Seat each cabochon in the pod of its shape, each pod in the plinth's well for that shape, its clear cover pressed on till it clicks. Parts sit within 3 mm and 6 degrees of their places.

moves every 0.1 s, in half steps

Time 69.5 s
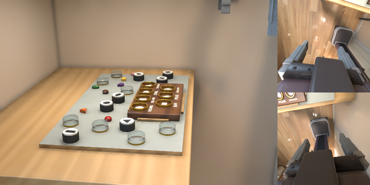C519 R576534562500600500511500599094e611415567 L570528415500600500512500599094e604419447

R503498503 L503498503
B502502500
B506508501
R500500500 L500498500 B513517502
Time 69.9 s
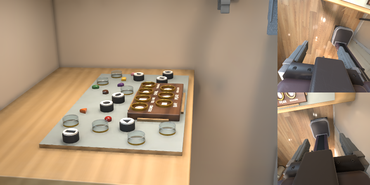C519 R575534561500600500511500599094e609415566 L569527414499600499512501599094e602419446

B519526502
B525533502
B530539503
B534545504
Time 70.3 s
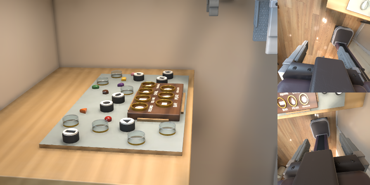C519 R564534549500600500510500599094e597415553 L559528401499600500511500599094e591419433

B537549504
B540552505
B541554505
B541554505
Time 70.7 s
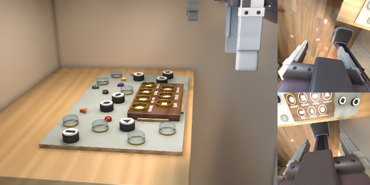C519 R541534524500600500509500600094e578415532 L538528376500600500509500600094e573419412

B540552504
B538550504
B534546504
B530541504
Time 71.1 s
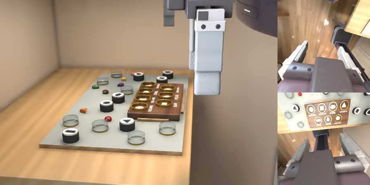C519 R522534503501600501507499600094e559415511 L522528355500600500508500600094e556419392

B526534503
B521527502
B514519501
B508510501
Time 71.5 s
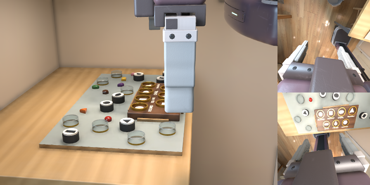C519 R513534493501600501507499600094e549415500 L514528345500600500508500600094e547419380

hold
hold
hold
hold
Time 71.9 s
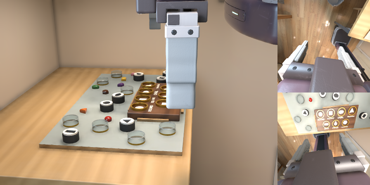C519 R514534494500600500507500600094e548415499 L514527346499600500507500600094e546419379

hold
hold
hold
hold
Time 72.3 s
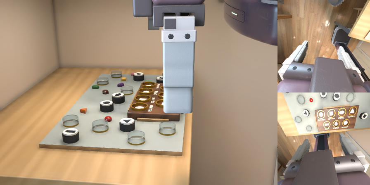C519 R513534493500600500507499600094e548415499 L514528345500600500507500600094e546419379

hold
R503502503 L503500503
R501514502e500516500 L501514502e500516500
R501532502e500534500 L501532502e500534500
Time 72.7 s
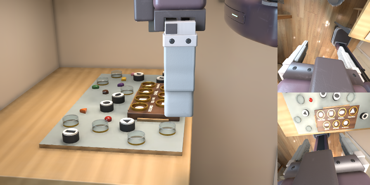C519 R514535493500600500507500600094e547416499 L514529345500600500507500600094e546420379

R501544502e499544498 L501544502e499544498
R501548502e494546500 L501546502e497546497
R501548502e496546498 L503546503e497546497
R504538502e503540500 L503538503e501542502
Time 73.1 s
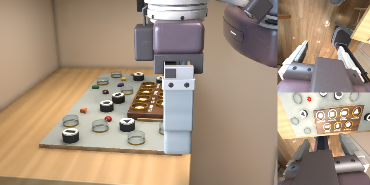C519 R513547493500600500507500600094e546426499 L514541345500600500507500600094e545430378

R504522502e511528501 L504522502e505530506
hold
hold
L501496502
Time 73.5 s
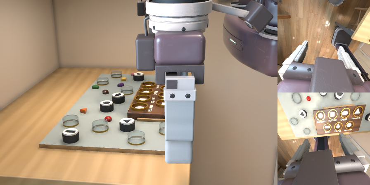C519 R514549493500600500507500600094e548430499 L514543345500600500507500600094e546434379

R501500502
hold
R496506501500500500460
R486518499498498501460
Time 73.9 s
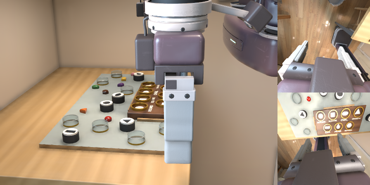C519 R513550493500600500507500600068e547430499 L514543345500600500507500600094e546434379

R467538491498494501460
R443564485500488500483
R420590479500484500500
R402612473498482501500
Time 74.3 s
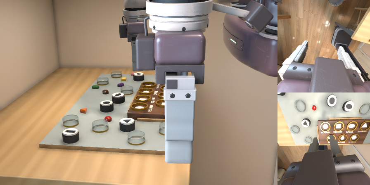C519 R499566489501600500498500600037e531442495 L514543345500600500507500600094e546434379

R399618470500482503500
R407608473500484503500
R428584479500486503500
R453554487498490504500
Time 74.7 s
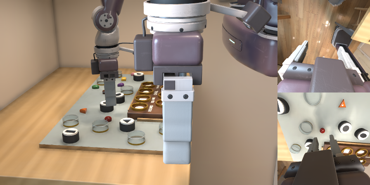C519 R482586484502600500487500599037e514465490 L514543345500600500507500600094e546434379

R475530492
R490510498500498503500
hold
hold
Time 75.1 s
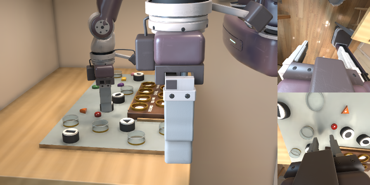C519 R479590483500600500485500599037e512470490 L514543345500600500507500600094e546434379

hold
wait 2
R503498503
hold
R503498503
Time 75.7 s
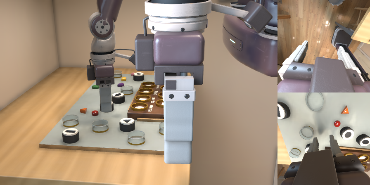C519 R479590483500600500485500599037e512470490 L514543345500600500507500600094e546434379

hold
hold
R493498511500494500500
R482498523500486500500
R468498540500474500500
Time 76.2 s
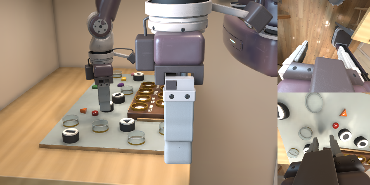C519 R477590485500600500480500598037e511471491 L514543345500600500507500600094e546434379

R460498552500468500500
R465500545498472501500
R476504531500480500500
R489502515
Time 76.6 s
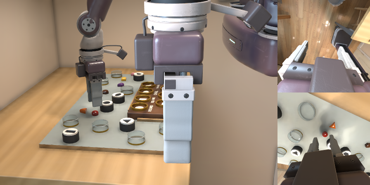C519 R469590494501600500461501592037e509474498 L514543345500600500507500600094e546434379

R500500506501498502500
hold
hold
R501506502
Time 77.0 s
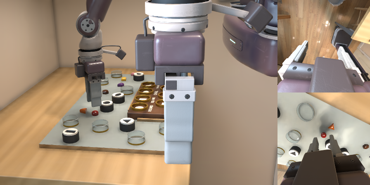C519 R469590494500600500460500592037e509474498 L514543345500600500507500600094e546434379

R501518502
R503526500
R503528500
R501524502
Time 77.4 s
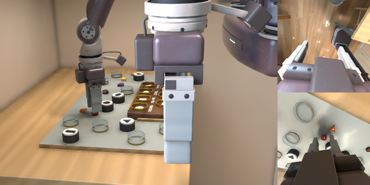C519 R469595494500600500460500592037e507479498 L514543345500600500507500600094e546434379

R501516502
R503508500
R504504502
hold
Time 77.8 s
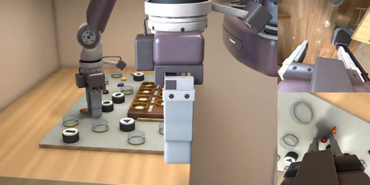C519 R469598494500600500460500592037e507481498 L514543345500600500507500600094e546434379

hold
R501498502500500500472
hold
hold
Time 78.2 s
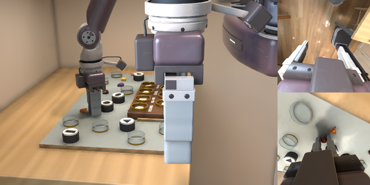C519 R469598494500600500460500592019e507481498 L514543345500600500507500600094e546434379

hold
hold
hold
R501486502
R503468503
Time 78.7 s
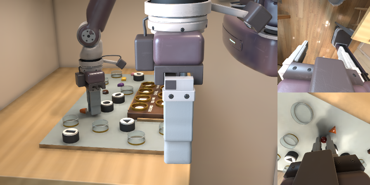C519 R469596494500600500460500592019e507480498 L514543345500600500507500600094e546434379

R505444503
R511430509
R526438525
R539458540
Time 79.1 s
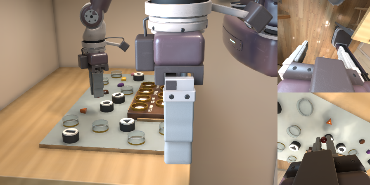C519 R472584498500600500460500592019e511468499 L514543345500600500507500600094e546434379

R539480540
R529492531
R515498518
hold
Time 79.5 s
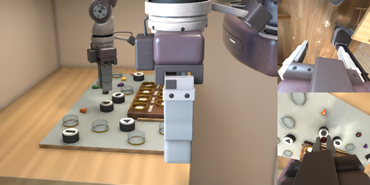C519 R477582503500600500460500592019e513464503 L514543345500600500507500600094e546434379

hold
hold
R503510500
R501522502
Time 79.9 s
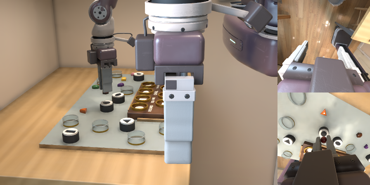C519 R477584503500600500460500592019e513464503 L514543345500600500507500600094e546434379

R500530500
R501534502
R501532502
R501524502
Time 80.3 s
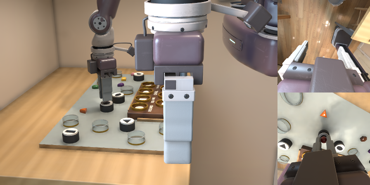C519 R477591503501600500460500592019e511470503 L514543345500600500507500600094e546434379

R501516502
R501508502
hold
hold
hold
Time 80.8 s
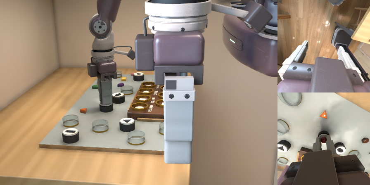C519 R477593503500600500460500592019e510473503 L514543345500600500507500600094e546434379

R504498502500500500534
hold
hold
R501500502
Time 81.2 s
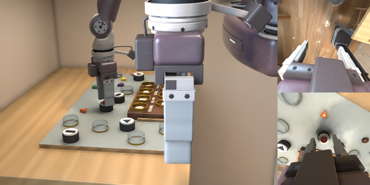C519 R477593503500600500460500592053e510472503 L514543345500600500507500600094e546434379

R501504502
R501512502
R501518502
R501516502
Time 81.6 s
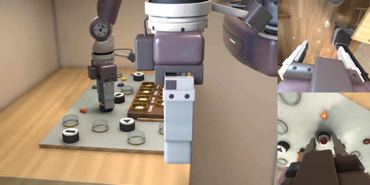C519 R477595503501600500460500592053e509475503 L514543345500600500507500600094e546434379

R501510502
hold
hold
R503498500498500501476
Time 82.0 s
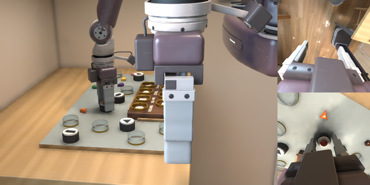C519 R477597503500600500460500592053e509476503 L514543345500600500507500600094e546434379

hold
hold
hold
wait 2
R513486497
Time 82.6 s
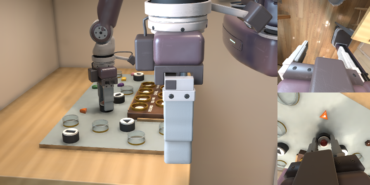C519 R477597503500600500460500592040e509476503 L514543345500600500507500600094e546434379

R531470490
R557452478
R579440470
R591448465
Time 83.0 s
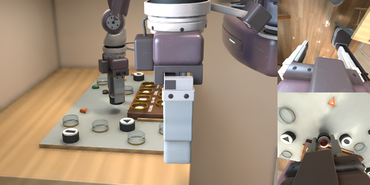C519 R485589499499600500460500592040e515464500 L514543345500600500507500600094e546434379

R588468468
R566492476
R542506485
R520508493
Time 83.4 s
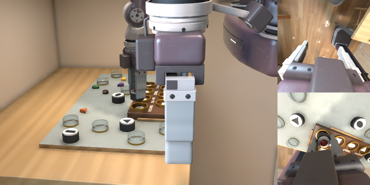C519 R502584492500600500460500592040e520458495 L514543345500600500507500600094e546434379

hold
hold
hold
R501504502
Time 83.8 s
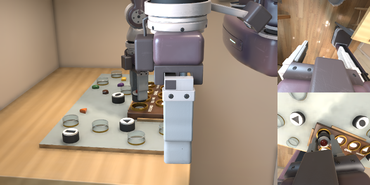C519 R502585492500600500460500592040e520459495 L514543345500600500507500600094e546434379

R501512502
R501518502
R501520502
R501518502
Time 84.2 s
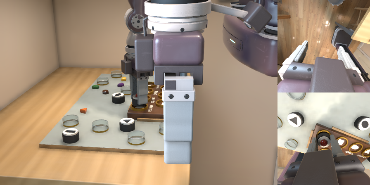C519 R502589492500600500460500592040e518462495 L514543345500600500507500600094e546434379

R503514500
R503508500
R501504502
hold
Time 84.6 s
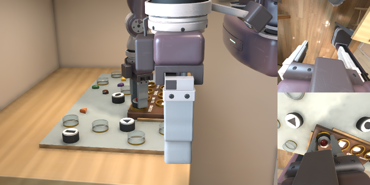C519 R502591492500600500460500592040e517464494 L514543345500600500507500600094e546434379

hold
hold
R503498503500500500511
hold
hold
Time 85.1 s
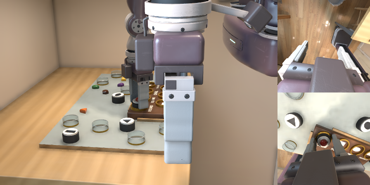C519 R502591492500600500460500592051e517464494 L514543345500600500507500600094e546434379

hold
R503492500
R503478500
R494464502
R484454506
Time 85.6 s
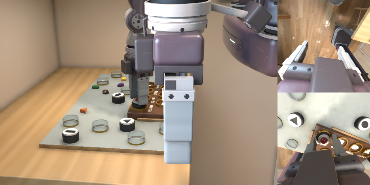C519 R502587492500600500460500592051e519461495 L514543345500600500507500600094e546434379

R458460509500498500500
R429478512
R404492516500496500500
R386498520500496500500
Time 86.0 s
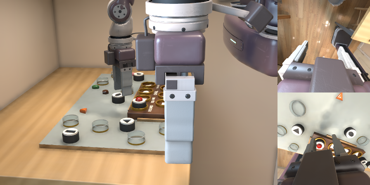C519 R487582494500600500458500591051e517460498 L514543345500600500507500600094e546434379

R383510520500496500485
R393528519
R416538515500498503500
R444538511
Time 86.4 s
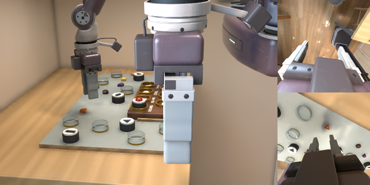C519 R465587498501600500457501590036e508474501 L514543345500600500507500600094e546434379

R468526506
hold
R500502500
hold
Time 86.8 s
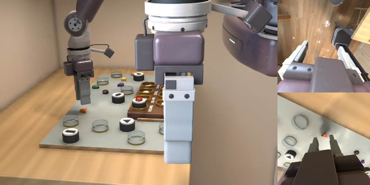C519 R461590499500600500456500590036e507479501 L514543345500600500507500600094e546434379

hold
hold
R503508503500498500500
R503518503500496500500
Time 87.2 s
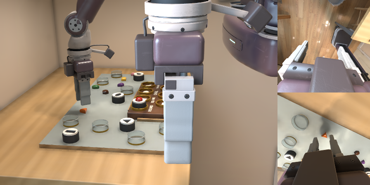C519 R460591498500600500456500590036e506480501 L514543345500600500507500600094e546434379

R503526503
R504528502500498500500
R503524500
R503516500
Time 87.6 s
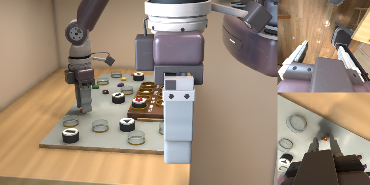C519 R461596499500600500454500589036e505485501 L514543345500600500507500600094e546434379

R501508502
hold
R501500502
R501500502500500500472
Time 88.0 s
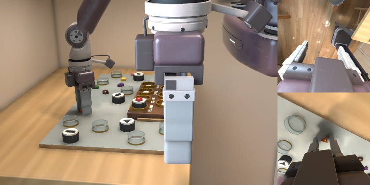C519 R461598499500600500454500589036e505486501 L514543345500600500507500600094e546434379

hold
hold
hold
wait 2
R515484493500504500500
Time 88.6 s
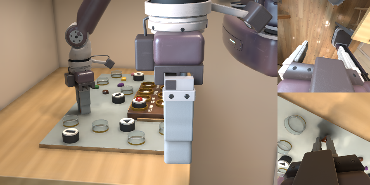C519 R461598498501600500455500589019e505486501 L514543345500600500507500600094e546434379

R530466477500510500500
R552442456500518500500
R574428435500526500500
R589436423499532498500
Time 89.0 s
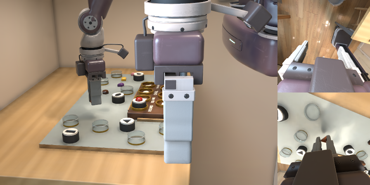C519 R470588489499600501466499594019e511472495 L514543345500600500507500600094e546434379

R595458417499534498500
R592480420499532498500
R581492429499530498500
R560498447497522497500
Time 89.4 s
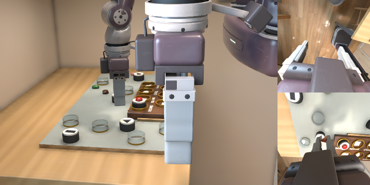C519 R491582471499600501491499600019e520461483 L514543345500600500507500600094e546434379

R538500468499514498500
R518500485
hold
R504498502499500498500
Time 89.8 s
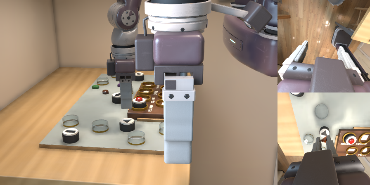C519 R494582468500600500495500600019e522461479 L514543345500600500507500600094e546434379

R503498503
hold
R501500502
R501510502
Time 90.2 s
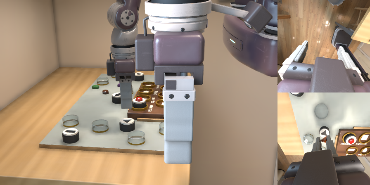C519 R494583468500600500495500600019e522461479 L514543345500600500507500600094e546434379

R501520502
R500530500
R500534500
R501530502
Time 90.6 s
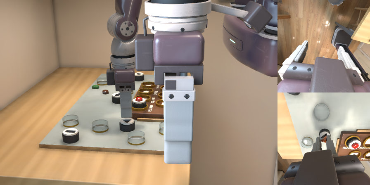C519 R494590467501600500495500600019e519466478 L514543345500600500507500600094e546434379

R501522502
R503514503
R501508502
hold
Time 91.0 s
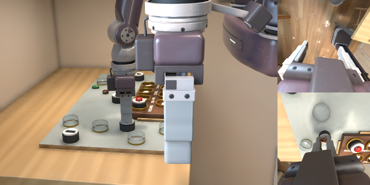C519 R494593468501600500495500600019e518469478 L514543345500600500507500600094e546434379

R501500502
hold
hold
R503498500500500500534
hold
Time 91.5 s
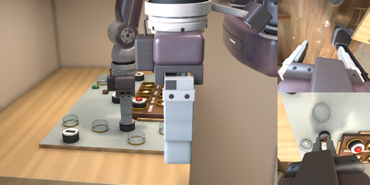C519 R494593467501600500495500600027e518469478 L514543345500600500507500600094e546434379

R501498502
hold
R503500503
R504508505
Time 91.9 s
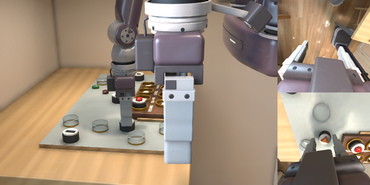C519 R494593468501600500495500600053e518470478 L514543345500600500507500600094e546434379

R502516506
R502516506
R501512504
R503506503
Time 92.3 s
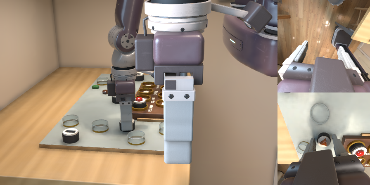C519 R494596468501600500495500600053e517472478 L514543345500600500507500600094e546434379

hold
hold
R501500502500500500476
hold
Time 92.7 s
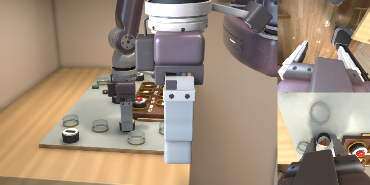C519 R494597468501600500495500600041e517473478 L514543345500600500507500600094e546434379

R501498502
hold
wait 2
R502486506
R502470512498498501500
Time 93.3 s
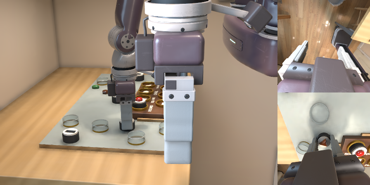C519 R494596469501600500495500600040e517472478 L514543345500600500507500600094e546434379

R503446534498496501500
R502428561500494500500
R502428590502490499500
R504442611502486499500 L503498503
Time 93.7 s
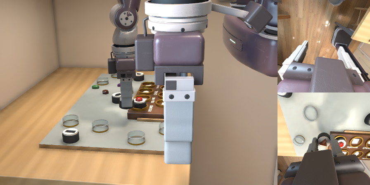C519 R494582480500600499490501600040e520459488 L514543345500600500507500600094e546434379

R509466623502486499500e500462581 Le500502500
R514484626503486500500
R522496625503484500500
R530500623503484500500
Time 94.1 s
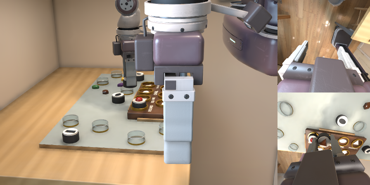C519 R495578503500600499481501598040e521454506 L514543345500600500507500600094e546434379

R542500624503486500500
R548500622503486500500
R548512614502486499500
R545524600502488499500
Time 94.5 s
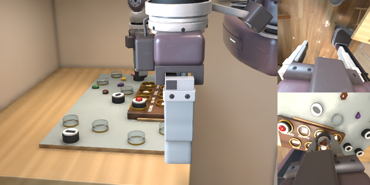C519 R504578528500600499470501595040e525454525 L514543345500600500507500600094e546434379

R536532574503490500500
R523532546503494500500
R512518521
R506506508
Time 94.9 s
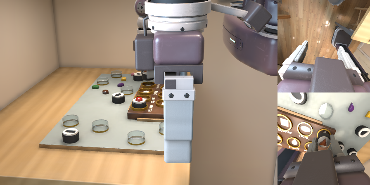C519 R510585542500600500464500593040e526458534 L514543345500600500507500600094e546434379

hold
hold
hold
hold
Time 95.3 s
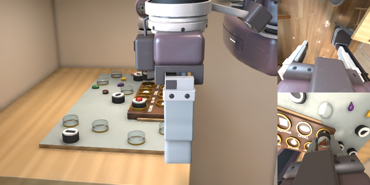C519 R511585542500600500464500593040e526459534 L514543345500600500507500600094e546434379

R500504500
R500512500
R503518500
R503520500
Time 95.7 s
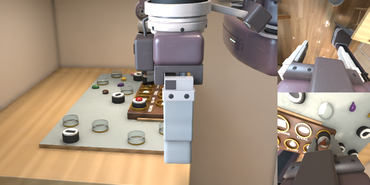C519 R510587542500600500464500593040e525461535 L514543345500600500507500600094e546434379

R501518502
R501512502
R501508502
hold
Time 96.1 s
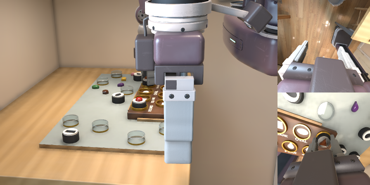C519 R511591542500600500464500593040e523464536 L514543345500600500507500600094e546434379

hold
R501500502
hold
hold
R501498502500500500511
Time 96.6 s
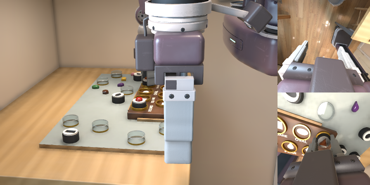C519 R511591542500600500464500593040e523464536 L514543345500600500507500600094e546434379

hold
hold
hold
R502496499
R502486499
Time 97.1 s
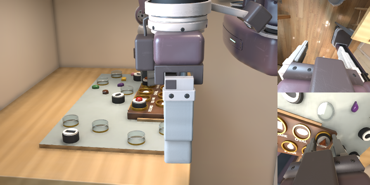C519 R510591542500600500465500593051e523464536 L514543345500600500507500600094e546434379

R501470502500498500500
R494452508500496500500
R476444518500494500500
R450460534500488500500
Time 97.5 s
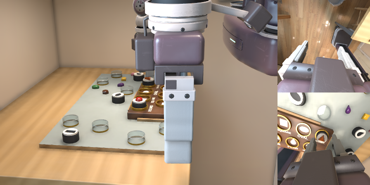C519 R508582544500600500462500592051e526457534 L514543345500600500507500600094e546434379

R426486552500484500481
R415522561500482500500
R417546559500480500500
R438550544500486500500
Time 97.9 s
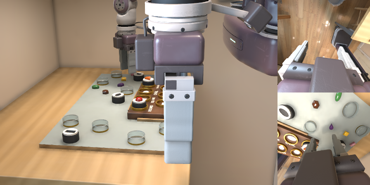C519 R491585556501600500450501586050e521466539 L514543345500600500507500600094e546434379

R463538528500492503500
R485518513501496504500
hold
hold
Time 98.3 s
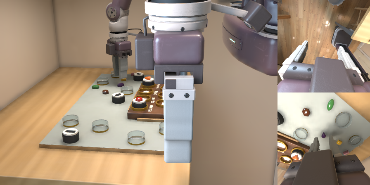C519 R486590560500600500447501584032e519473541 L514543345500600500507500600094e546434379

hold
hold
R501500502
hold
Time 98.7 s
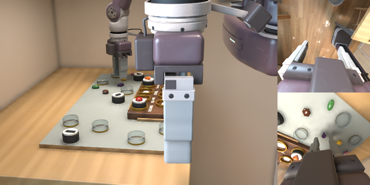C519 R486590560500600500447500584032e519473541 L514543345500600500507500600094e546434379

hold
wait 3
R502500499
hold
R502498499
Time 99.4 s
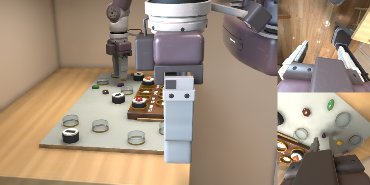C519 R486590559500600500447500585032e519473541 L514543345500600500507500600094e546434379

hold
hold
R503508500500496500500
R504518502500494500500
R504526502500494500500
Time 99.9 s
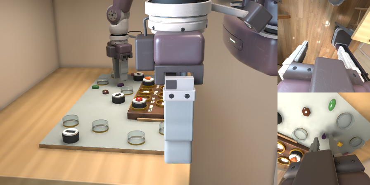C519 R486593560500600500444500583032e518475541 L514543345500600500507500600094e546434379

R503528500500494500500
R503524500
R503516500
R503508500
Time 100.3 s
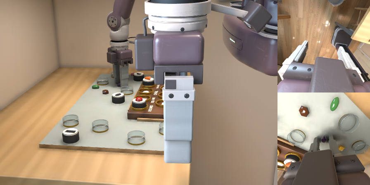C519 R486598559500600500442500582032e517479542 L514543345500600500507500600094e546434379

R502504499
hold
hold
R501498502500500500474
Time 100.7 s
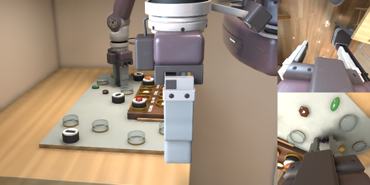C519 R486598559500600500442500582030e517480542 L514543345500600500507500600094e546434379

hold
hold
hold
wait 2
R507486505500510500500
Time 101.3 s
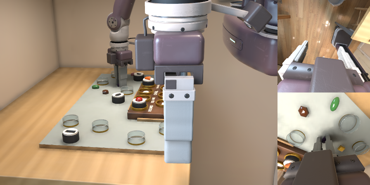C519 R486598560500600500443500582015e517480542 L514543345500600500507500600094e546434379

R512470511500524500500
R521450519500544500500
R527434527500562500500
R534436534500576500500
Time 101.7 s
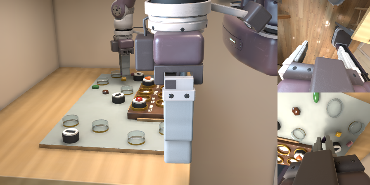C519 R490587564499600500477500597015e521471543 L514543345500600500507500600094e546434379

R538452539499586498500
R538474542499592498500
R538490542500590500500
R535498539500582500500
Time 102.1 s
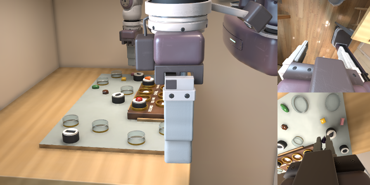C519 R498582573500600500542500591015e527465548 L514543345500600500507500600094e546434379

R530498532500572500500
R522498523500552500500
R513498513500532500500
R507498505502514499500
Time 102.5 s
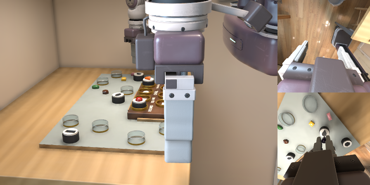C519 R502582577500600500570500571015e530465552 L514543345500600500507500600094e546434379

hold
R500498500500500500500
hold
R503498500
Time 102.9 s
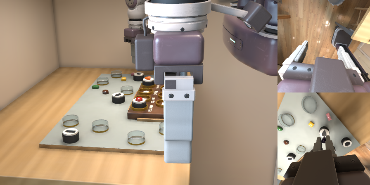C519 R502582578500600500571500571015e530465552 L514543345500600500507500600094e546434379

hold
hold
R502510499
R503522500
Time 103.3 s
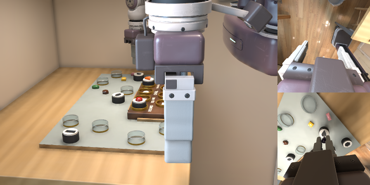C519 R502584577500600500571500571015e530466552 L514543345500600500507500600094e546434379

R503530500
R503534500500502500500
R501530502
R502524499
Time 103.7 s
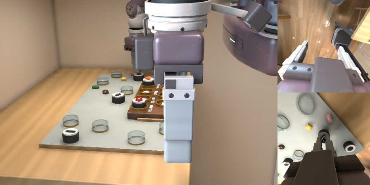C519 R502591578501600500571500570015e529472553 L514543345500600500507500600094e546434379

R502516499
R502508499
R503502500
hold
hold
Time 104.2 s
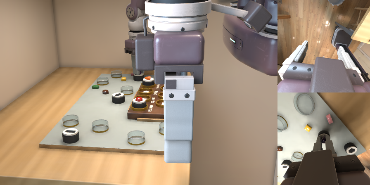C519 R502593578500600500571500570015e528474554 L514543345500600500507500600094e546434379

hold
R502498499500500500538
hold
hold
hold
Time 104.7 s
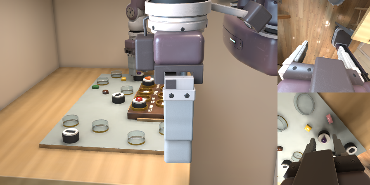C519 R502593577500600500571500570053e528474554 L514543345500600500507500600094e546434379

R501504502
R501514502
R503518500
R501514502
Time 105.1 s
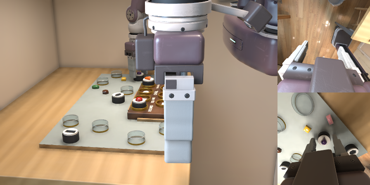C519 R502595578501600500571500570053e528476554 L514543345500600500507500600094e546434379

R503508500
hold
R502500499
R500498500501500502476
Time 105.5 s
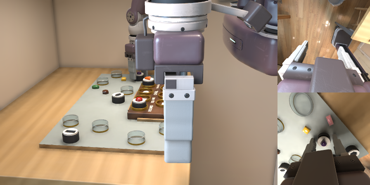C519 R502597578500600500571500570053e527477555 L514543345500600500507500600094e546434379

hold
hold
hold
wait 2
R507486486500494500500
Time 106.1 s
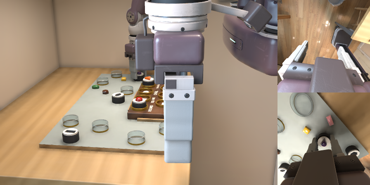C519 R502597578500600500571500570040e528477555 L514543345500600500507500600094e546434379

R513472468500488500500
R522448442500478500500
R531428419499468498500
R537426398499458498500
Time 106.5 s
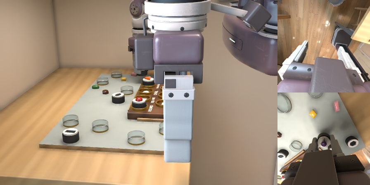C519 R506587567500600501559500581040e529464547 L514543345500600500507500600094e546434379

R541440387499454498500
R541462384499452498500
R541482384496452498500
R541494384496452498500
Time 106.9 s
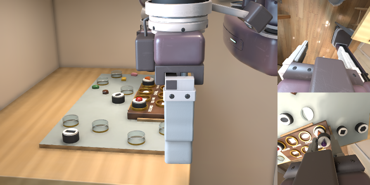C519 R514578542500600501528499596040e531452533 L514543345500600500507500600094e546434379

R541502387499454498500
R539514394500458500500e470504434 Le500502500
R534526406500462500500e460518440 Le500504500
R524530435499472498500e466528453
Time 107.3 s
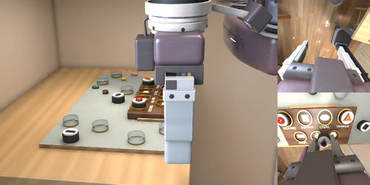C519 R522580519500600501497499600040e525452518 L514543345500600500507500600094e546434379

R515530462497482500500e478530471
R509518482e486520486
R505506496
R503500503500500500500
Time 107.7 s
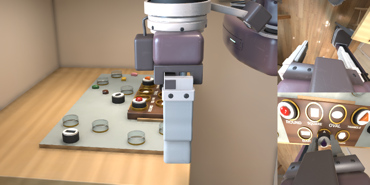C519 R523584514500600500489500599040e522456514 L514543345500600500507500600094e546434379

hold
hold
R500504500
R502512499
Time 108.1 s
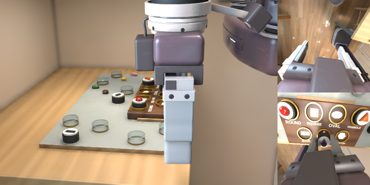C519 R523585514500600500489500599040e522457514 L514543345500600500507500600094e546434379

R503518500
R501520502
R501518502
R503514500
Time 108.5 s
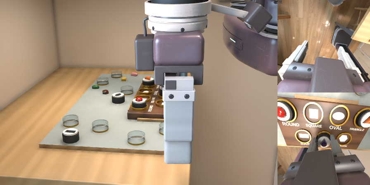C519 R523589514500600500489500599040e519461514 L514543345500600500507500600094e546434379

R501508502
R501504502
hold
hold
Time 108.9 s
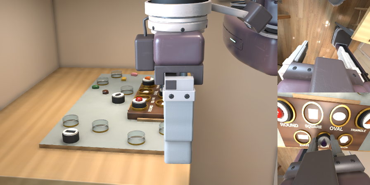C519 R523591514500600500489500599040e519463515 L514543345500600500507500600094e546434379

hold
R503500500500500500511
hold
hold
hold
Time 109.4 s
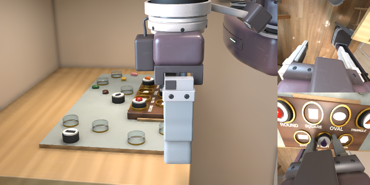C519 R523591514500600500489500599051e519463514 L514543345500600500507500600094e546434379

R503490503
R503476503
R497460505
R485446513
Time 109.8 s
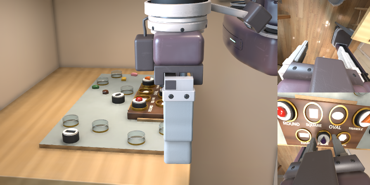C519 R523586514500600500489500599051e521458515 L514543345500600500507500600094e546434379

R461450528500502500500
R435470547500506500500e515480527
R411488562500506500481e504506533 Le499498498
R400496571500506500500e491520536
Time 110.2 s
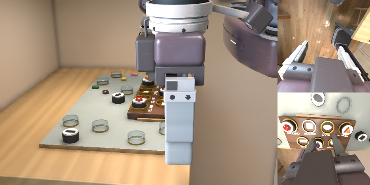C519 R510579523500600500492500600037e525453519 L514543345500600500507500600094e546434379

R394498573500508500500
R394500573500508500500
R393500574501506502500
R396502575501506502500
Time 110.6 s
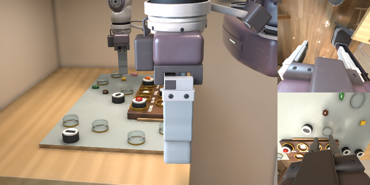C519 R489579537501600499497501600032e519460527 L514543345500600500507500600094e546434379

R399516572501506502500
R403540565501506502500
R422552553501506502500
R447548537
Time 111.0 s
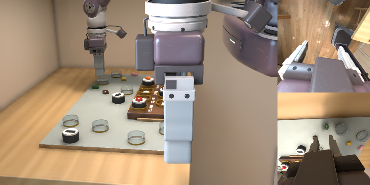C519 R467586553502600499502501600032e512479534 L514543345500600500507500600094e546434379

R473532520501502504500
hold
hold
hold
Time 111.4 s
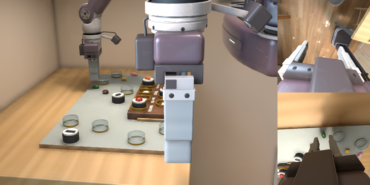C519 R463590555500600499502501600032e511485535 L514543345500600500507500600094e546434379

hold
hold
R500510500
R500518500500502500500
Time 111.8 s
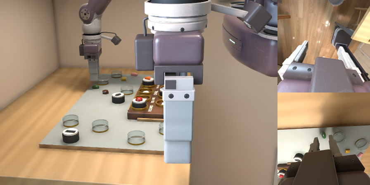C519 R463591555500600500502500600032e511486535 L514543345500600500507500600094e546434379

R500526500
R500528500
R501524502
R501516502
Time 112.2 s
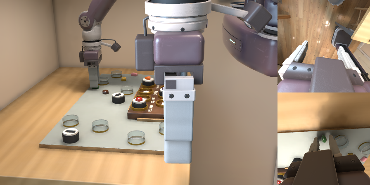C519 R463597555500600500503500600032e510492535 L514543345500600500507500600094e546434379

R503510500
hold
hold
R501498502500500500474
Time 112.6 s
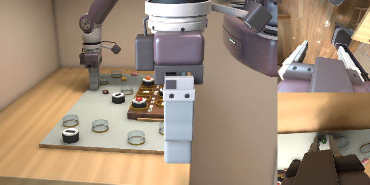C519 R463599555500600500503500600032e510493536 L514543345500600500507500600094e546434379

hold
hold
R502498499
hold
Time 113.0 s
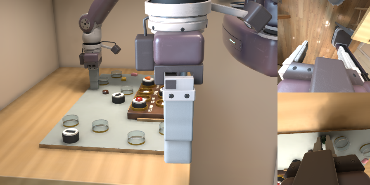C519 R463599555500600500503500600015e510493536 L514543345500600500507500600094e546434379

hold
hold
R509486489500490500500
R519470473500476500500
R537446448500454500500
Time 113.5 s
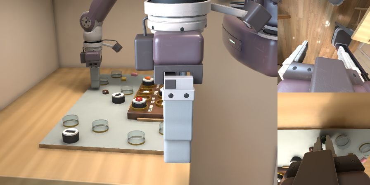C519 R464596553500600500495500600015e510488534 L514543345500600500507500600094e546434379

R552430425500432500500
R563434408500416500500
R567452399500408497500
R565476404500412497500
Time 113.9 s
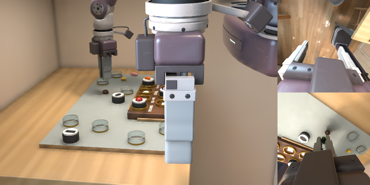C519 R476583534499600501441499581015e514467524 L514543345500600500507500600094e546434379

R557492416499422498500
R544498440499442498500
R527500464499464498500
R514500483499482498500
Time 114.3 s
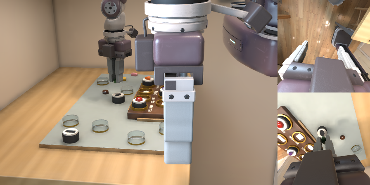C519 R485582521500600501412500548015e517462515 L514543345500600500507500600094e546434379

hold
hold
hold
R501510502
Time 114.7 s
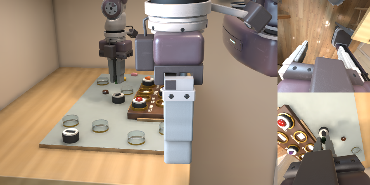C519 R485582520500600500411500545015e517461515 L514543345500600500507500600094e546434379

R501522502
R501530502
R501534502
R501532502500502500500
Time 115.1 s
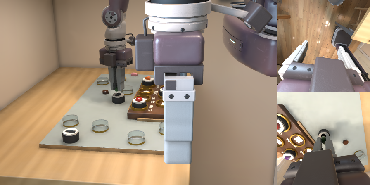C519 R485590520501600500411500545015e514467515 L514543345500600500507500600094e546434379

R501524502
R503514500
R503508500
hold
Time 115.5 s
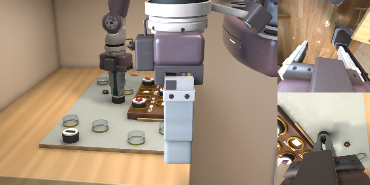C519 R485593520501600500411500546015e513470516 L514543345500600500507500600094e546434379

hold
hold
R501498502500500500538
hold
hold
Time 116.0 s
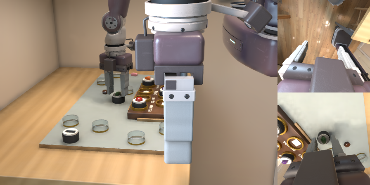C519 R485593520501600500411500546053e513470516 L514543345500600500507500600094e546434379

hold
R503504500
R504512502
R503516503
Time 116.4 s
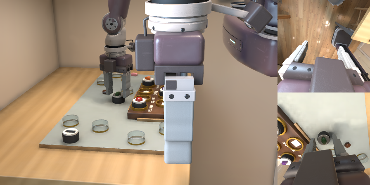C519 R485594520501600500411500546053e512471516 L514543345500600500507500600094e546434379

R503516503
R503510500
R503504500
hold
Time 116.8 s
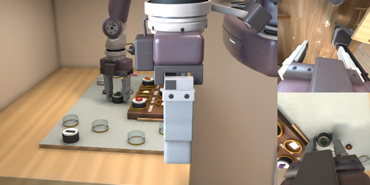C519 R485597520501600500411500546053e512474516 L514543345500600500507500600094e546434379

R501498502
R501498502498500501476
hold
hold
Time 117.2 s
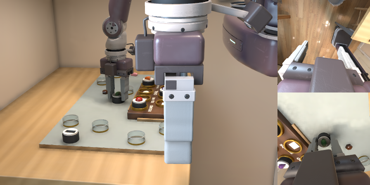C519 R485597520500600500411500546040e512473516 L514543345500600500507500600094e546434379

hold
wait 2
R506486500500498500500
R514470504500496500500
R536446509500486500500
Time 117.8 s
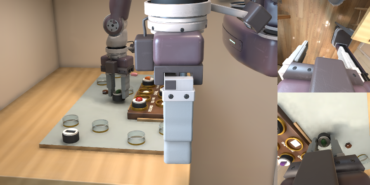C519 R486594520500600500411500545040e513471516 L514543345500600500507500600094e546434379

R561430514500476500500
R582436520500468500500
R592456522502466499500
R574476516500472497500
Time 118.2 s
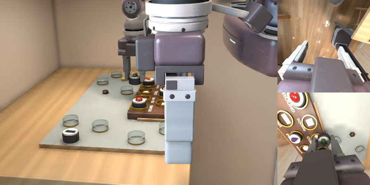C519 R502581524499600500403499525040e523456519 L514543345500600500507500600094e546434379

R546492511500482497500
R522500508500490497500
R508500504500496500500
hold
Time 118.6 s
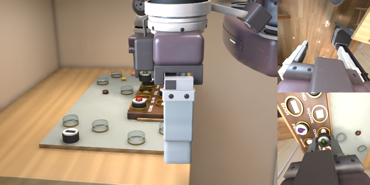C519 R508580525500600500401500516040e525454521 L514543345500600500507500600094e546434379

hold
R503498500
hold
R501504502
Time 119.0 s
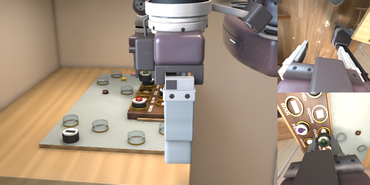C519 R508580525500600500401500516040e525454521 L514543345500600500507500600094e546434379

R501516502
R503526500
R503534500
R501534502
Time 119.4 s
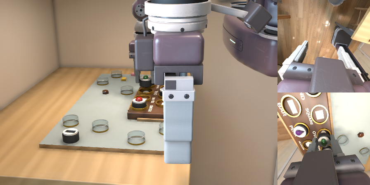C519 R508586525500600500401500516040e522459521 L514543345500600500507500600094e546434379

R501528502
R501518502
R500510500
R503506500
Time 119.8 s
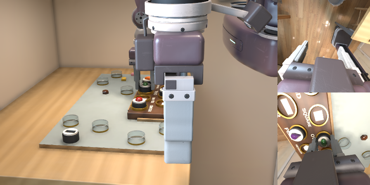C519 R508590525500600500401500516040e520463522 L514543345500600500507500600094e546434379

hold
hold
hold
R501498502500500500511
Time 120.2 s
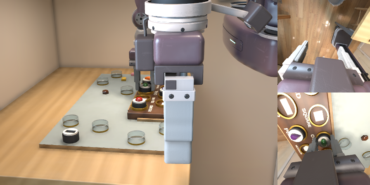C519 R508591525500600500401500516040e520464522 L514543345500600500507500600094e546434379

hold
hold
hold
R503492500
R503482500
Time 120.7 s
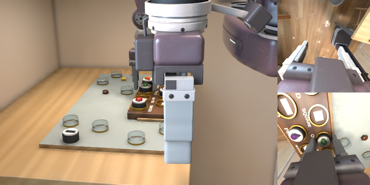C519 R508590525500600500401500516051e520463522 L514543345500600500507500600094e546434379

R503468500
R501454502
R497458513
R490476532
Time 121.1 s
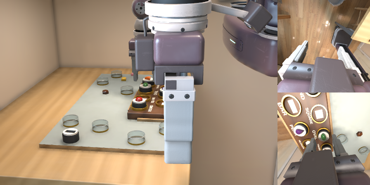C519 R508583526500600500401500516051e524456521 L514543345500600500507500600094e546434379

R481492558500498500483
R470498583
R463498599500498500500
R459498607500496500500
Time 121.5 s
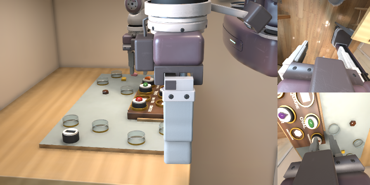C519 R502581539500600500401500515034e525458531 L514543345500600500507500600094e546434379

R459500610
R460500612503496500500
R462512605503496500500
R465532595501496502500
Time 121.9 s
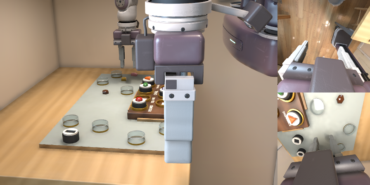C519 R492583565501600499401501512034e524466544 L514543345500600500507500600094e546434379

R472540576
R481536549
R491524526
hold
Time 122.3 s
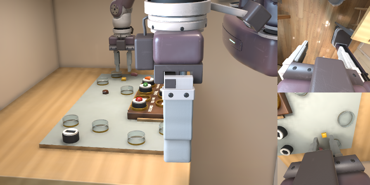C519 R488590577500600499401501511034e523478550 L514543346500600500507500600094e546434379

hold
hold
hold
R500508500500498500500
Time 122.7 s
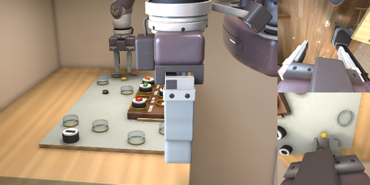C519 R488590577500600500401500511034e523478550 L514543345500600500507500600094e546434379

R502518499
R502526499
R502528499
R502524499
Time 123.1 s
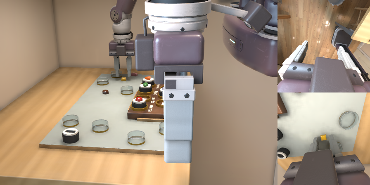C519 R488596577500600500401500510034e522482551 L514543345500600500507500600094e546434379

R503518500
R503508500
R503502500
R502500499
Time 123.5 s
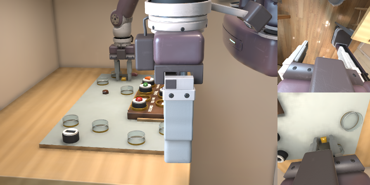C519 R488598577500600500401500510034e522485551 L514543345500600500507500600094e546434379

R502500499500498500473
hold
hold
hold
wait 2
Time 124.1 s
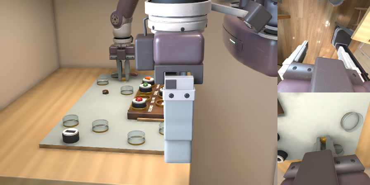C519 R488599577500600500400500509017e522485551 L514543345500600500507500600094e546434379

R513486497500506500500
R528472490500512500500
R553450479500520500500
R578434469500528500500
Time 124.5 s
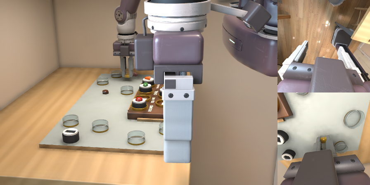C519 R492595575500600500401500515017e524476550 L514543345500600500507500600094e546434379

R597436460500536500500
R607450457499540498500
R603470461497538497500
R588488465497534497500
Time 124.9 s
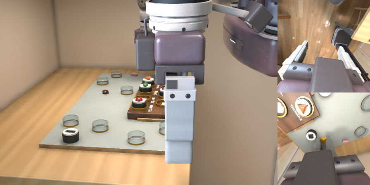C519 R514582566499600500410499544017e535459548 L514543345500600500507500600094e546434379

R563498476499524498500
R538500486499516498500
R518500493
R507500496
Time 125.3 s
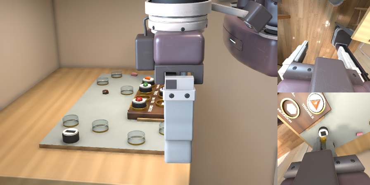C519 R523582563500600500417500555017e539457548 L514543345500600500507500600094e546434379

hold
hold
R502510499
R502522499
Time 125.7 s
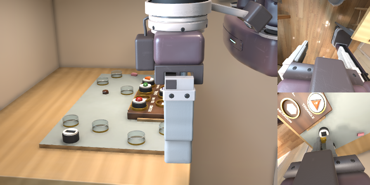C519 R524584562500600499417501555017e538458548 L514543345500600500507500600094e546434379

R500530500
R500534500
R500530500
R500524500
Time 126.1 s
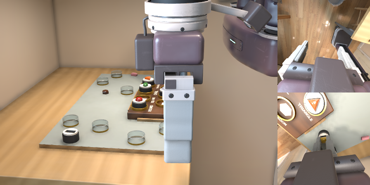C519 R523591562500600499417501555017e536464550 L514543345500600500507500600094e546434379

R500514500
R502508499
hold
R503500500
R503500500
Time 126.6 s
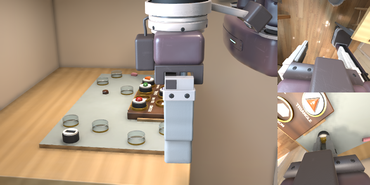C519 R523593562500600500417500555017e535466551 L514543345500600500507500600094e546434379

hold
R503498500500500500536
hold
hold
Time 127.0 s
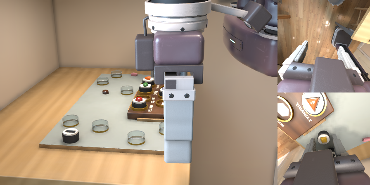C519 R523593562500600500417500555053e535466551 L514543345500600500507500600094e546434379

hold
R502500499
R502508499
R503516500
R501518502
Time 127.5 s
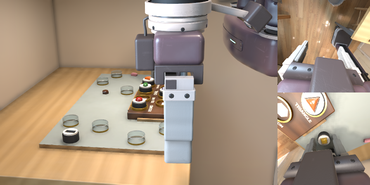C519 R523594562500600499417501555053e534468551 L514543345500600500507500600094e546434379

R501514502
R503506500
hold
hold
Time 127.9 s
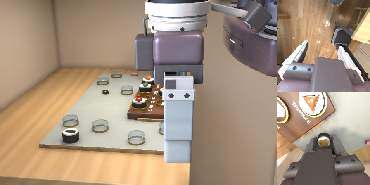C519 R523596562500600500417500555053e534470552 L514543345500600500507500600094e546434379

R503498500500500500476
hold
hold
hold
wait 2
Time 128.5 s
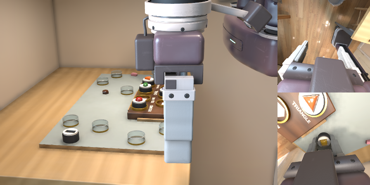C519 R524596562500600500417501555040e534470552 L514543345500600500507500600094e546434379

R502486499
R500470497
R498446486500496500500
R493428470500492500500
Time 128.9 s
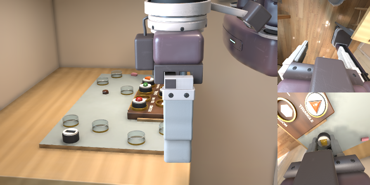C519 R523588560500600500415500553040e535464549 L514543345500600500507500600094e546434379

R484430440500486500500e493434445 Le500502500
R474446413500480500500
R464470395500476500500
R460490384497474500500
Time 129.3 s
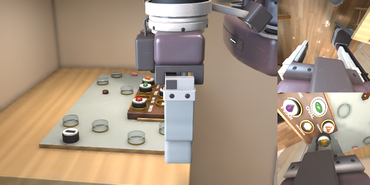C519 R516579542500600501408500540040e532453535 L514543345500600500507500600094e546434379

R461498379497472500500
R462500380497472500500
R464498389498476501500
R469500401498478501500
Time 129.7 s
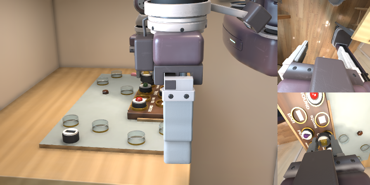C519 R509579520501600501403500524040e525452516 L514543345500600500507500600094e546434379

R478504427498484501500
R487510456497490500500
R493508480
R499502496498498501500
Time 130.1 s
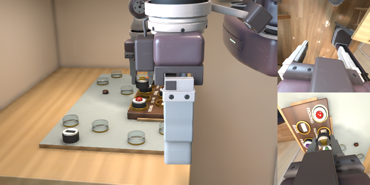C519 R505580509501600500401501516040e522454508 L514543345500600500507500600094e546434379

hold
hold
hold
hold
R500510500
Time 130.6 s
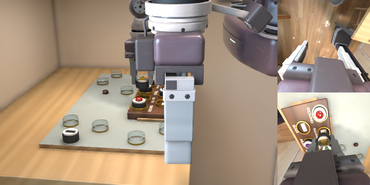C519 R505580509500600500401500516040e523454508 L514543345500600500507500600094e546434379

R501522502
R501532502
R501534502
R503530500
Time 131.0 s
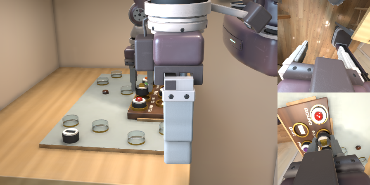C519 R505587509500600500401500516040e519460508 L514543345500600500507500600094e546434379

R503524500
R501516502
R501508502
R501502502
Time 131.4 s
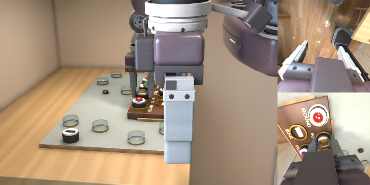C519 R505591509500600500401500516040e517464508 L514543345500600500507500600094e546434379

hold
hold
R503500500500500500511
hold
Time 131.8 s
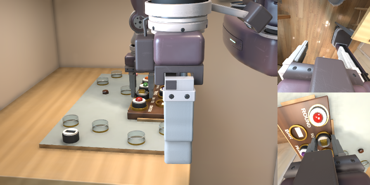C519 R505591509500600500401500516052e517464508 L514543345500600500507500600094e546434379

hold
R501498502
R503496503
R503484503
R500468503
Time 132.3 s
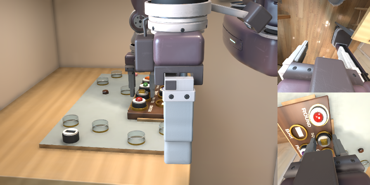C519 R505590509500600500401500516051e518463508 L514543345500600500507500600094e546434379

R492450512
R479444525500502500500
R455460549500512500500
R431480571500524500485
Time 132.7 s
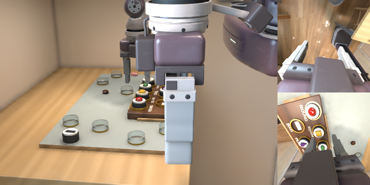C519 R501580512500600500402500517051e522455512 L514543345500600500507500600094e546434379

R420496585500544500500
R412506592500562500500
R416528589500570500500
R425548579501568502500
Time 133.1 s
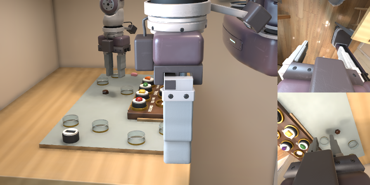C519 R481582533501600499418501557036e516464523 L514543345500600500507500600094e546434379

R447550558501552502500
R467538535501532502500
R486520517501516502500
hold
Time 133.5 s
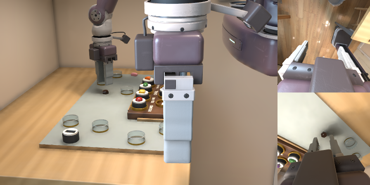C519 R473590541501600499436501577036e512475528 L514543345500600500507500600094e546434379

hold
hold
R500510500
R500520500
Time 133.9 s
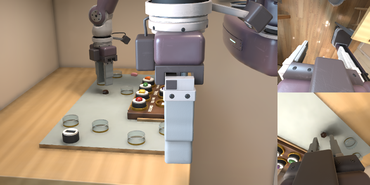C519 R473591541500600500436500577036e512476528 L514543345500600500507500600094e546434379

R500526500500498500500
R502528499
R500524500
R503518500
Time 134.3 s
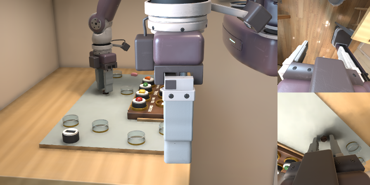C519 R473597541501600500436501577036e511481529 L514543345500600500507500600094e546434379

R501508502
hold
R503500500
R503500500501500502472
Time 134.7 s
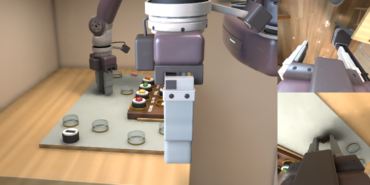C519 R473598541501600500436501577036e510483529 L514543345500600500507500600094e546434379

hold
hold
hold
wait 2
R513484510500502500500
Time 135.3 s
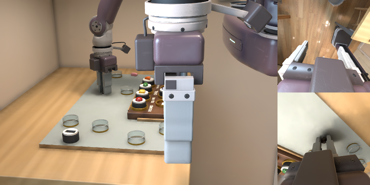C519 R473599541500600500436500577020e510482528 L514543345500600500507500600094e546434379

R530468520500504500500
R556446536499508498500
R578430552499512498500
R594436565500514500500
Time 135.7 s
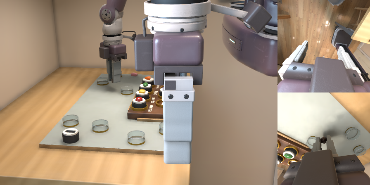C519 R483588548499600500440500580020e517470534 L514543345500600500507500600094e546434379

R603456570500514497500
R606478573500516497500
R605492576500516497500
R605498576502516499500
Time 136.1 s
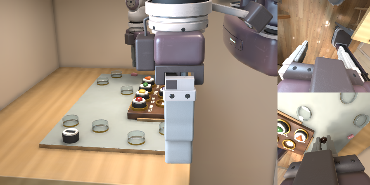C519 R505582564500600500450500586020e530461545 L514543345500600500507500600094e546434379

R604500572502516499500
R598500567502514499500
R589500559500512497500
R566498544502510499500
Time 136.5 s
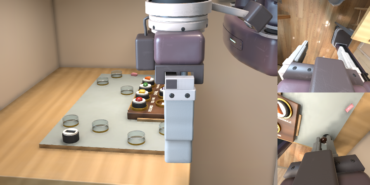C519 R525582578500600499459500591020e543460556 L514543345500600500507500600094e546434379

R542498528502506499500
R519498513
hold
hold
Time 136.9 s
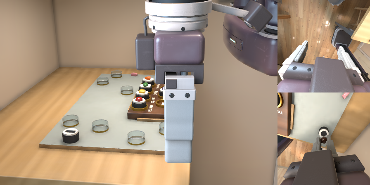C519 R530582582500600500461500592020e546460558 L514543345500600500507500600094e546434379

hold
R503510500
R503522500
R501532502
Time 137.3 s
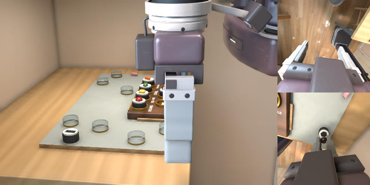C519 R531585582500600500461500592020e545462559 L514543345500600500507500600094e546434379

R501534502500502500500
R503530500
R502524499
R502516499
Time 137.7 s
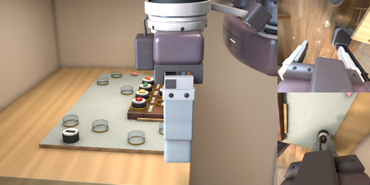C519 R530591582501600500462500593020e544467561 L514543345500600500507500600094e546434379

R502508499
hold
hold
hold
R503500500500500500533
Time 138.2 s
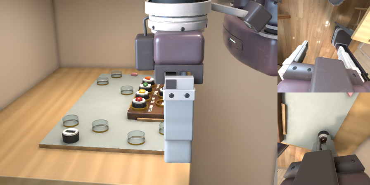C519 R530593582500600500462500593020e544469562 L514543345500600500507500600094e546434379

hold
R500498500
hold
R502502499
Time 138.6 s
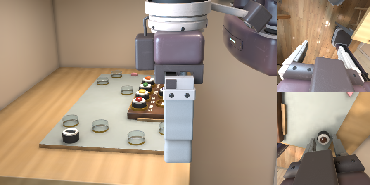C519 R530593582501600500462500593053e544469562 L514543345500600500507500600094e546434379

R504512499
R503518500
R503516500
R502510499
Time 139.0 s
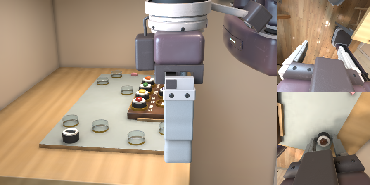C519 R531596582501600500462500593053e543472563 L514543345500600500507500600094e546434379

R502504499
hold
hold
R502498499500500500476
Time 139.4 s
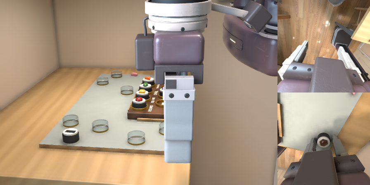C519 R531597582501600500462500593053e543472563 L514543345500600500507500600094e546434379

hold
hold
R503498500
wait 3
R501486486
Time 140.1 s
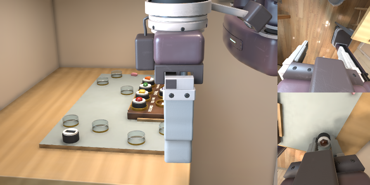C519 R531597582501600500462500593040e543472563 L514543345500600500507500600094e546434379

R498472470
R496450446
R496436420
R495438397498502501500
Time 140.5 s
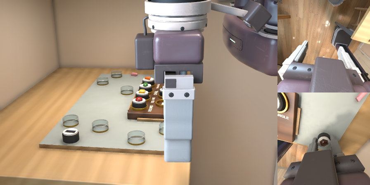C519 R530587571500600501462500593040e542462555 L514543346500600500507500600094e546434379

R495450385
R495472382
R492490384497502500500
R492498394
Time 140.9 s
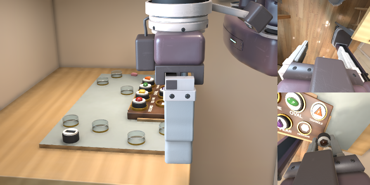C519 R528580546500600500464499593040e536453540 L514543345500600500507500600094e546434379

R494498411
R494496437
R496496461
R499496483
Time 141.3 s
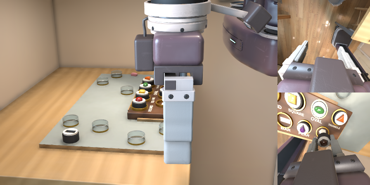C519 R527580531500600500464500593040e535453528 L514543345500600500507500600094e546434379

hold
hold
hold
R501510502500502500500
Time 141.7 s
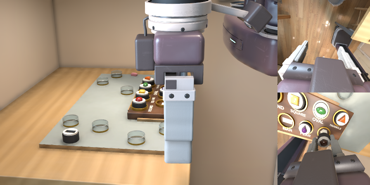C519 R526580531500600500464500593040e536453527 L514543345500600500507500600094e546434379

R501522502
R501532502
R500536500
R500532500
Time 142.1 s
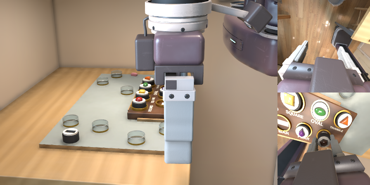C519 R526587531500600500465500594040e535459527 L514543345500600500507500600094e546434379

R501524502
R501514502
R501508502
hold
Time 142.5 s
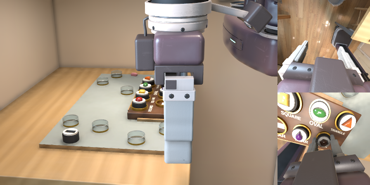C519 R526591531500600500465500594040e535463527 L514543345500600500507500600094e546434379

R501500502
hold
hold
R501500502500500500511
hold
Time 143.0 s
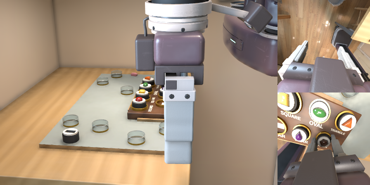C519 R526591531500600500465500594051e535463527 L514543345500600500507500600094e546434379

hold
hold
R503492500
R503478500
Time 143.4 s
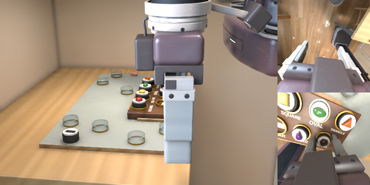C519 R526590531500600500465500594051e535463527 L514543345500600500507500600094e546434379

R500462506
R493446516
R484450537e484452531 Le500502500
R473468564
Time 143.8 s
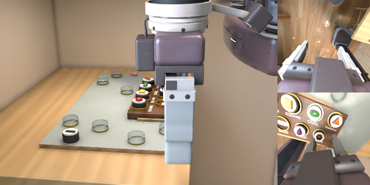C519 R523580537500600500465500594051e534453530 L514543345500600500507500600094e546434379

R462486589500504500477
R454496604500510500500
R451498609500524500500
R450498612502542499500
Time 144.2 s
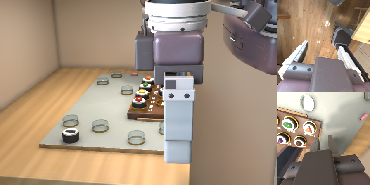C519 R513579559500600499477501597028e534455542 L514543345500600500507500600094e546434379

R449500613503560500500
R448504612501572502500
R451518606501576502500
R454540598503572500500
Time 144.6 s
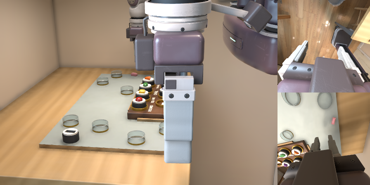C519 R502582582500600499529501596028e532465552 L514543345500600500507500600094e546434379

R465550579503558500500
R476544552501538502500
R488526529501520502500
R496510508501508502500
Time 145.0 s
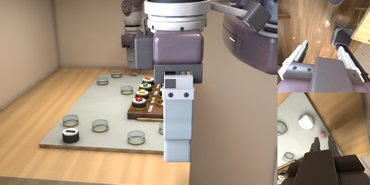C519 R498590592501600499551500586028e530479559 L514543346500600500507500600094e546434379

hold
R502498499
hold
R500504500
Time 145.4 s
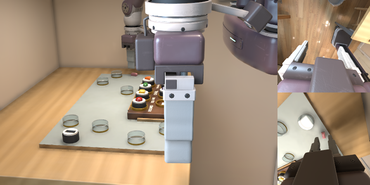C519 R498591592500600500551500586028e530480559 L514543345500600500507500600094e546434379

R500512500
R502520499
R502526499500498500500
R502526499
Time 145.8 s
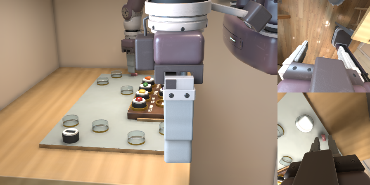C519 R498596592500600499551500586028e529483559 L514543345500600500507500600094e546434379

R502522499
R500512500
R502506499
hold
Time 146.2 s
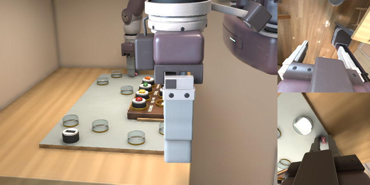C519 R497598592500600500550500586028e529487560 L514543345500600500507500600094e546434379

hold
R503498500501500502472
hold
R502498499500500500500
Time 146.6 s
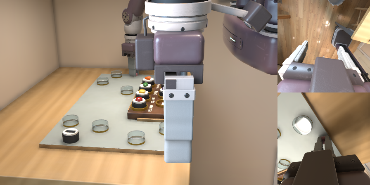C519 R498599592500600500550500586011e529486560 L514543345500600500507500600094e546434379

hold
hold
hold
R500486487
R494470471500498500500
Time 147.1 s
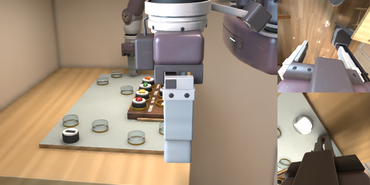C519 R497598591500600500550500586011e529485559 L514543345500600500507500600094e546434379

R487448443500496500500
R480432417500496500500
R475436398499494498500
R472454385497494500500
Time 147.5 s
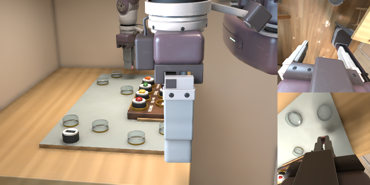C519 R493586575500600501547499588011e526471549 L514543345500600500507500600094e546434379

R469476382497494500500
R470492384497494500500
R470498384497492500500
R470498384497492500500
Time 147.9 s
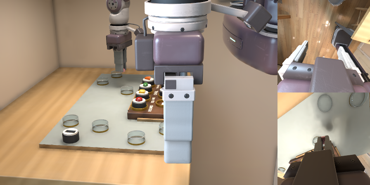C519 R486582550500600500543500590011e520465534 L514543345500600500507500600094e546434379

R470498384498494501500
R469500382498494501500
R469500382497492500500
R470500384497492500500
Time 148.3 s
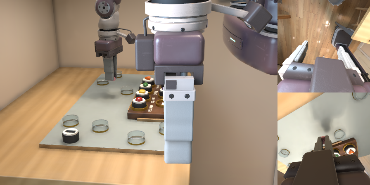C519 R479582525500600500538499592011e515465518 L514543345500600500507500600094e546434379

R469500385498494501500
R468498384498494501500
R468498384497494500500
R469498385497494500500
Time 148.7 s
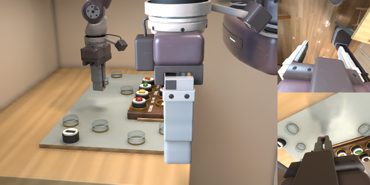C519 R471582501500600500534499594011e512467502 L514543345500600500507500600094e546434379

R470500384498492501500
R469500382498492501500
R469498385498494501500
R469498388497494500500
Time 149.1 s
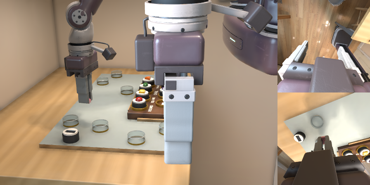C519 R464582476500600501529499596011e511473487 L514543345500600500507500600094e546434379

R472498395497494500500
R477500407498494501500
R483500433498496501500
R489498459
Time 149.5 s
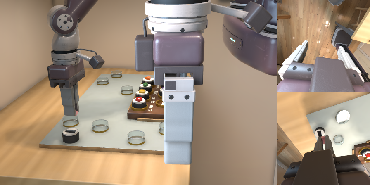C519 R459583456500600501525499597011e511482477 L514543345500600500507500600094e546434380

R496498483
hold
hold
hold
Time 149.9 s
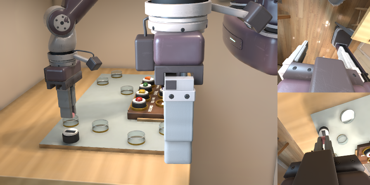C519 R458583454500600500525500597011e511483475 L514543345500600500507500600094e546434380

hold
hold
R503498503
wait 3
R503508503
R503520503
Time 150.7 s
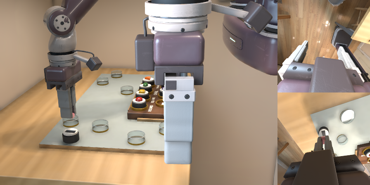C519 R458583454500600500525500597011e511484475 L514543345500600500507500600094e546434379

R501530502
R501534502
R501532502
R501524502
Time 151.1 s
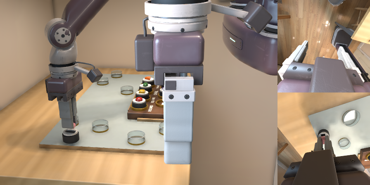C519 R458590454500600500525500597011e510490475 L514543345500600500507500600094e546434379

R501514502
R501506502
hold
R503500503
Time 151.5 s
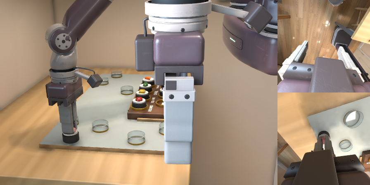C519 R458593454500600500525500597011e510492475 L514543345500600500507500600094e546434380

hold
hold
R503498500500498500540
R503498500500498500540
R503498503500500500525
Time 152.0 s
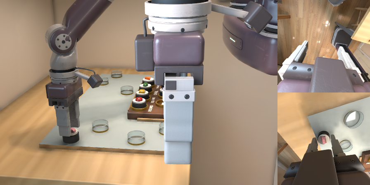C519 R458593454500600500524500597051e510493475 L514543345500600500507500600094e546434379

hold
R501500502
R503508500
R504514502
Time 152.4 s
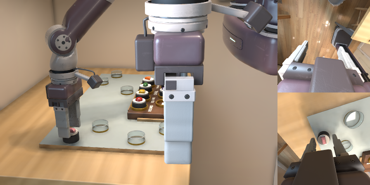C519 R458594454501600500525500597053e510494475 L514543345500600500507500600094e546434379

R503516500
R503512500
R504506502
R503500503
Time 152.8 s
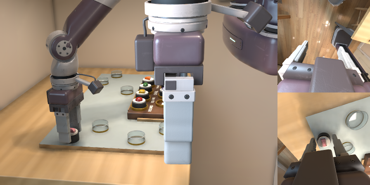C519 R458597454500600500525500597053e510496475 L514543345500600500507500600094e546434379

hold
R501498502500500500476
hold
hold
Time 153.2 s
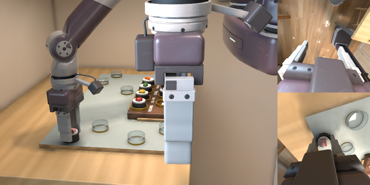C519 R458597454501600500525500597041e509496475 L514543345500600500507500600094e546434379

hold
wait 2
R513486510498508501500
R527472519498516501500
R548448533500530500500
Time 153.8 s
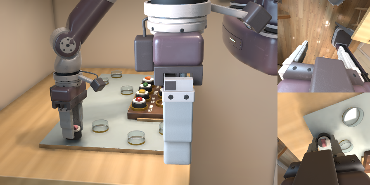C519 R461595456500600499530501595040e510490476 L514543345500600500507500600094e546434379

R568434547502544499500
R584434560502556499500
R596448568500562497500
R600470570500564497500
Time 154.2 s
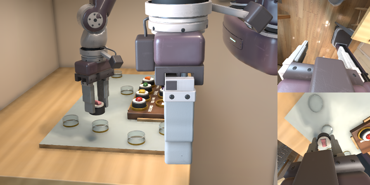C519 R474583465499600500559501581040e517467481 L514543345500600500507500600094e546434379

R599488571500566497500
R598496570500566497500
R598498570502566499500
R599500568502566499500
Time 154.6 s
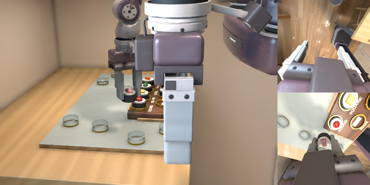C519 R498580482499600500592501538040e523457489 L514543345500600500507500600094e546434379

R599500568502566499500
R590500563500560497500
R576500554499552498500
R555500540500536500500
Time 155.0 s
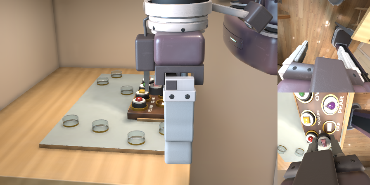C519 R516580494500600500600500495040e529453496 L514543345500600500507500600094e546434379

R535500526500522500500
R520500512
R508500504500504500500
hold
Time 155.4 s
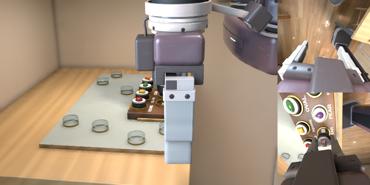C519 R521580497500600500599500485040e531453499 L514543345500600500507500600094e546434379

hold
R501510502
R503522503
R500532503
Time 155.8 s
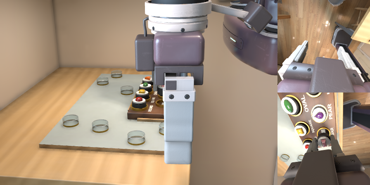C519 R521583497500600500599500484040e531455498 L514543345500600500507500600094e546434379

R500536503
R501532502500500500500
R501522502
R501514502
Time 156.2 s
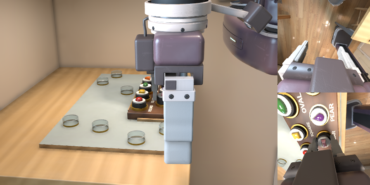C519 R521590497500600500599500484040e529462498 L514543345500600500507500600094e546434379

R501508502
R501504502
hold
hold
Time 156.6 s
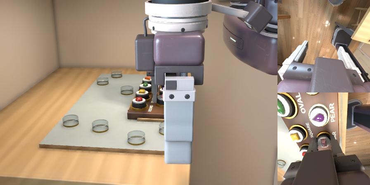C519 R521591497500600500599500484040e530463498 L514543345500600500507500600094e546434379

R501500502500500500511
hold
R501496502500500500505
R504486502
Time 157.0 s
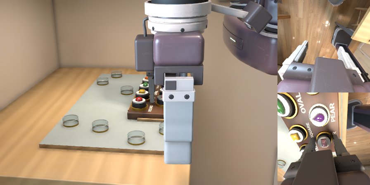C519 R521591497500600500599500484057e529463498 L514543345500600500507500600094e546434379

R506476500
R502466493
R502462480
R502474456500498500500
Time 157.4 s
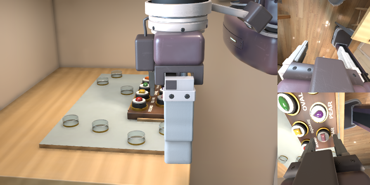C519 R521585496500600500599500484057e530457497 L514543345500600500507500600094e546434379

R502490431500496500500
R501496408
R498500395499498498500
R498514398499496498500
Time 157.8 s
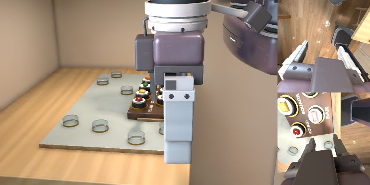C519 R521584477500600501599500486057e528456480 L514543345500600500507500600094e546434379

R498526410
R497528434498498501500
R497522459
R496512480
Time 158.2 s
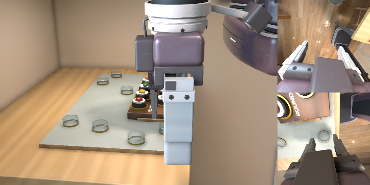C519 R521590463500600501599500488057e527462467 L514543345500600500507500600094e546434380

hold
hold
hold
R501508502
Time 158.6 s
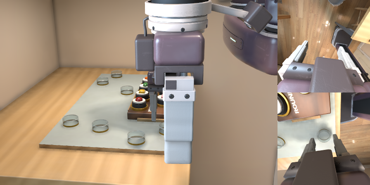C519 R520590462500600500599500488057e528462467 L514543345500600500507500600094e546434379

R504518502
R504526502
R501526502
R501522502
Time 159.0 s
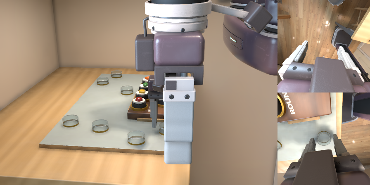C519 R520595462500600500599500488057e528468467 L514543345500600500507500600094e546434379

R501516502
R501510502
R501504502
hold
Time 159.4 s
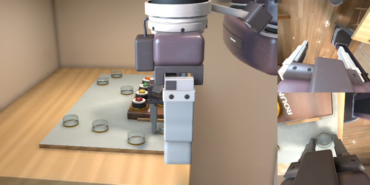C519 R520598462500600500599500488057e528470467 L514543345500600500507500600094e546434379

hold
hold
R501498502500500500475
hold
hold
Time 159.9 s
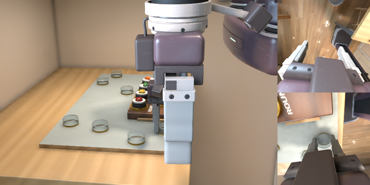C519 R520598462500600501599500488042e527470466 L514543345500600500507500600094e546434379

R504500502
hold
hold
hold
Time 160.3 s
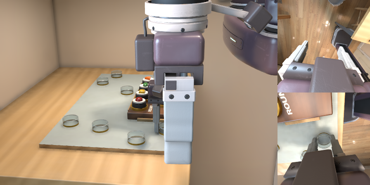C519 R520598462500600501599500488042e527470466 L514543345500600500507500600094e546434379

R503490513
R503476529
R502456553
R505440577
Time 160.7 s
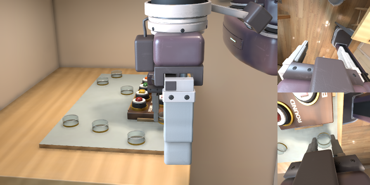C519 R520591469500600500599500488042e528465472 L514543345500600500507500600094e546434379

R504436596
R506444607500500500500
R508464603
R508482587
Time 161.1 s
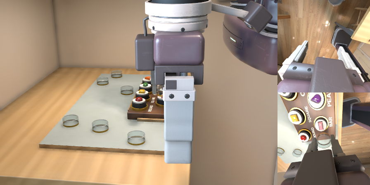C519 R520581488500600499599500488042e532454492 L514543345500600500507500600094e546434379

R507500562
R505512537
R505510519
R504504507
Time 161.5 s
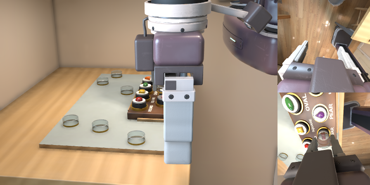C519 R521582497500600500599500488042e531454498 L514543345500600500507500600094e546434379

hold
R501498502
R501498502
R501504502
R500510503
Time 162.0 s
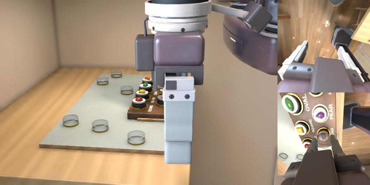C519 R521582497500600500599500488042e531455499 L514543345500600500507500600094e546434379

R500514503
R501516502
R501514502
R501510502
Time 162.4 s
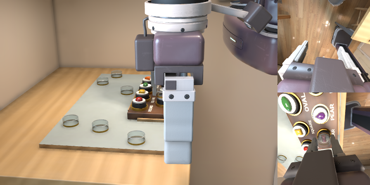C519 R521586497500600500599500488042e530458499 L514543345500600500507500600094e546434379

R501506502
R501504502
hold
hold
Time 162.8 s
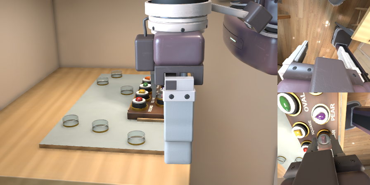C519 R520587497500600500599500488042e530459499 L514543345500600500507500600094e546434379

hold
R501506502
R501514502
R501514502
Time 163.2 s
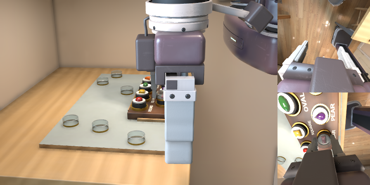C519 R521588497500600500599500488042e530460499 L514543345500600500507500600094e546434379

R501518502
R501518502
hold
R500512503
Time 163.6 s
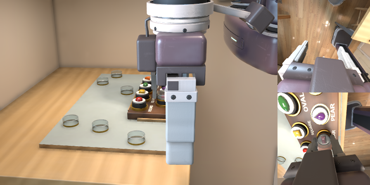C519 R521588497499600500599501488042e530460498 L514543345500600500507500600094e546434379

R501504502
R501498502
R501492502
R501492502
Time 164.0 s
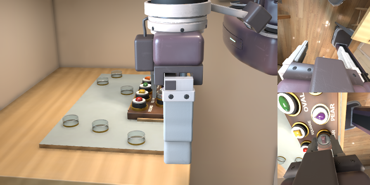C519 R521587497500600500599500488042e531460499 L514543345500600500507500600094e546435379

R501494502
hold
hold
R501504502
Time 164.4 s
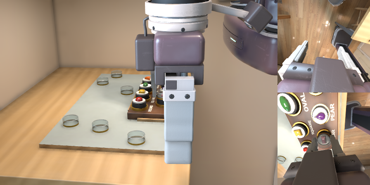C519 R521587497500600500599500488042e531459499 L514543345500600500507500600094e546434379

R501506502
R501504502
R501502502500500500510
hold
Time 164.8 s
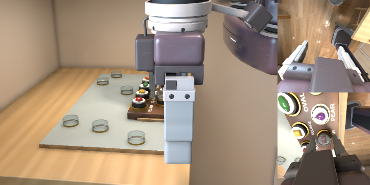C519 R521588497500600500599500488052e530460499 L514543345500600500507500600094e546434379

hold
hold
R501496502500500500504
R503486503
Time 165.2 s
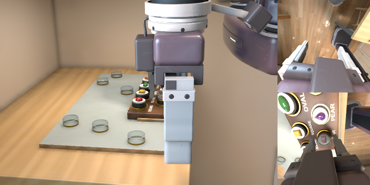C519 R521587497500600500599500488056e530460498 L514543345500600500507500600094e546434379

R503474500
R498462491
R492456478e490458479 Le500502500
R483470454
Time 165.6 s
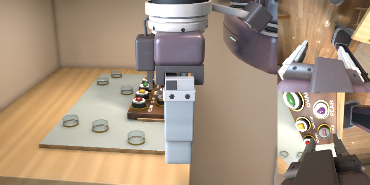C519 R519579494500600500599500488056e529453497 L514543345500600500507500600094e546435379

R473488434
R474496435
R479496450
R482498457
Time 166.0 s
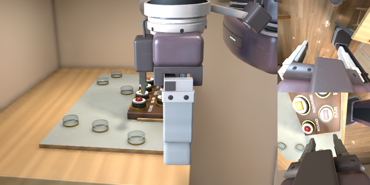C519 R514579482501600500599500488056e527452487 L514543345500600500507500600094e546435380

R485500460
R484500459
R474504435
R463510409
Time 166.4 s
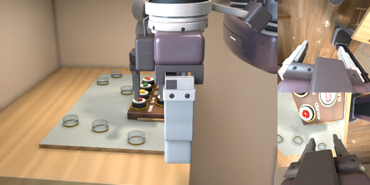C519 R508580469500600501599500488056e527454479 L514543345500600500507500600094e546435380

R459526401
R464546410
R473548434
R484538459
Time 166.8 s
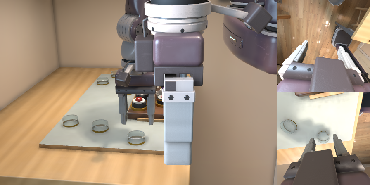C519 R501588451501600501599499488056e525465468 L514543345500600500507500600094e546434380

R493520482
hold
R501500502
hold
hold
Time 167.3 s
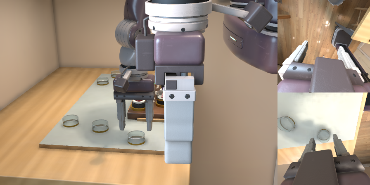C519 R500590450500600500599500488056e524468466 L514543345500600500507500600094e546434380

R503506503
R503516503
R501524502
R500526500
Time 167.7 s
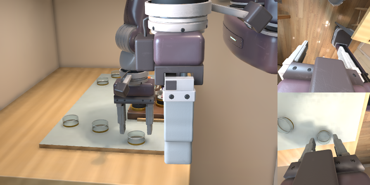C519 R500593450501600500599500488056e523471465 L514543345500600500507500600094e546434380

R503524500
R503518500
R501510502
R501504502
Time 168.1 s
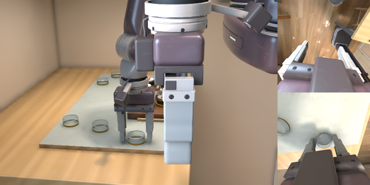C519 R500598450500600500599500488056e522475465 L514543345500600500507500600094e546434380

hold
hold
R503498503498500501475
hold
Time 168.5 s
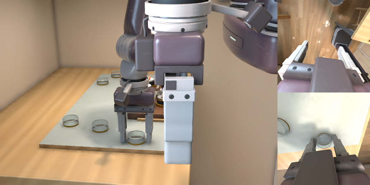C519 R500598450500600500599500488042e522475465 L514543345500600500507500600094e546434380

hold
hold
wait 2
R502486514
R503470534
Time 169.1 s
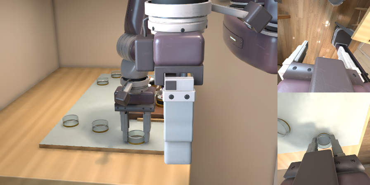C519 R500597451500600500599500488042e522474466 L514543345500600500507500600094e546434380

R504446564
R508430590
R509432610502500499500
R509446623
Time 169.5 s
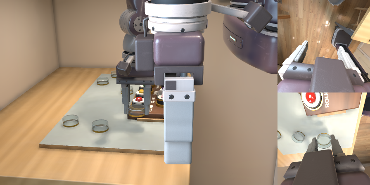C519 R501585468500600499599500488042e523460478 L514543345500600500507500600094e546434380

R507468617
R507488601
R505498574503500500500
R506500547
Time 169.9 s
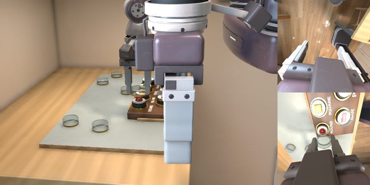C519 R502580489500600499599500488042e522455493 L514543345500600500507500600094e546435379

R504498523
R502498509
hold
hold
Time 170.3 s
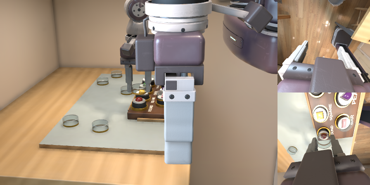C519 R502580492500600500599500488042e522455495 L514543345500600500507500600094e546435379

R501506502
R501514502
R501520502
R501522502
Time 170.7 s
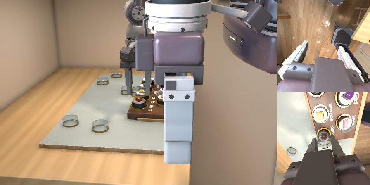C519 R502583492500600500599500488042e521458495 L514543345500600500507500600094e546435379

R501518502
R501512502
R501508502
R501506502
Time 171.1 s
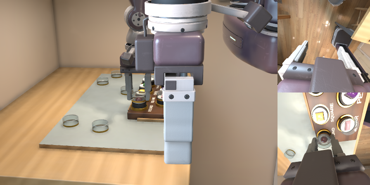C519 R502587492500600500599500488042e519460495 L514543345500600500507500600094e546435379

hold
hold
hold
R504506502
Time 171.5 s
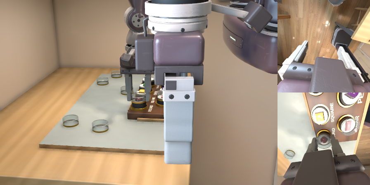C519 R502587492500600500599500488042e519461495 L514543345500600500507500600094e546435379

R503514503
R501514502
R501518502
R501520502
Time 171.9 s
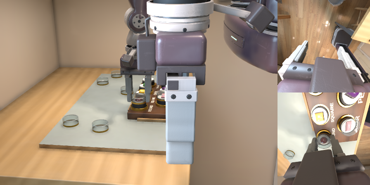C519 R502588492500600500599501488042e518462495 L514543345499600500507500600094e546435379

hold
R503512503
R503504503
R503498503
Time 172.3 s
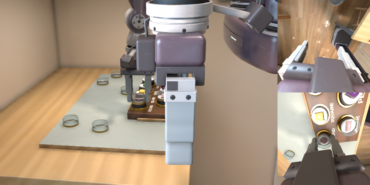C519 R502588492500600500599500488042e519462495 L514543345500600500507500600094e546435379

R503492503
hold
R501494502
hold
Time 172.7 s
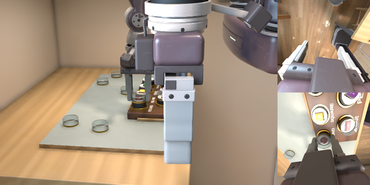C519 R502587492500600500599500488042e519461495 L514543345500600500507500600094e546435380

hold
R501502502
R501506502
hold
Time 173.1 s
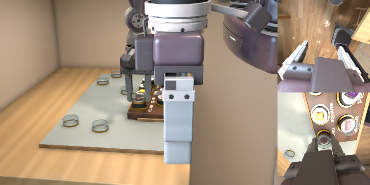C519 R502588492500600500599500488042e519461495 L514543345500600500507500600094e546435379

R501500502500500500511
hold
hold
hold
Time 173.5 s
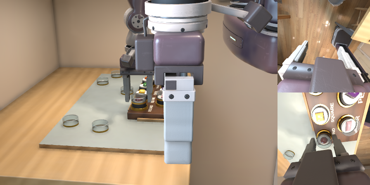C519 R502588492500600500599500488053e519462495 L514543345500600500507500600094e546434379

R504498502500500500503
R504486502
R501472502
R500466500
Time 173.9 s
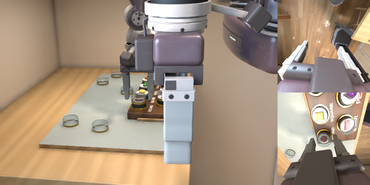C519 R502585492500600500599500488056e520459495 L514543345500600500507500600094e546434379

R496470495
R479482481
R459494464
R437500443
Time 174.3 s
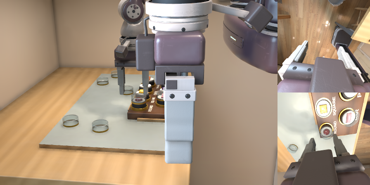C519 R497581488500600500599500488056e521457492 L514543345500600500507500600094e546435379

R420504429
R417520426498500501500
R426538434
R447542453
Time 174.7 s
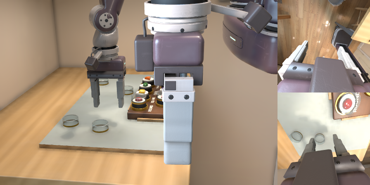C519 R482584474501600501599499488056e515468483 L514543345500600500507500600094e546434380

R468534472
R487518487
hold
hold
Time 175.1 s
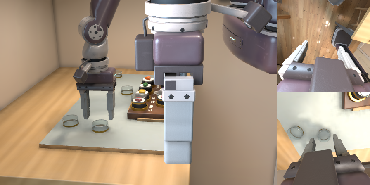C519 R475591468500600500599500488056e513474481 L514543345500600500507500600094e547434380

hold
R503508503
R501518504
R501526504
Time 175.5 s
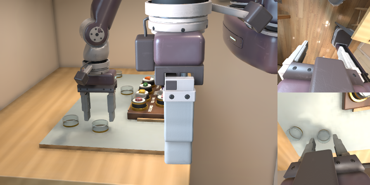C519 R476593469500600500599500488056e512476481 L514543345500600500507500600094e546434380

R501528502
R503522500
R504516502
R501508502
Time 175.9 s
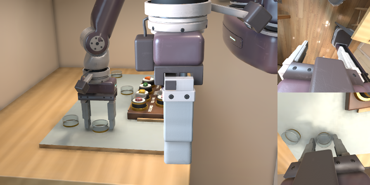C519 R476598469500600500599500488056e511480481 L514543345500600500507500600094e546434380

R501504502
hold
hold
R503498503500500500475
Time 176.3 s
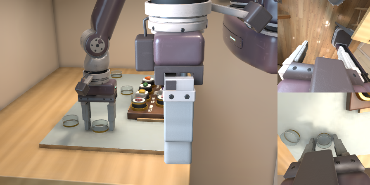C519 R476599469500600500599500488056e511481481 L514543345500600500507500600094e546434380

hold
R501498502
hold
hold
hold
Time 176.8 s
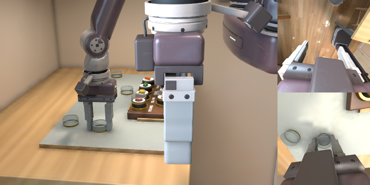C519 R476598469500600500599500488042e511481481 L514543345500600500507500600094e546434380

R510488512
R521476525
R534454544
R547436565
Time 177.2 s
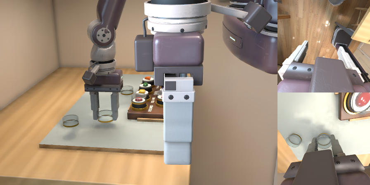C519 R480591475499600500599501488042e513474484 L514543345500600500507500600094e546434380

R560424580
R569424591
R573438596
R571460594
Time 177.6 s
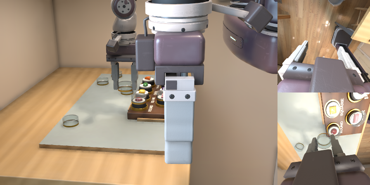C519 R492578492499600499599501488042e521456496 L514543345500600500507500600094e546434379

R564486585
R553508573
R538520554
R524524535
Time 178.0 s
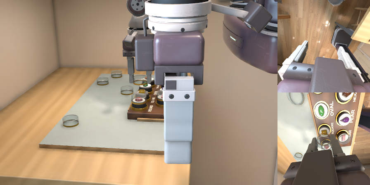C519 R504579508500600499599500488042e523453506 L514543345500600500507500600094e546435379

R513516515
hold
hold
hold
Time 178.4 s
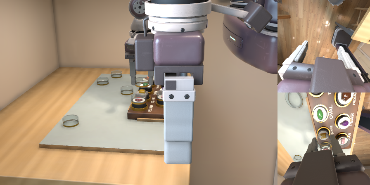C519 R505581508500600500599500488042e523455508 L514543345500600500507500600094e546435379

R503506503
R500514503
R500520503
R501520502
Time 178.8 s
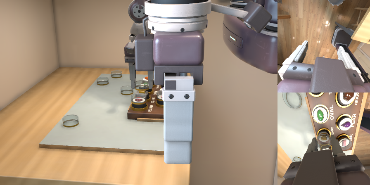C519 R505583509500600500599500488042e521457508 L514543345500600500507500600094e546435379

R501518502
R501512502
R504508502
R501506502
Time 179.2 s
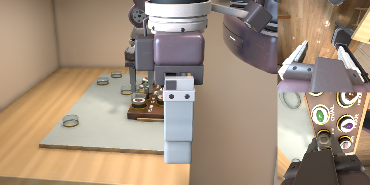C519 R505587509500600500599500488042e520460508 L514543345500600500507500600094e546435379

R501504502
hold
hold
hold
R501506502
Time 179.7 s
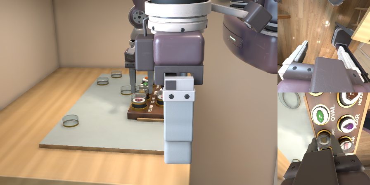C519 R505587509500600500599500488042e519461508 L514543345500600500507500600094e546435379

R501512502
R501514502
R501518502
R501518502
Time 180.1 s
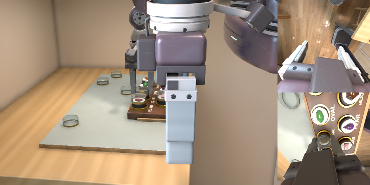C519 R505588509500600500599500488042e519462508 L514543345499600500507500600094e546434379

hold
R501512502
R501504502
R501498502
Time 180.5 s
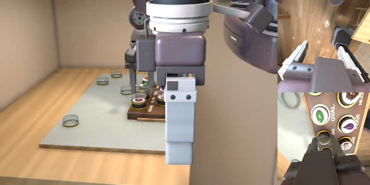C519 R505588509500600500599500488042e519461508 L514543345500600500507500600094e546435379

R501492502
R501490502
hold
hold
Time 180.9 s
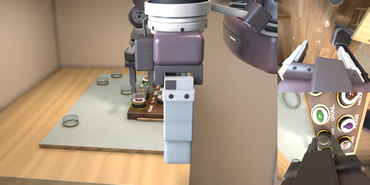C519 R505587509501600500599499488042e519460508 L514543345500600500507500600094e546435379

hold
R501504502
R501508502
hold
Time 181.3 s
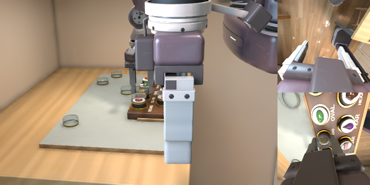C519 R505588509500600500599500488042e519461508 L514543345500600500507500600094e546435379

R501500502501500502511
hold
hold
hold
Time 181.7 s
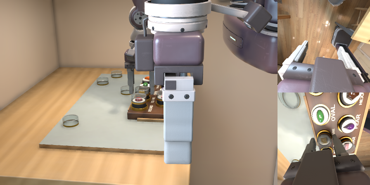C519 R505588509500600500599500488053e519461508 L514543345500600500507500600094e546435379

R503498500500500500503
R503486500
R501474502
R501468502
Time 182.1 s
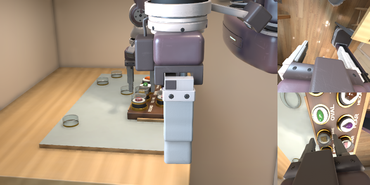C519 R504585509500600501599500488056e520459508 L514543345500600500507500600094e546434379

R497468497
R478480487
R458492475
R431498461
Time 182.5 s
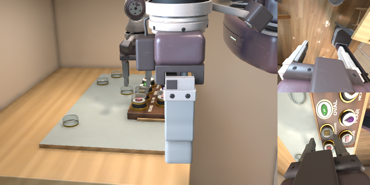C519 R500581506500600501599500488056e521456505 L514543345500600500507500600094e546435379

R411498447
R403498440
R399498439498500501500
R399500439
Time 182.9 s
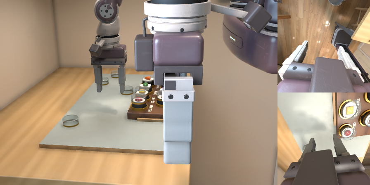C519 R479581494501600501599499488056e515463497 L514543345500600500507500600094e546434380

R399504439
R406522443
R418540452
R440542466
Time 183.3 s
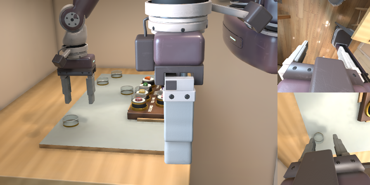C519 R461585482501600501599499488056e508479490 L514543345500600500507500600094e546434380

R465532480
R485518492
hold
hold
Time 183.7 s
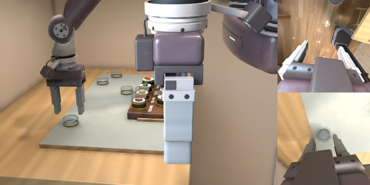C519 R454591478500600501599500488056e506487489 L514543345500600500507500600094e547434380

R503498503498500501500
hold
hold
R501508502
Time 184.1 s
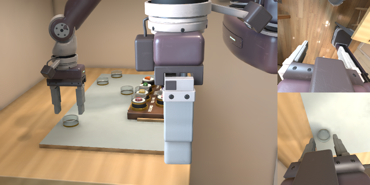C519 R454591479500600500599500488056e506487489 L514543345500600500507500600094e546434380

R501518502
R503526503
R503528503
R501524502
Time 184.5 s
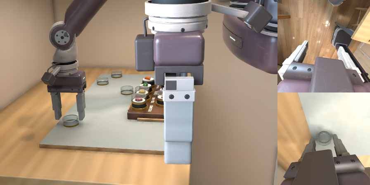C519 R454596479500600500599500488056e506492489 L514543345500600500507500600094e546434380

R501516502
R501508502
R501502502
hold
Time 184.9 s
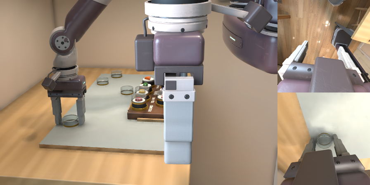C519 R454599479500600500599500488056e505494489 L514543345500600500507500600094e547434380

hold
R504498502500500500475
hold
R501498502
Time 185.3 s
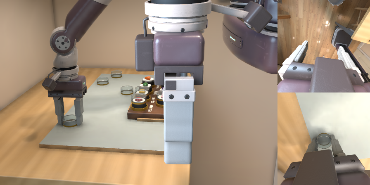C519 R454599479500600500599500488043e505494489 L514543345500600500507500600094e546434380

hold
hold
hold
R515486508
R531472516
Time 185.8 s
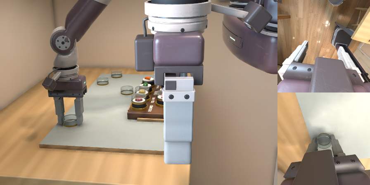C519 R455598479500600500599500488043e506492489 L514543345500600500507500600094e547434380

R553448529
R576430541
R596430550
R606442555
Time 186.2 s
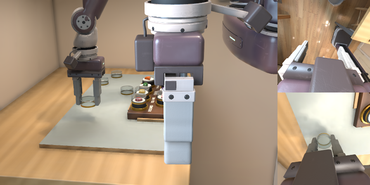C519 R466587485499600500599501488043e511471493 L514543345500600500507500600094e546434380

R609464558
R610484556
R610496556
R609500558
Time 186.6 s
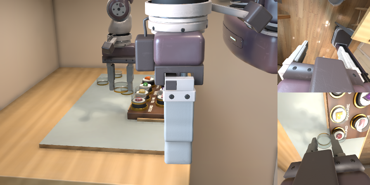C519 R492580498499600500599501488043e520457500 L514543345500600500507500600094e546435379

R610500559e521474537 Le500502500
R609500558e522480542
R599500553e525488539
R587500545e518492540
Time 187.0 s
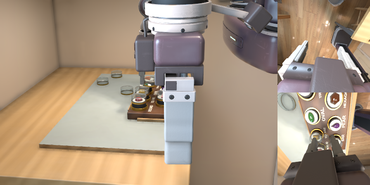C519 R514580510499600500599501488043e525453509 L514543345500600500507500600094e547435380

R564500533e501494533 Le497498497
R539500519
R519500510
hold
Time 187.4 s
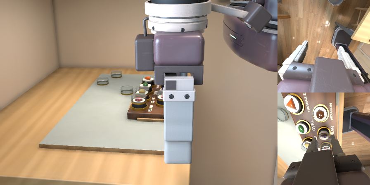C519 R523580514500600500599500488043e526452514 L514543345500600500507500600094e546435379

hold
hold
R501506502e506508498 Le505508506
R501514502
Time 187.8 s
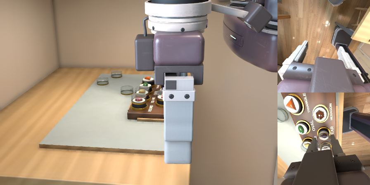C519 R523580514500600500599500488043e526453514 L514543345500600500507500600094e547435380

R501520502
R501520502
R501518502
R501512502
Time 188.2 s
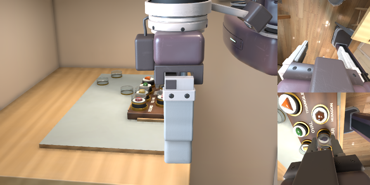C519 R523585514500600500599500488043e525457514 L514543345500600500507500600094e547436380

R503508500
R503506500
hold
R501504502
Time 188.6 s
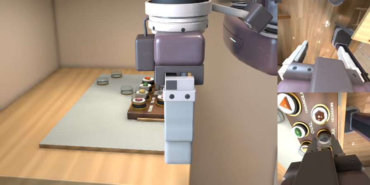C519 R523586514500600500599500488043e524458514 L514543345500600500507500600094e547436380

hold
hold
R501500502
R501494502
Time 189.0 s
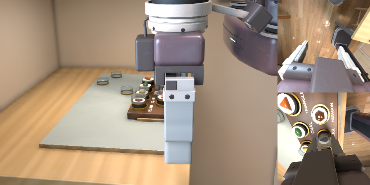C519 R523586514500600500599500488043e524458514 L514543345500600500507500600094e547436380

hold
hold
R503500500
R503504500
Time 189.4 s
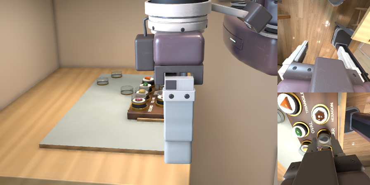C519 R523586514500600500599500488043e524458514 L514543345500600500507500600094e547436380

R501506502
R501504502
hold
hold
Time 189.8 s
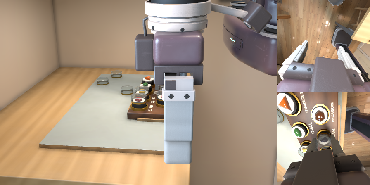C519 R523587514500600500599500488043e524459514 L514543345500600500507500600094e547436380

R501506502
R501514502
R503514500
R501516502
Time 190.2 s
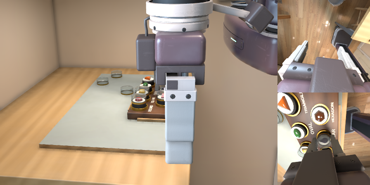C519 R523588514500600500599500488043e523460514 L514543345500600500507500600094e547435380

R501518502
hold
R501512502
R501504502
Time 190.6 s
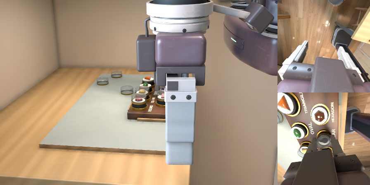C519 R523588514500600500599500488043e523460514 L514543345500600500507500600094e547436380

R501496502
R501492502
R501490502
R503494500
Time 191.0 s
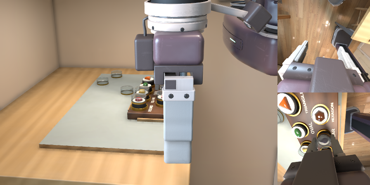C519 R523587514500600500599500488043e524459514 L514543345500600500507500600094e547436380

hold
hold
R501504502
R501506502
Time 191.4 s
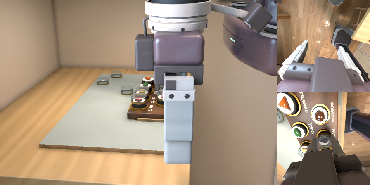C519 R523587514500600500599500488043e524459514 L514543345500600500507500600094e547436380

R501504502
R501500502500500500510
hold
hold
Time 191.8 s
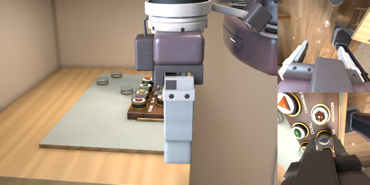C519 R523588514500600500599500488053e523460514 L514543345500600500507500600094e547436380

hold
R503498500500500500504
R504486502
R504472502
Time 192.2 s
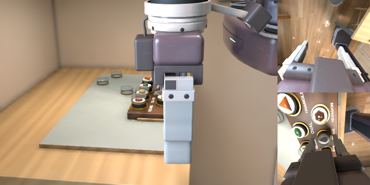C519 R523586514500600500599500488057e524459514 L514543345500600500507500600094e547436380

R500468503
R495470507500496500500
R480480520500484500500
R460492536500472500500
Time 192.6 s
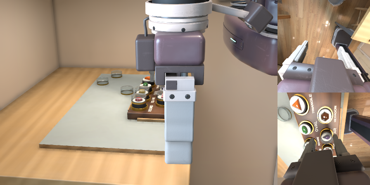C519 R520581517500600500600500496057e527453515 L514543345500600500507500600094e547436380

R435500557500458500500
R416500571500448500500
R408500577500444500500
R411504575500444503500
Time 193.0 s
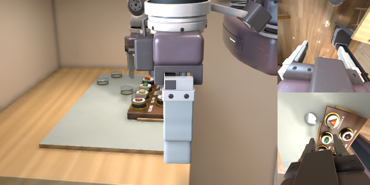C519 R505581530501600500596499529057e523456524 L514543345500600500507500600094e547436380

R428520563501452502500
R446536548501464502500
R466540528501478502500
R485534513
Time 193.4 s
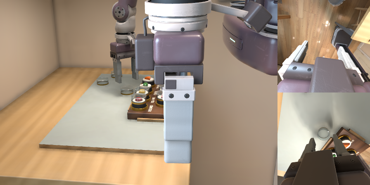C519 R492589541500600500584500555057e518465530 L514543345500600500507500600094e547435380

R498518504501498502500
hold
hold
hold
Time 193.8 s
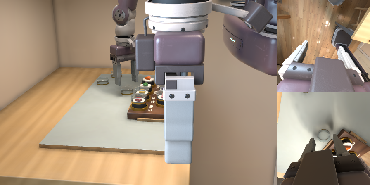C519 R492590541500600500584500555057e517467531 L514543345500600500507500600094e547435380

hold
hold
R500500500
R502500499
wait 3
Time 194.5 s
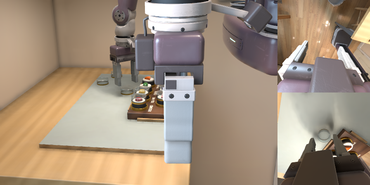C519 R492590540500600500584500555057e517467530 L514543345500600500507500600094e547435380

R501508502
R501518502
R503526500
R501528502
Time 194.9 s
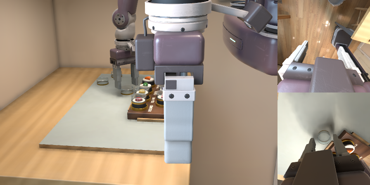C519 R492594541500600500584500555057e516471531 L514543345500600500507500600094e547435380

R503524500
R501516502
R503508500
R501504502
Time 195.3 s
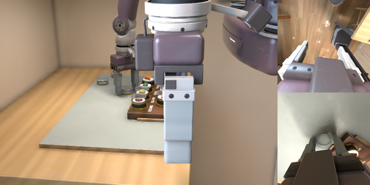C519 R492598541500600500584500555057e515474531 L514543345500600500507500600094e547435380

hold
hold
R502498499500500500475
hold
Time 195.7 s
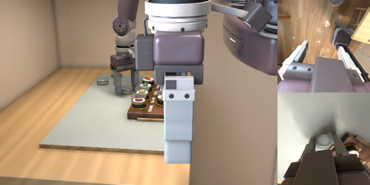C519 R492598541500600500584500555046e515475531 L514543345500600500507500600094e547435380

hold
hold
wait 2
R503488500
R503476500
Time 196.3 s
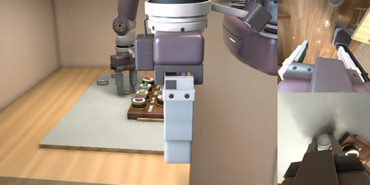C519 R492598540500600500584500555042e515474531 L514543345500600500507500600094e547436380

R509454495
R518438487
R534434472
R549442456
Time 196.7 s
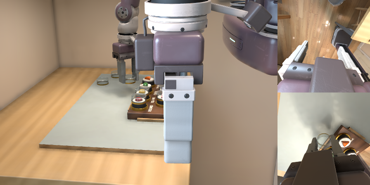C519 R494588539499600500584500555042e520462528 L514543345500600500507500600094e547435380

R557462447
R558480448
R545492460
R529498476
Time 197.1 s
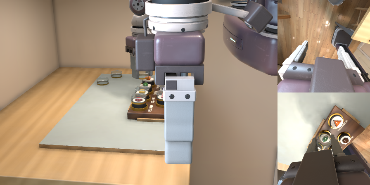C519 R506580527500600500584500555042e524455522 L514543345500600500507500600094e547436380

R515500490
hold
hold
hold
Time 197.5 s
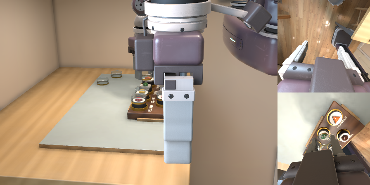C519 R507581526500600500584500555042e524454521 L514543345500600500507500600094e547436380

R503506500
R503514500
R500520500
R498520501
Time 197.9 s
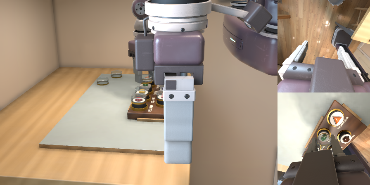C519 R508583526500600500584500555042e523457521 L514543345500600500507500600094e547436380

R501518502
R501512502
R501508502
R501506502
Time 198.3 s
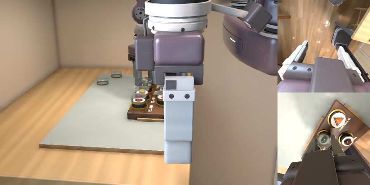C519 R507587526500600500584500555042e521460522 L514543345500600500507500600094e547436380

hold
hold
hold
R503506500
R503514500
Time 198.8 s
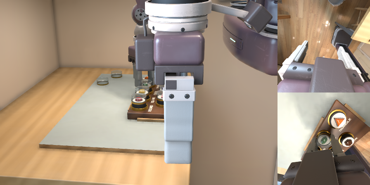C519 R507588526500600500584500555042e521461522 L514543345500600500507500600094e547436380

R503516500
R503518500
R503520500
R501518502
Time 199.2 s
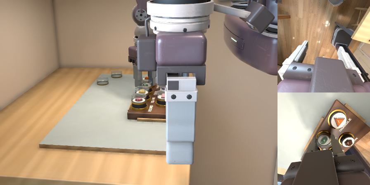C519 R507588526500600500584500555042e520461522 L514543345499600500507500600094e547436380

R501512502
R503504500
R503498500
R503492500
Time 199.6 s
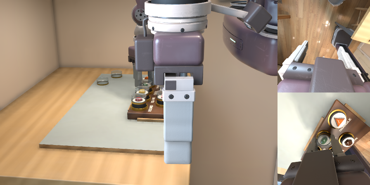C519 R507588526500600500584500555042e521461522 L514543345500600500507500600094e547436380

hold
R503494500
hold
R501498502
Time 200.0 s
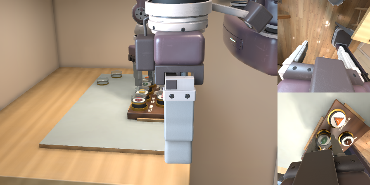C519 R508587525500600500584500555042e521460522 L514543345500600500507500600094e547436380

hold
R501502502
R501506502
hold
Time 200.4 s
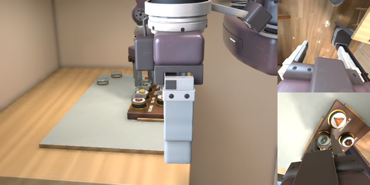C519 R507588526500600500584500555042e521461522 L514543345500600500507500600094e547436380

R503500500500500500510
hold
hold
R501500502
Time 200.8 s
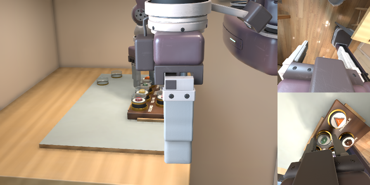C519 R507588526500600500584500555052e520461522 L514543345500600500507500600094e547436380

R501498502500500500504
R503484500
R501470502
R492460512
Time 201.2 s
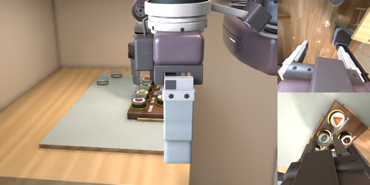C519 R507584526500600500584500555056e522458522 L514543345500600500507500600094e547436380

R479458525
R459472548
R440488569
R424498584
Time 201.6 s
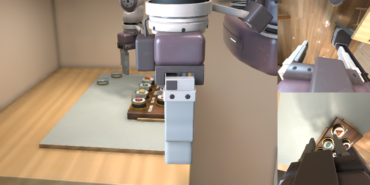C519 R497579537501600500584500555056e523456526 L514543345500600500507500600094e547436380

R417500593
R414502596
R415508595
R421528587
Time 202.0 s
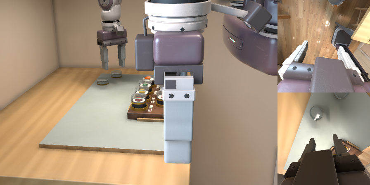C519 R478581558501600499584499555056e518467536 L514543345500600500507500600094e547435380

R429548578
R449550558
R470538536
R486520517501500504500
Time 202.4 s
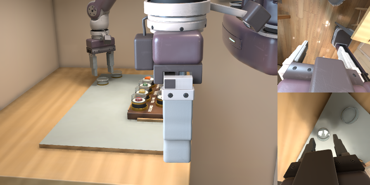C519 R469590568501600499584499555056e514485543 L514543345500600500507500600094e547435380

hold
hold
hold
hold
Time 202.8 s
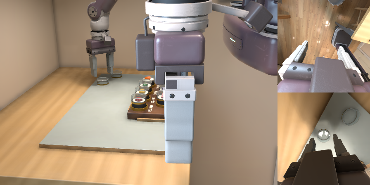C519 R468590569500600500584500555056e514486543 L514543345500600500507500600094e547435380

hold
R502508499
R502518499
R500526500
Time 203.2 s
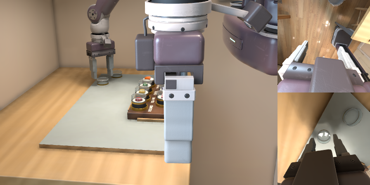C519 R468593568500600500584500555056e514488543 L514543345500600500507500600094e547435380

R501528502
R503524500
R501516502
R502510499
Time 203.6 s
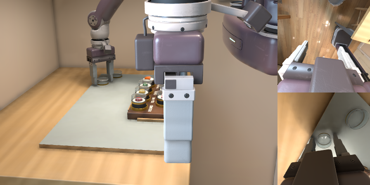C519 R468598569500600500584500555056e514493543 L514543345500600500507500600094e547435380

hold
hold
R501498502500500500475
hold
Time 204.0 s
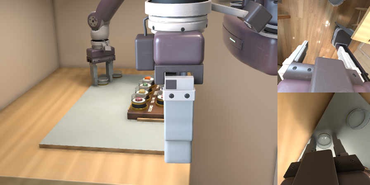C519 R468599569500600500584500555043e513494543 L514543345500600500507500600094e547435380

hold
hold
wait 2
R512488493
R527474485
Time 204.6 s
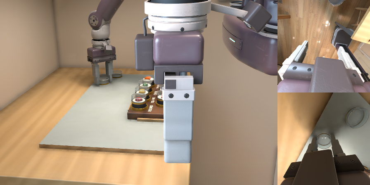C519 R469597568500600500584500555043e514492543 L514543345500600500507500600094e547435380

R549450472
R569434458
R586432446
R599440441
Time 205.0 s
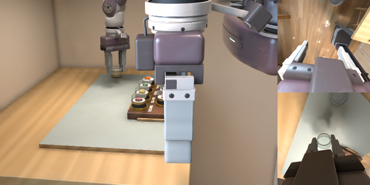C519 R484584558499600500584501555043e519471540 L514543345500600500507500600094e547435380

R603462439
R602482441
R591494447
R578498453
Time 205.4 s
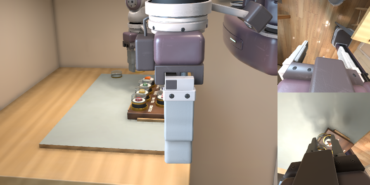C519 R504581546499600500584501555043e526458535 L514543345500600500507500600094e547436380

R555500467
R536498480
R518498490
hold
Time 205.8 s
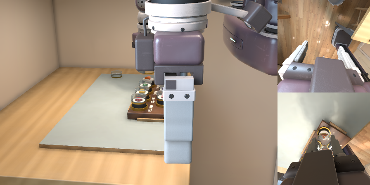C519 R510580542500600500584500555043e529455533 L514543345500600500507500600094e547436380

R503500500
hold
hold
R501506502
R501514502
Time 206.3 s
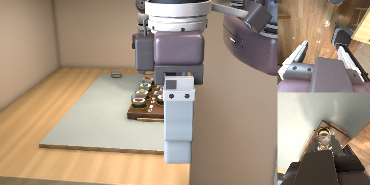C519 R510582542500600499584500555043e528456533 L514543345500600500507500600094e547436380

R500520503
R501520502
R504518502
R501512502
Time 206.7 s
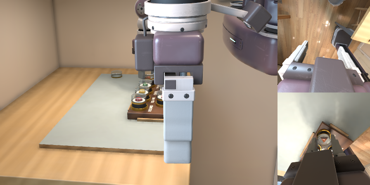C519 R510586543500600499584500555043e526460534 L514543345500600500507500600094e547436380

R501508502
R503506500
hold
hold
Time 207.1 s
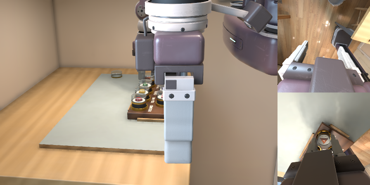C519 R510587543500600500584500555043e526461535 L514543345500600500507500600094e547436380

hold
R500506500
R500514500
R501516502
R501518502
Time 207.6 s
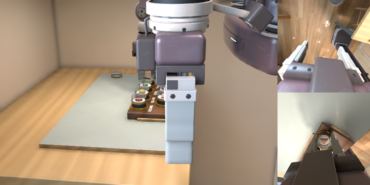C519 R510588543500600500584501555043e525462535 L514543345499600500507500600094e547435380

R501520502
hold
R501512502
R501504502
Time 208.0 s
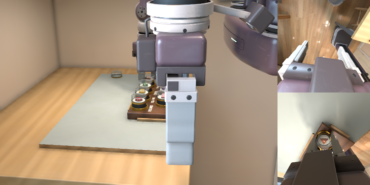C519 R510588543500600500584500555043e525462535 L514543345500600500507500600094e547436380

R501498502
R501492502
hold
hold
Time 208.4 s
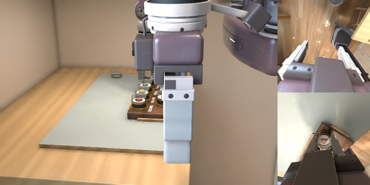C519 R510587543500600499584500555043e526461535 L514543345500600500507500600094e547436380

hold
hold
R501500502
R501502502
R501504502
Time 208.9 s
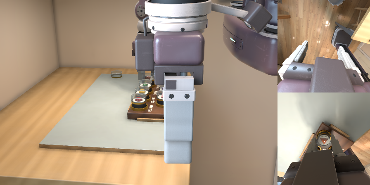C519 R510588543500600499584500555043e526461535 L514543345500600500507500600094e547436380

R501502502501500502510
hold
R503496500500500500504
R504484499
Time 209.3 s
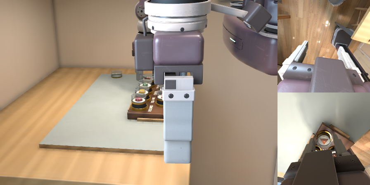C519 R510588543500600500584500555057e526461535 L514543345500600500507500600094e547436380

R503470500
R496460511
R486458527
R470472551
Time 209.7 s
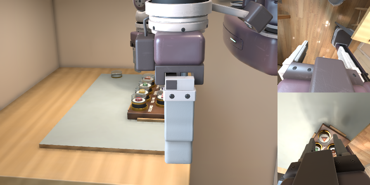C519 R508579547499600500584501555057e529455535 L514543345500600500507500600094e547436380

R454488575
R442498593
R434500602
R432502606
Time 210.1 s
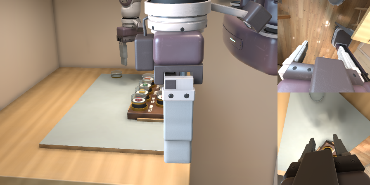C519 R496579564500600499584500555057e527461543 L514543345500600500507500600094e547436380

R435510606
R439530598
R445550587
R462550563
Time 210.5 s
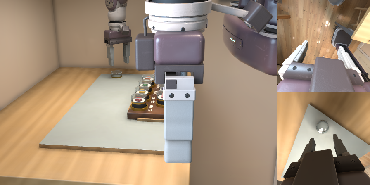C519 R482587587501600499584500555057e523480553 L514543345500600500507500600094e547435380

R477538538
R489520517
hold
hold
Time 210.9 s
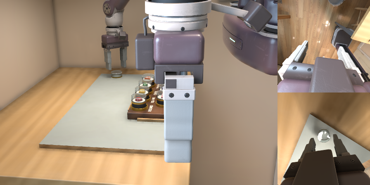C519 R480590590500600500584500555057e522489555 L514543345500600500507500600094e547435380

hold
hold
hold
R503508500
R503518500
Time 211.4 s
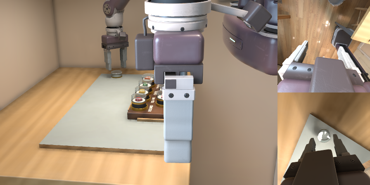C519 R480591590500600500584500555057e522490555 L514543345500600500507500600094e547435380

R501524502
R500526500
R502524499
R502518499
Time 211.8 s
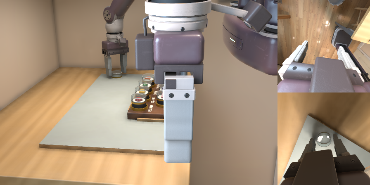C519 R480597590500600500584500555057e522495555 L514543345500600500507500600094e547435380

R501508502
R503504500
hold
R502498499
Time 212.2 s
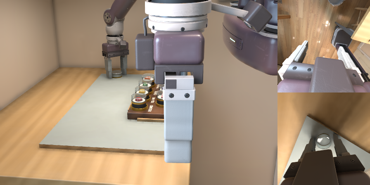C519 R480599590500600500584500555057e522497556 L514543345500600500507500600094e547435380

R502496499500500500475
hold
R502498499
hold
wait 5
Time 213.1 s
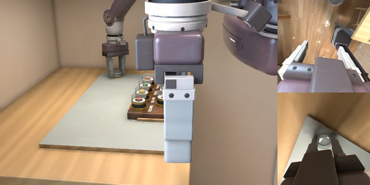C519 R480599590500600500584500555043e522497555 L514543345500600500507500600094e547435380

R503496497
hold
hold
hold
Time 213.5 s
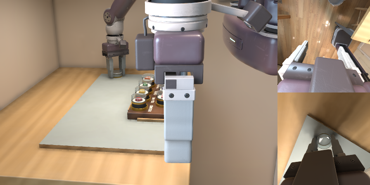C519 R480598590500600500584500555043e522496555 L514543345500600500507500600094e547435380

R511484488
R525466471
R545440444
R564422420
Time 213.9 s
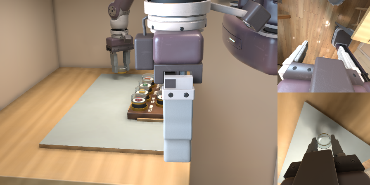C519 R486590582499600501584501555043e523483553 L514543346500600500507500600094e547435380

R578428403
R584448395
R586472394
R584490395
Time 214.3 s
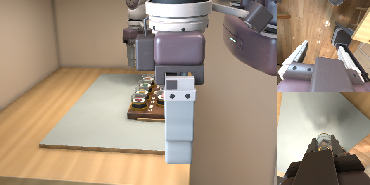C519 R504580560499600501584500555043e529460543 L514543345500600500507500600094e547436380

R584500395e509460458 Le500502500
R584500395
R580500402
R572500411
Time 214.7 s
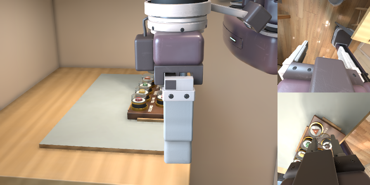C519 R520580538499600500584500555043e531453534 L514543345500600500507500600094e547436380

R554500437e522496458 Le500498500
R535498460e527500467 Le500496500
R516498482e516500482
Re502500496
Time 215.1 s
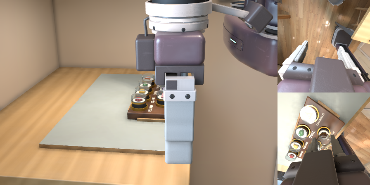C519 R526580531500600500584500555043e535453527 L514543345500600500507500600094e547435380

R501500502
hold
hold
R501506502
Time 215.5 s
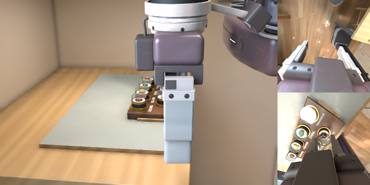C519 R526580531500600500584500555043e535453527 L514543345500600500507500600094e547435380

R500514503
R500520503
R500520503
R500516503
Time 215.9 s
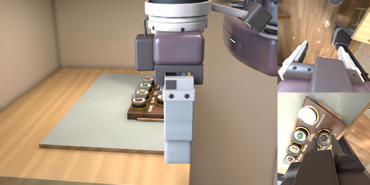C519 R526585531500600500584500555043e535457527 L514543345500600500507500600094e547435380

R501512502
R503508500
R501506502
hold
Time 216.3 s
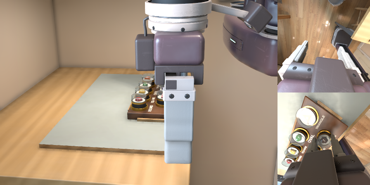C519 R526587531500600500584500555043e535459527 L514543345500600500507500600094e547435380

hold
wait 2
R503508500
R503514500
R503514500
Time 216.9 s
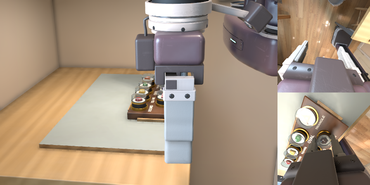C519 R526588531500600500584500555043e535460527 L514543345500600500507500600094e547435380

R501518502
R501518502
hold
R500510500
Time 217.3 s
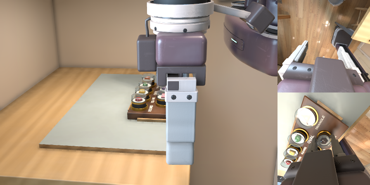C519 R526588531500600500584500555043e535461527 L514543345499600500507500600094e547435380

R501504502
R501496502
R501492502
R503490500
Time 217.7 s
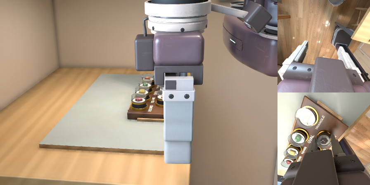C519 R526587531500600500584500555043e535460527 L514543345500600500507500600094e547436380

R502494499
hold
hold
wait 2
R501500502
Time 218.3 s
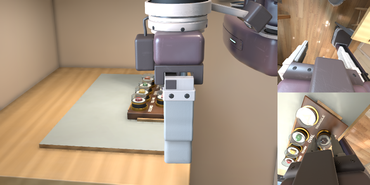C519 R526587531500600500584500555043e535459527 L514543345500600500507500600094e547435380

R501500504
hold
hold
hold
R500502500
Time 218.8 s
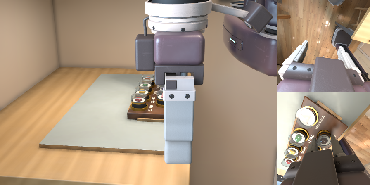C519 R526587531500600500584500555043e535460528 L514543345500600500507500600094e547435380

R500504500
R501504502
R501500502500500500510
hold
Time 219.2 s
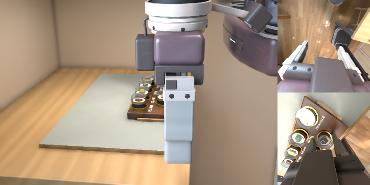C519 R526588532500600500584500555053e534460528 L514543345500600500507500600094e547435380

hold
hold
R501498502
R503486500
R503470500
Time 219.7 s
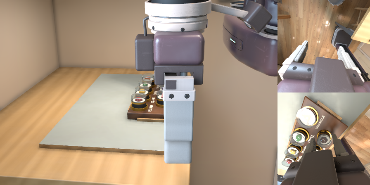C519 R526587531500600500584500555053e534459528 L514543345500600500507500600094e547435380

R503442500
R503420500500500500540
R503428500500500500540
R504448499500500500537
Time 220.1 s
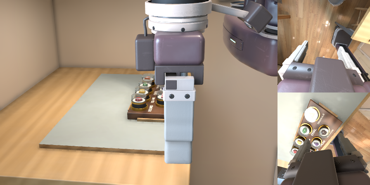C519 R526571532500600500583500555094e535445527 L514543345500600500507500600094e547435380

R503456500
R503456500
R504464499
R506470500
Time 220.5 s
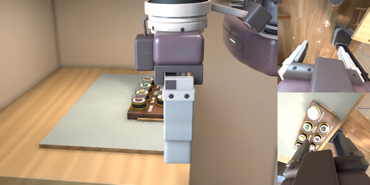C519 R526562531499600500583501555094e537436527 L514543345500600500507500600094e547435380

R504476502
hold
hold
hold
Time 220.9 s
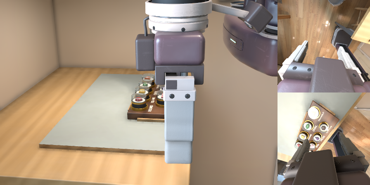C519 R526560532499600499583501555094e539434526 L514543345500600500507500600094e547435380

hold
R503500500500500500500
hold
hold
R501498502
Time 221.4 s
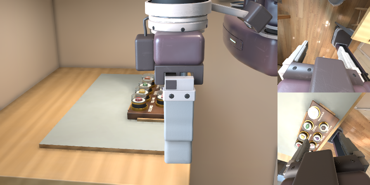C519 R526560532499600499583501555094e539434526 L514543345500600500507500600094e547435380

hold
hold
hold
hold
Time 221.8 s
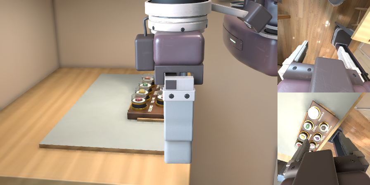C519 R526560532499600499583501555094e539434526 L514543345500600500507500600094e547435380

hold
hold
hold
hold
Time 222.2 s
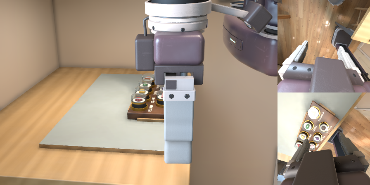C519 R526560532499600499583501555094e539434526 L514543345500600500507500600094e547435380

done
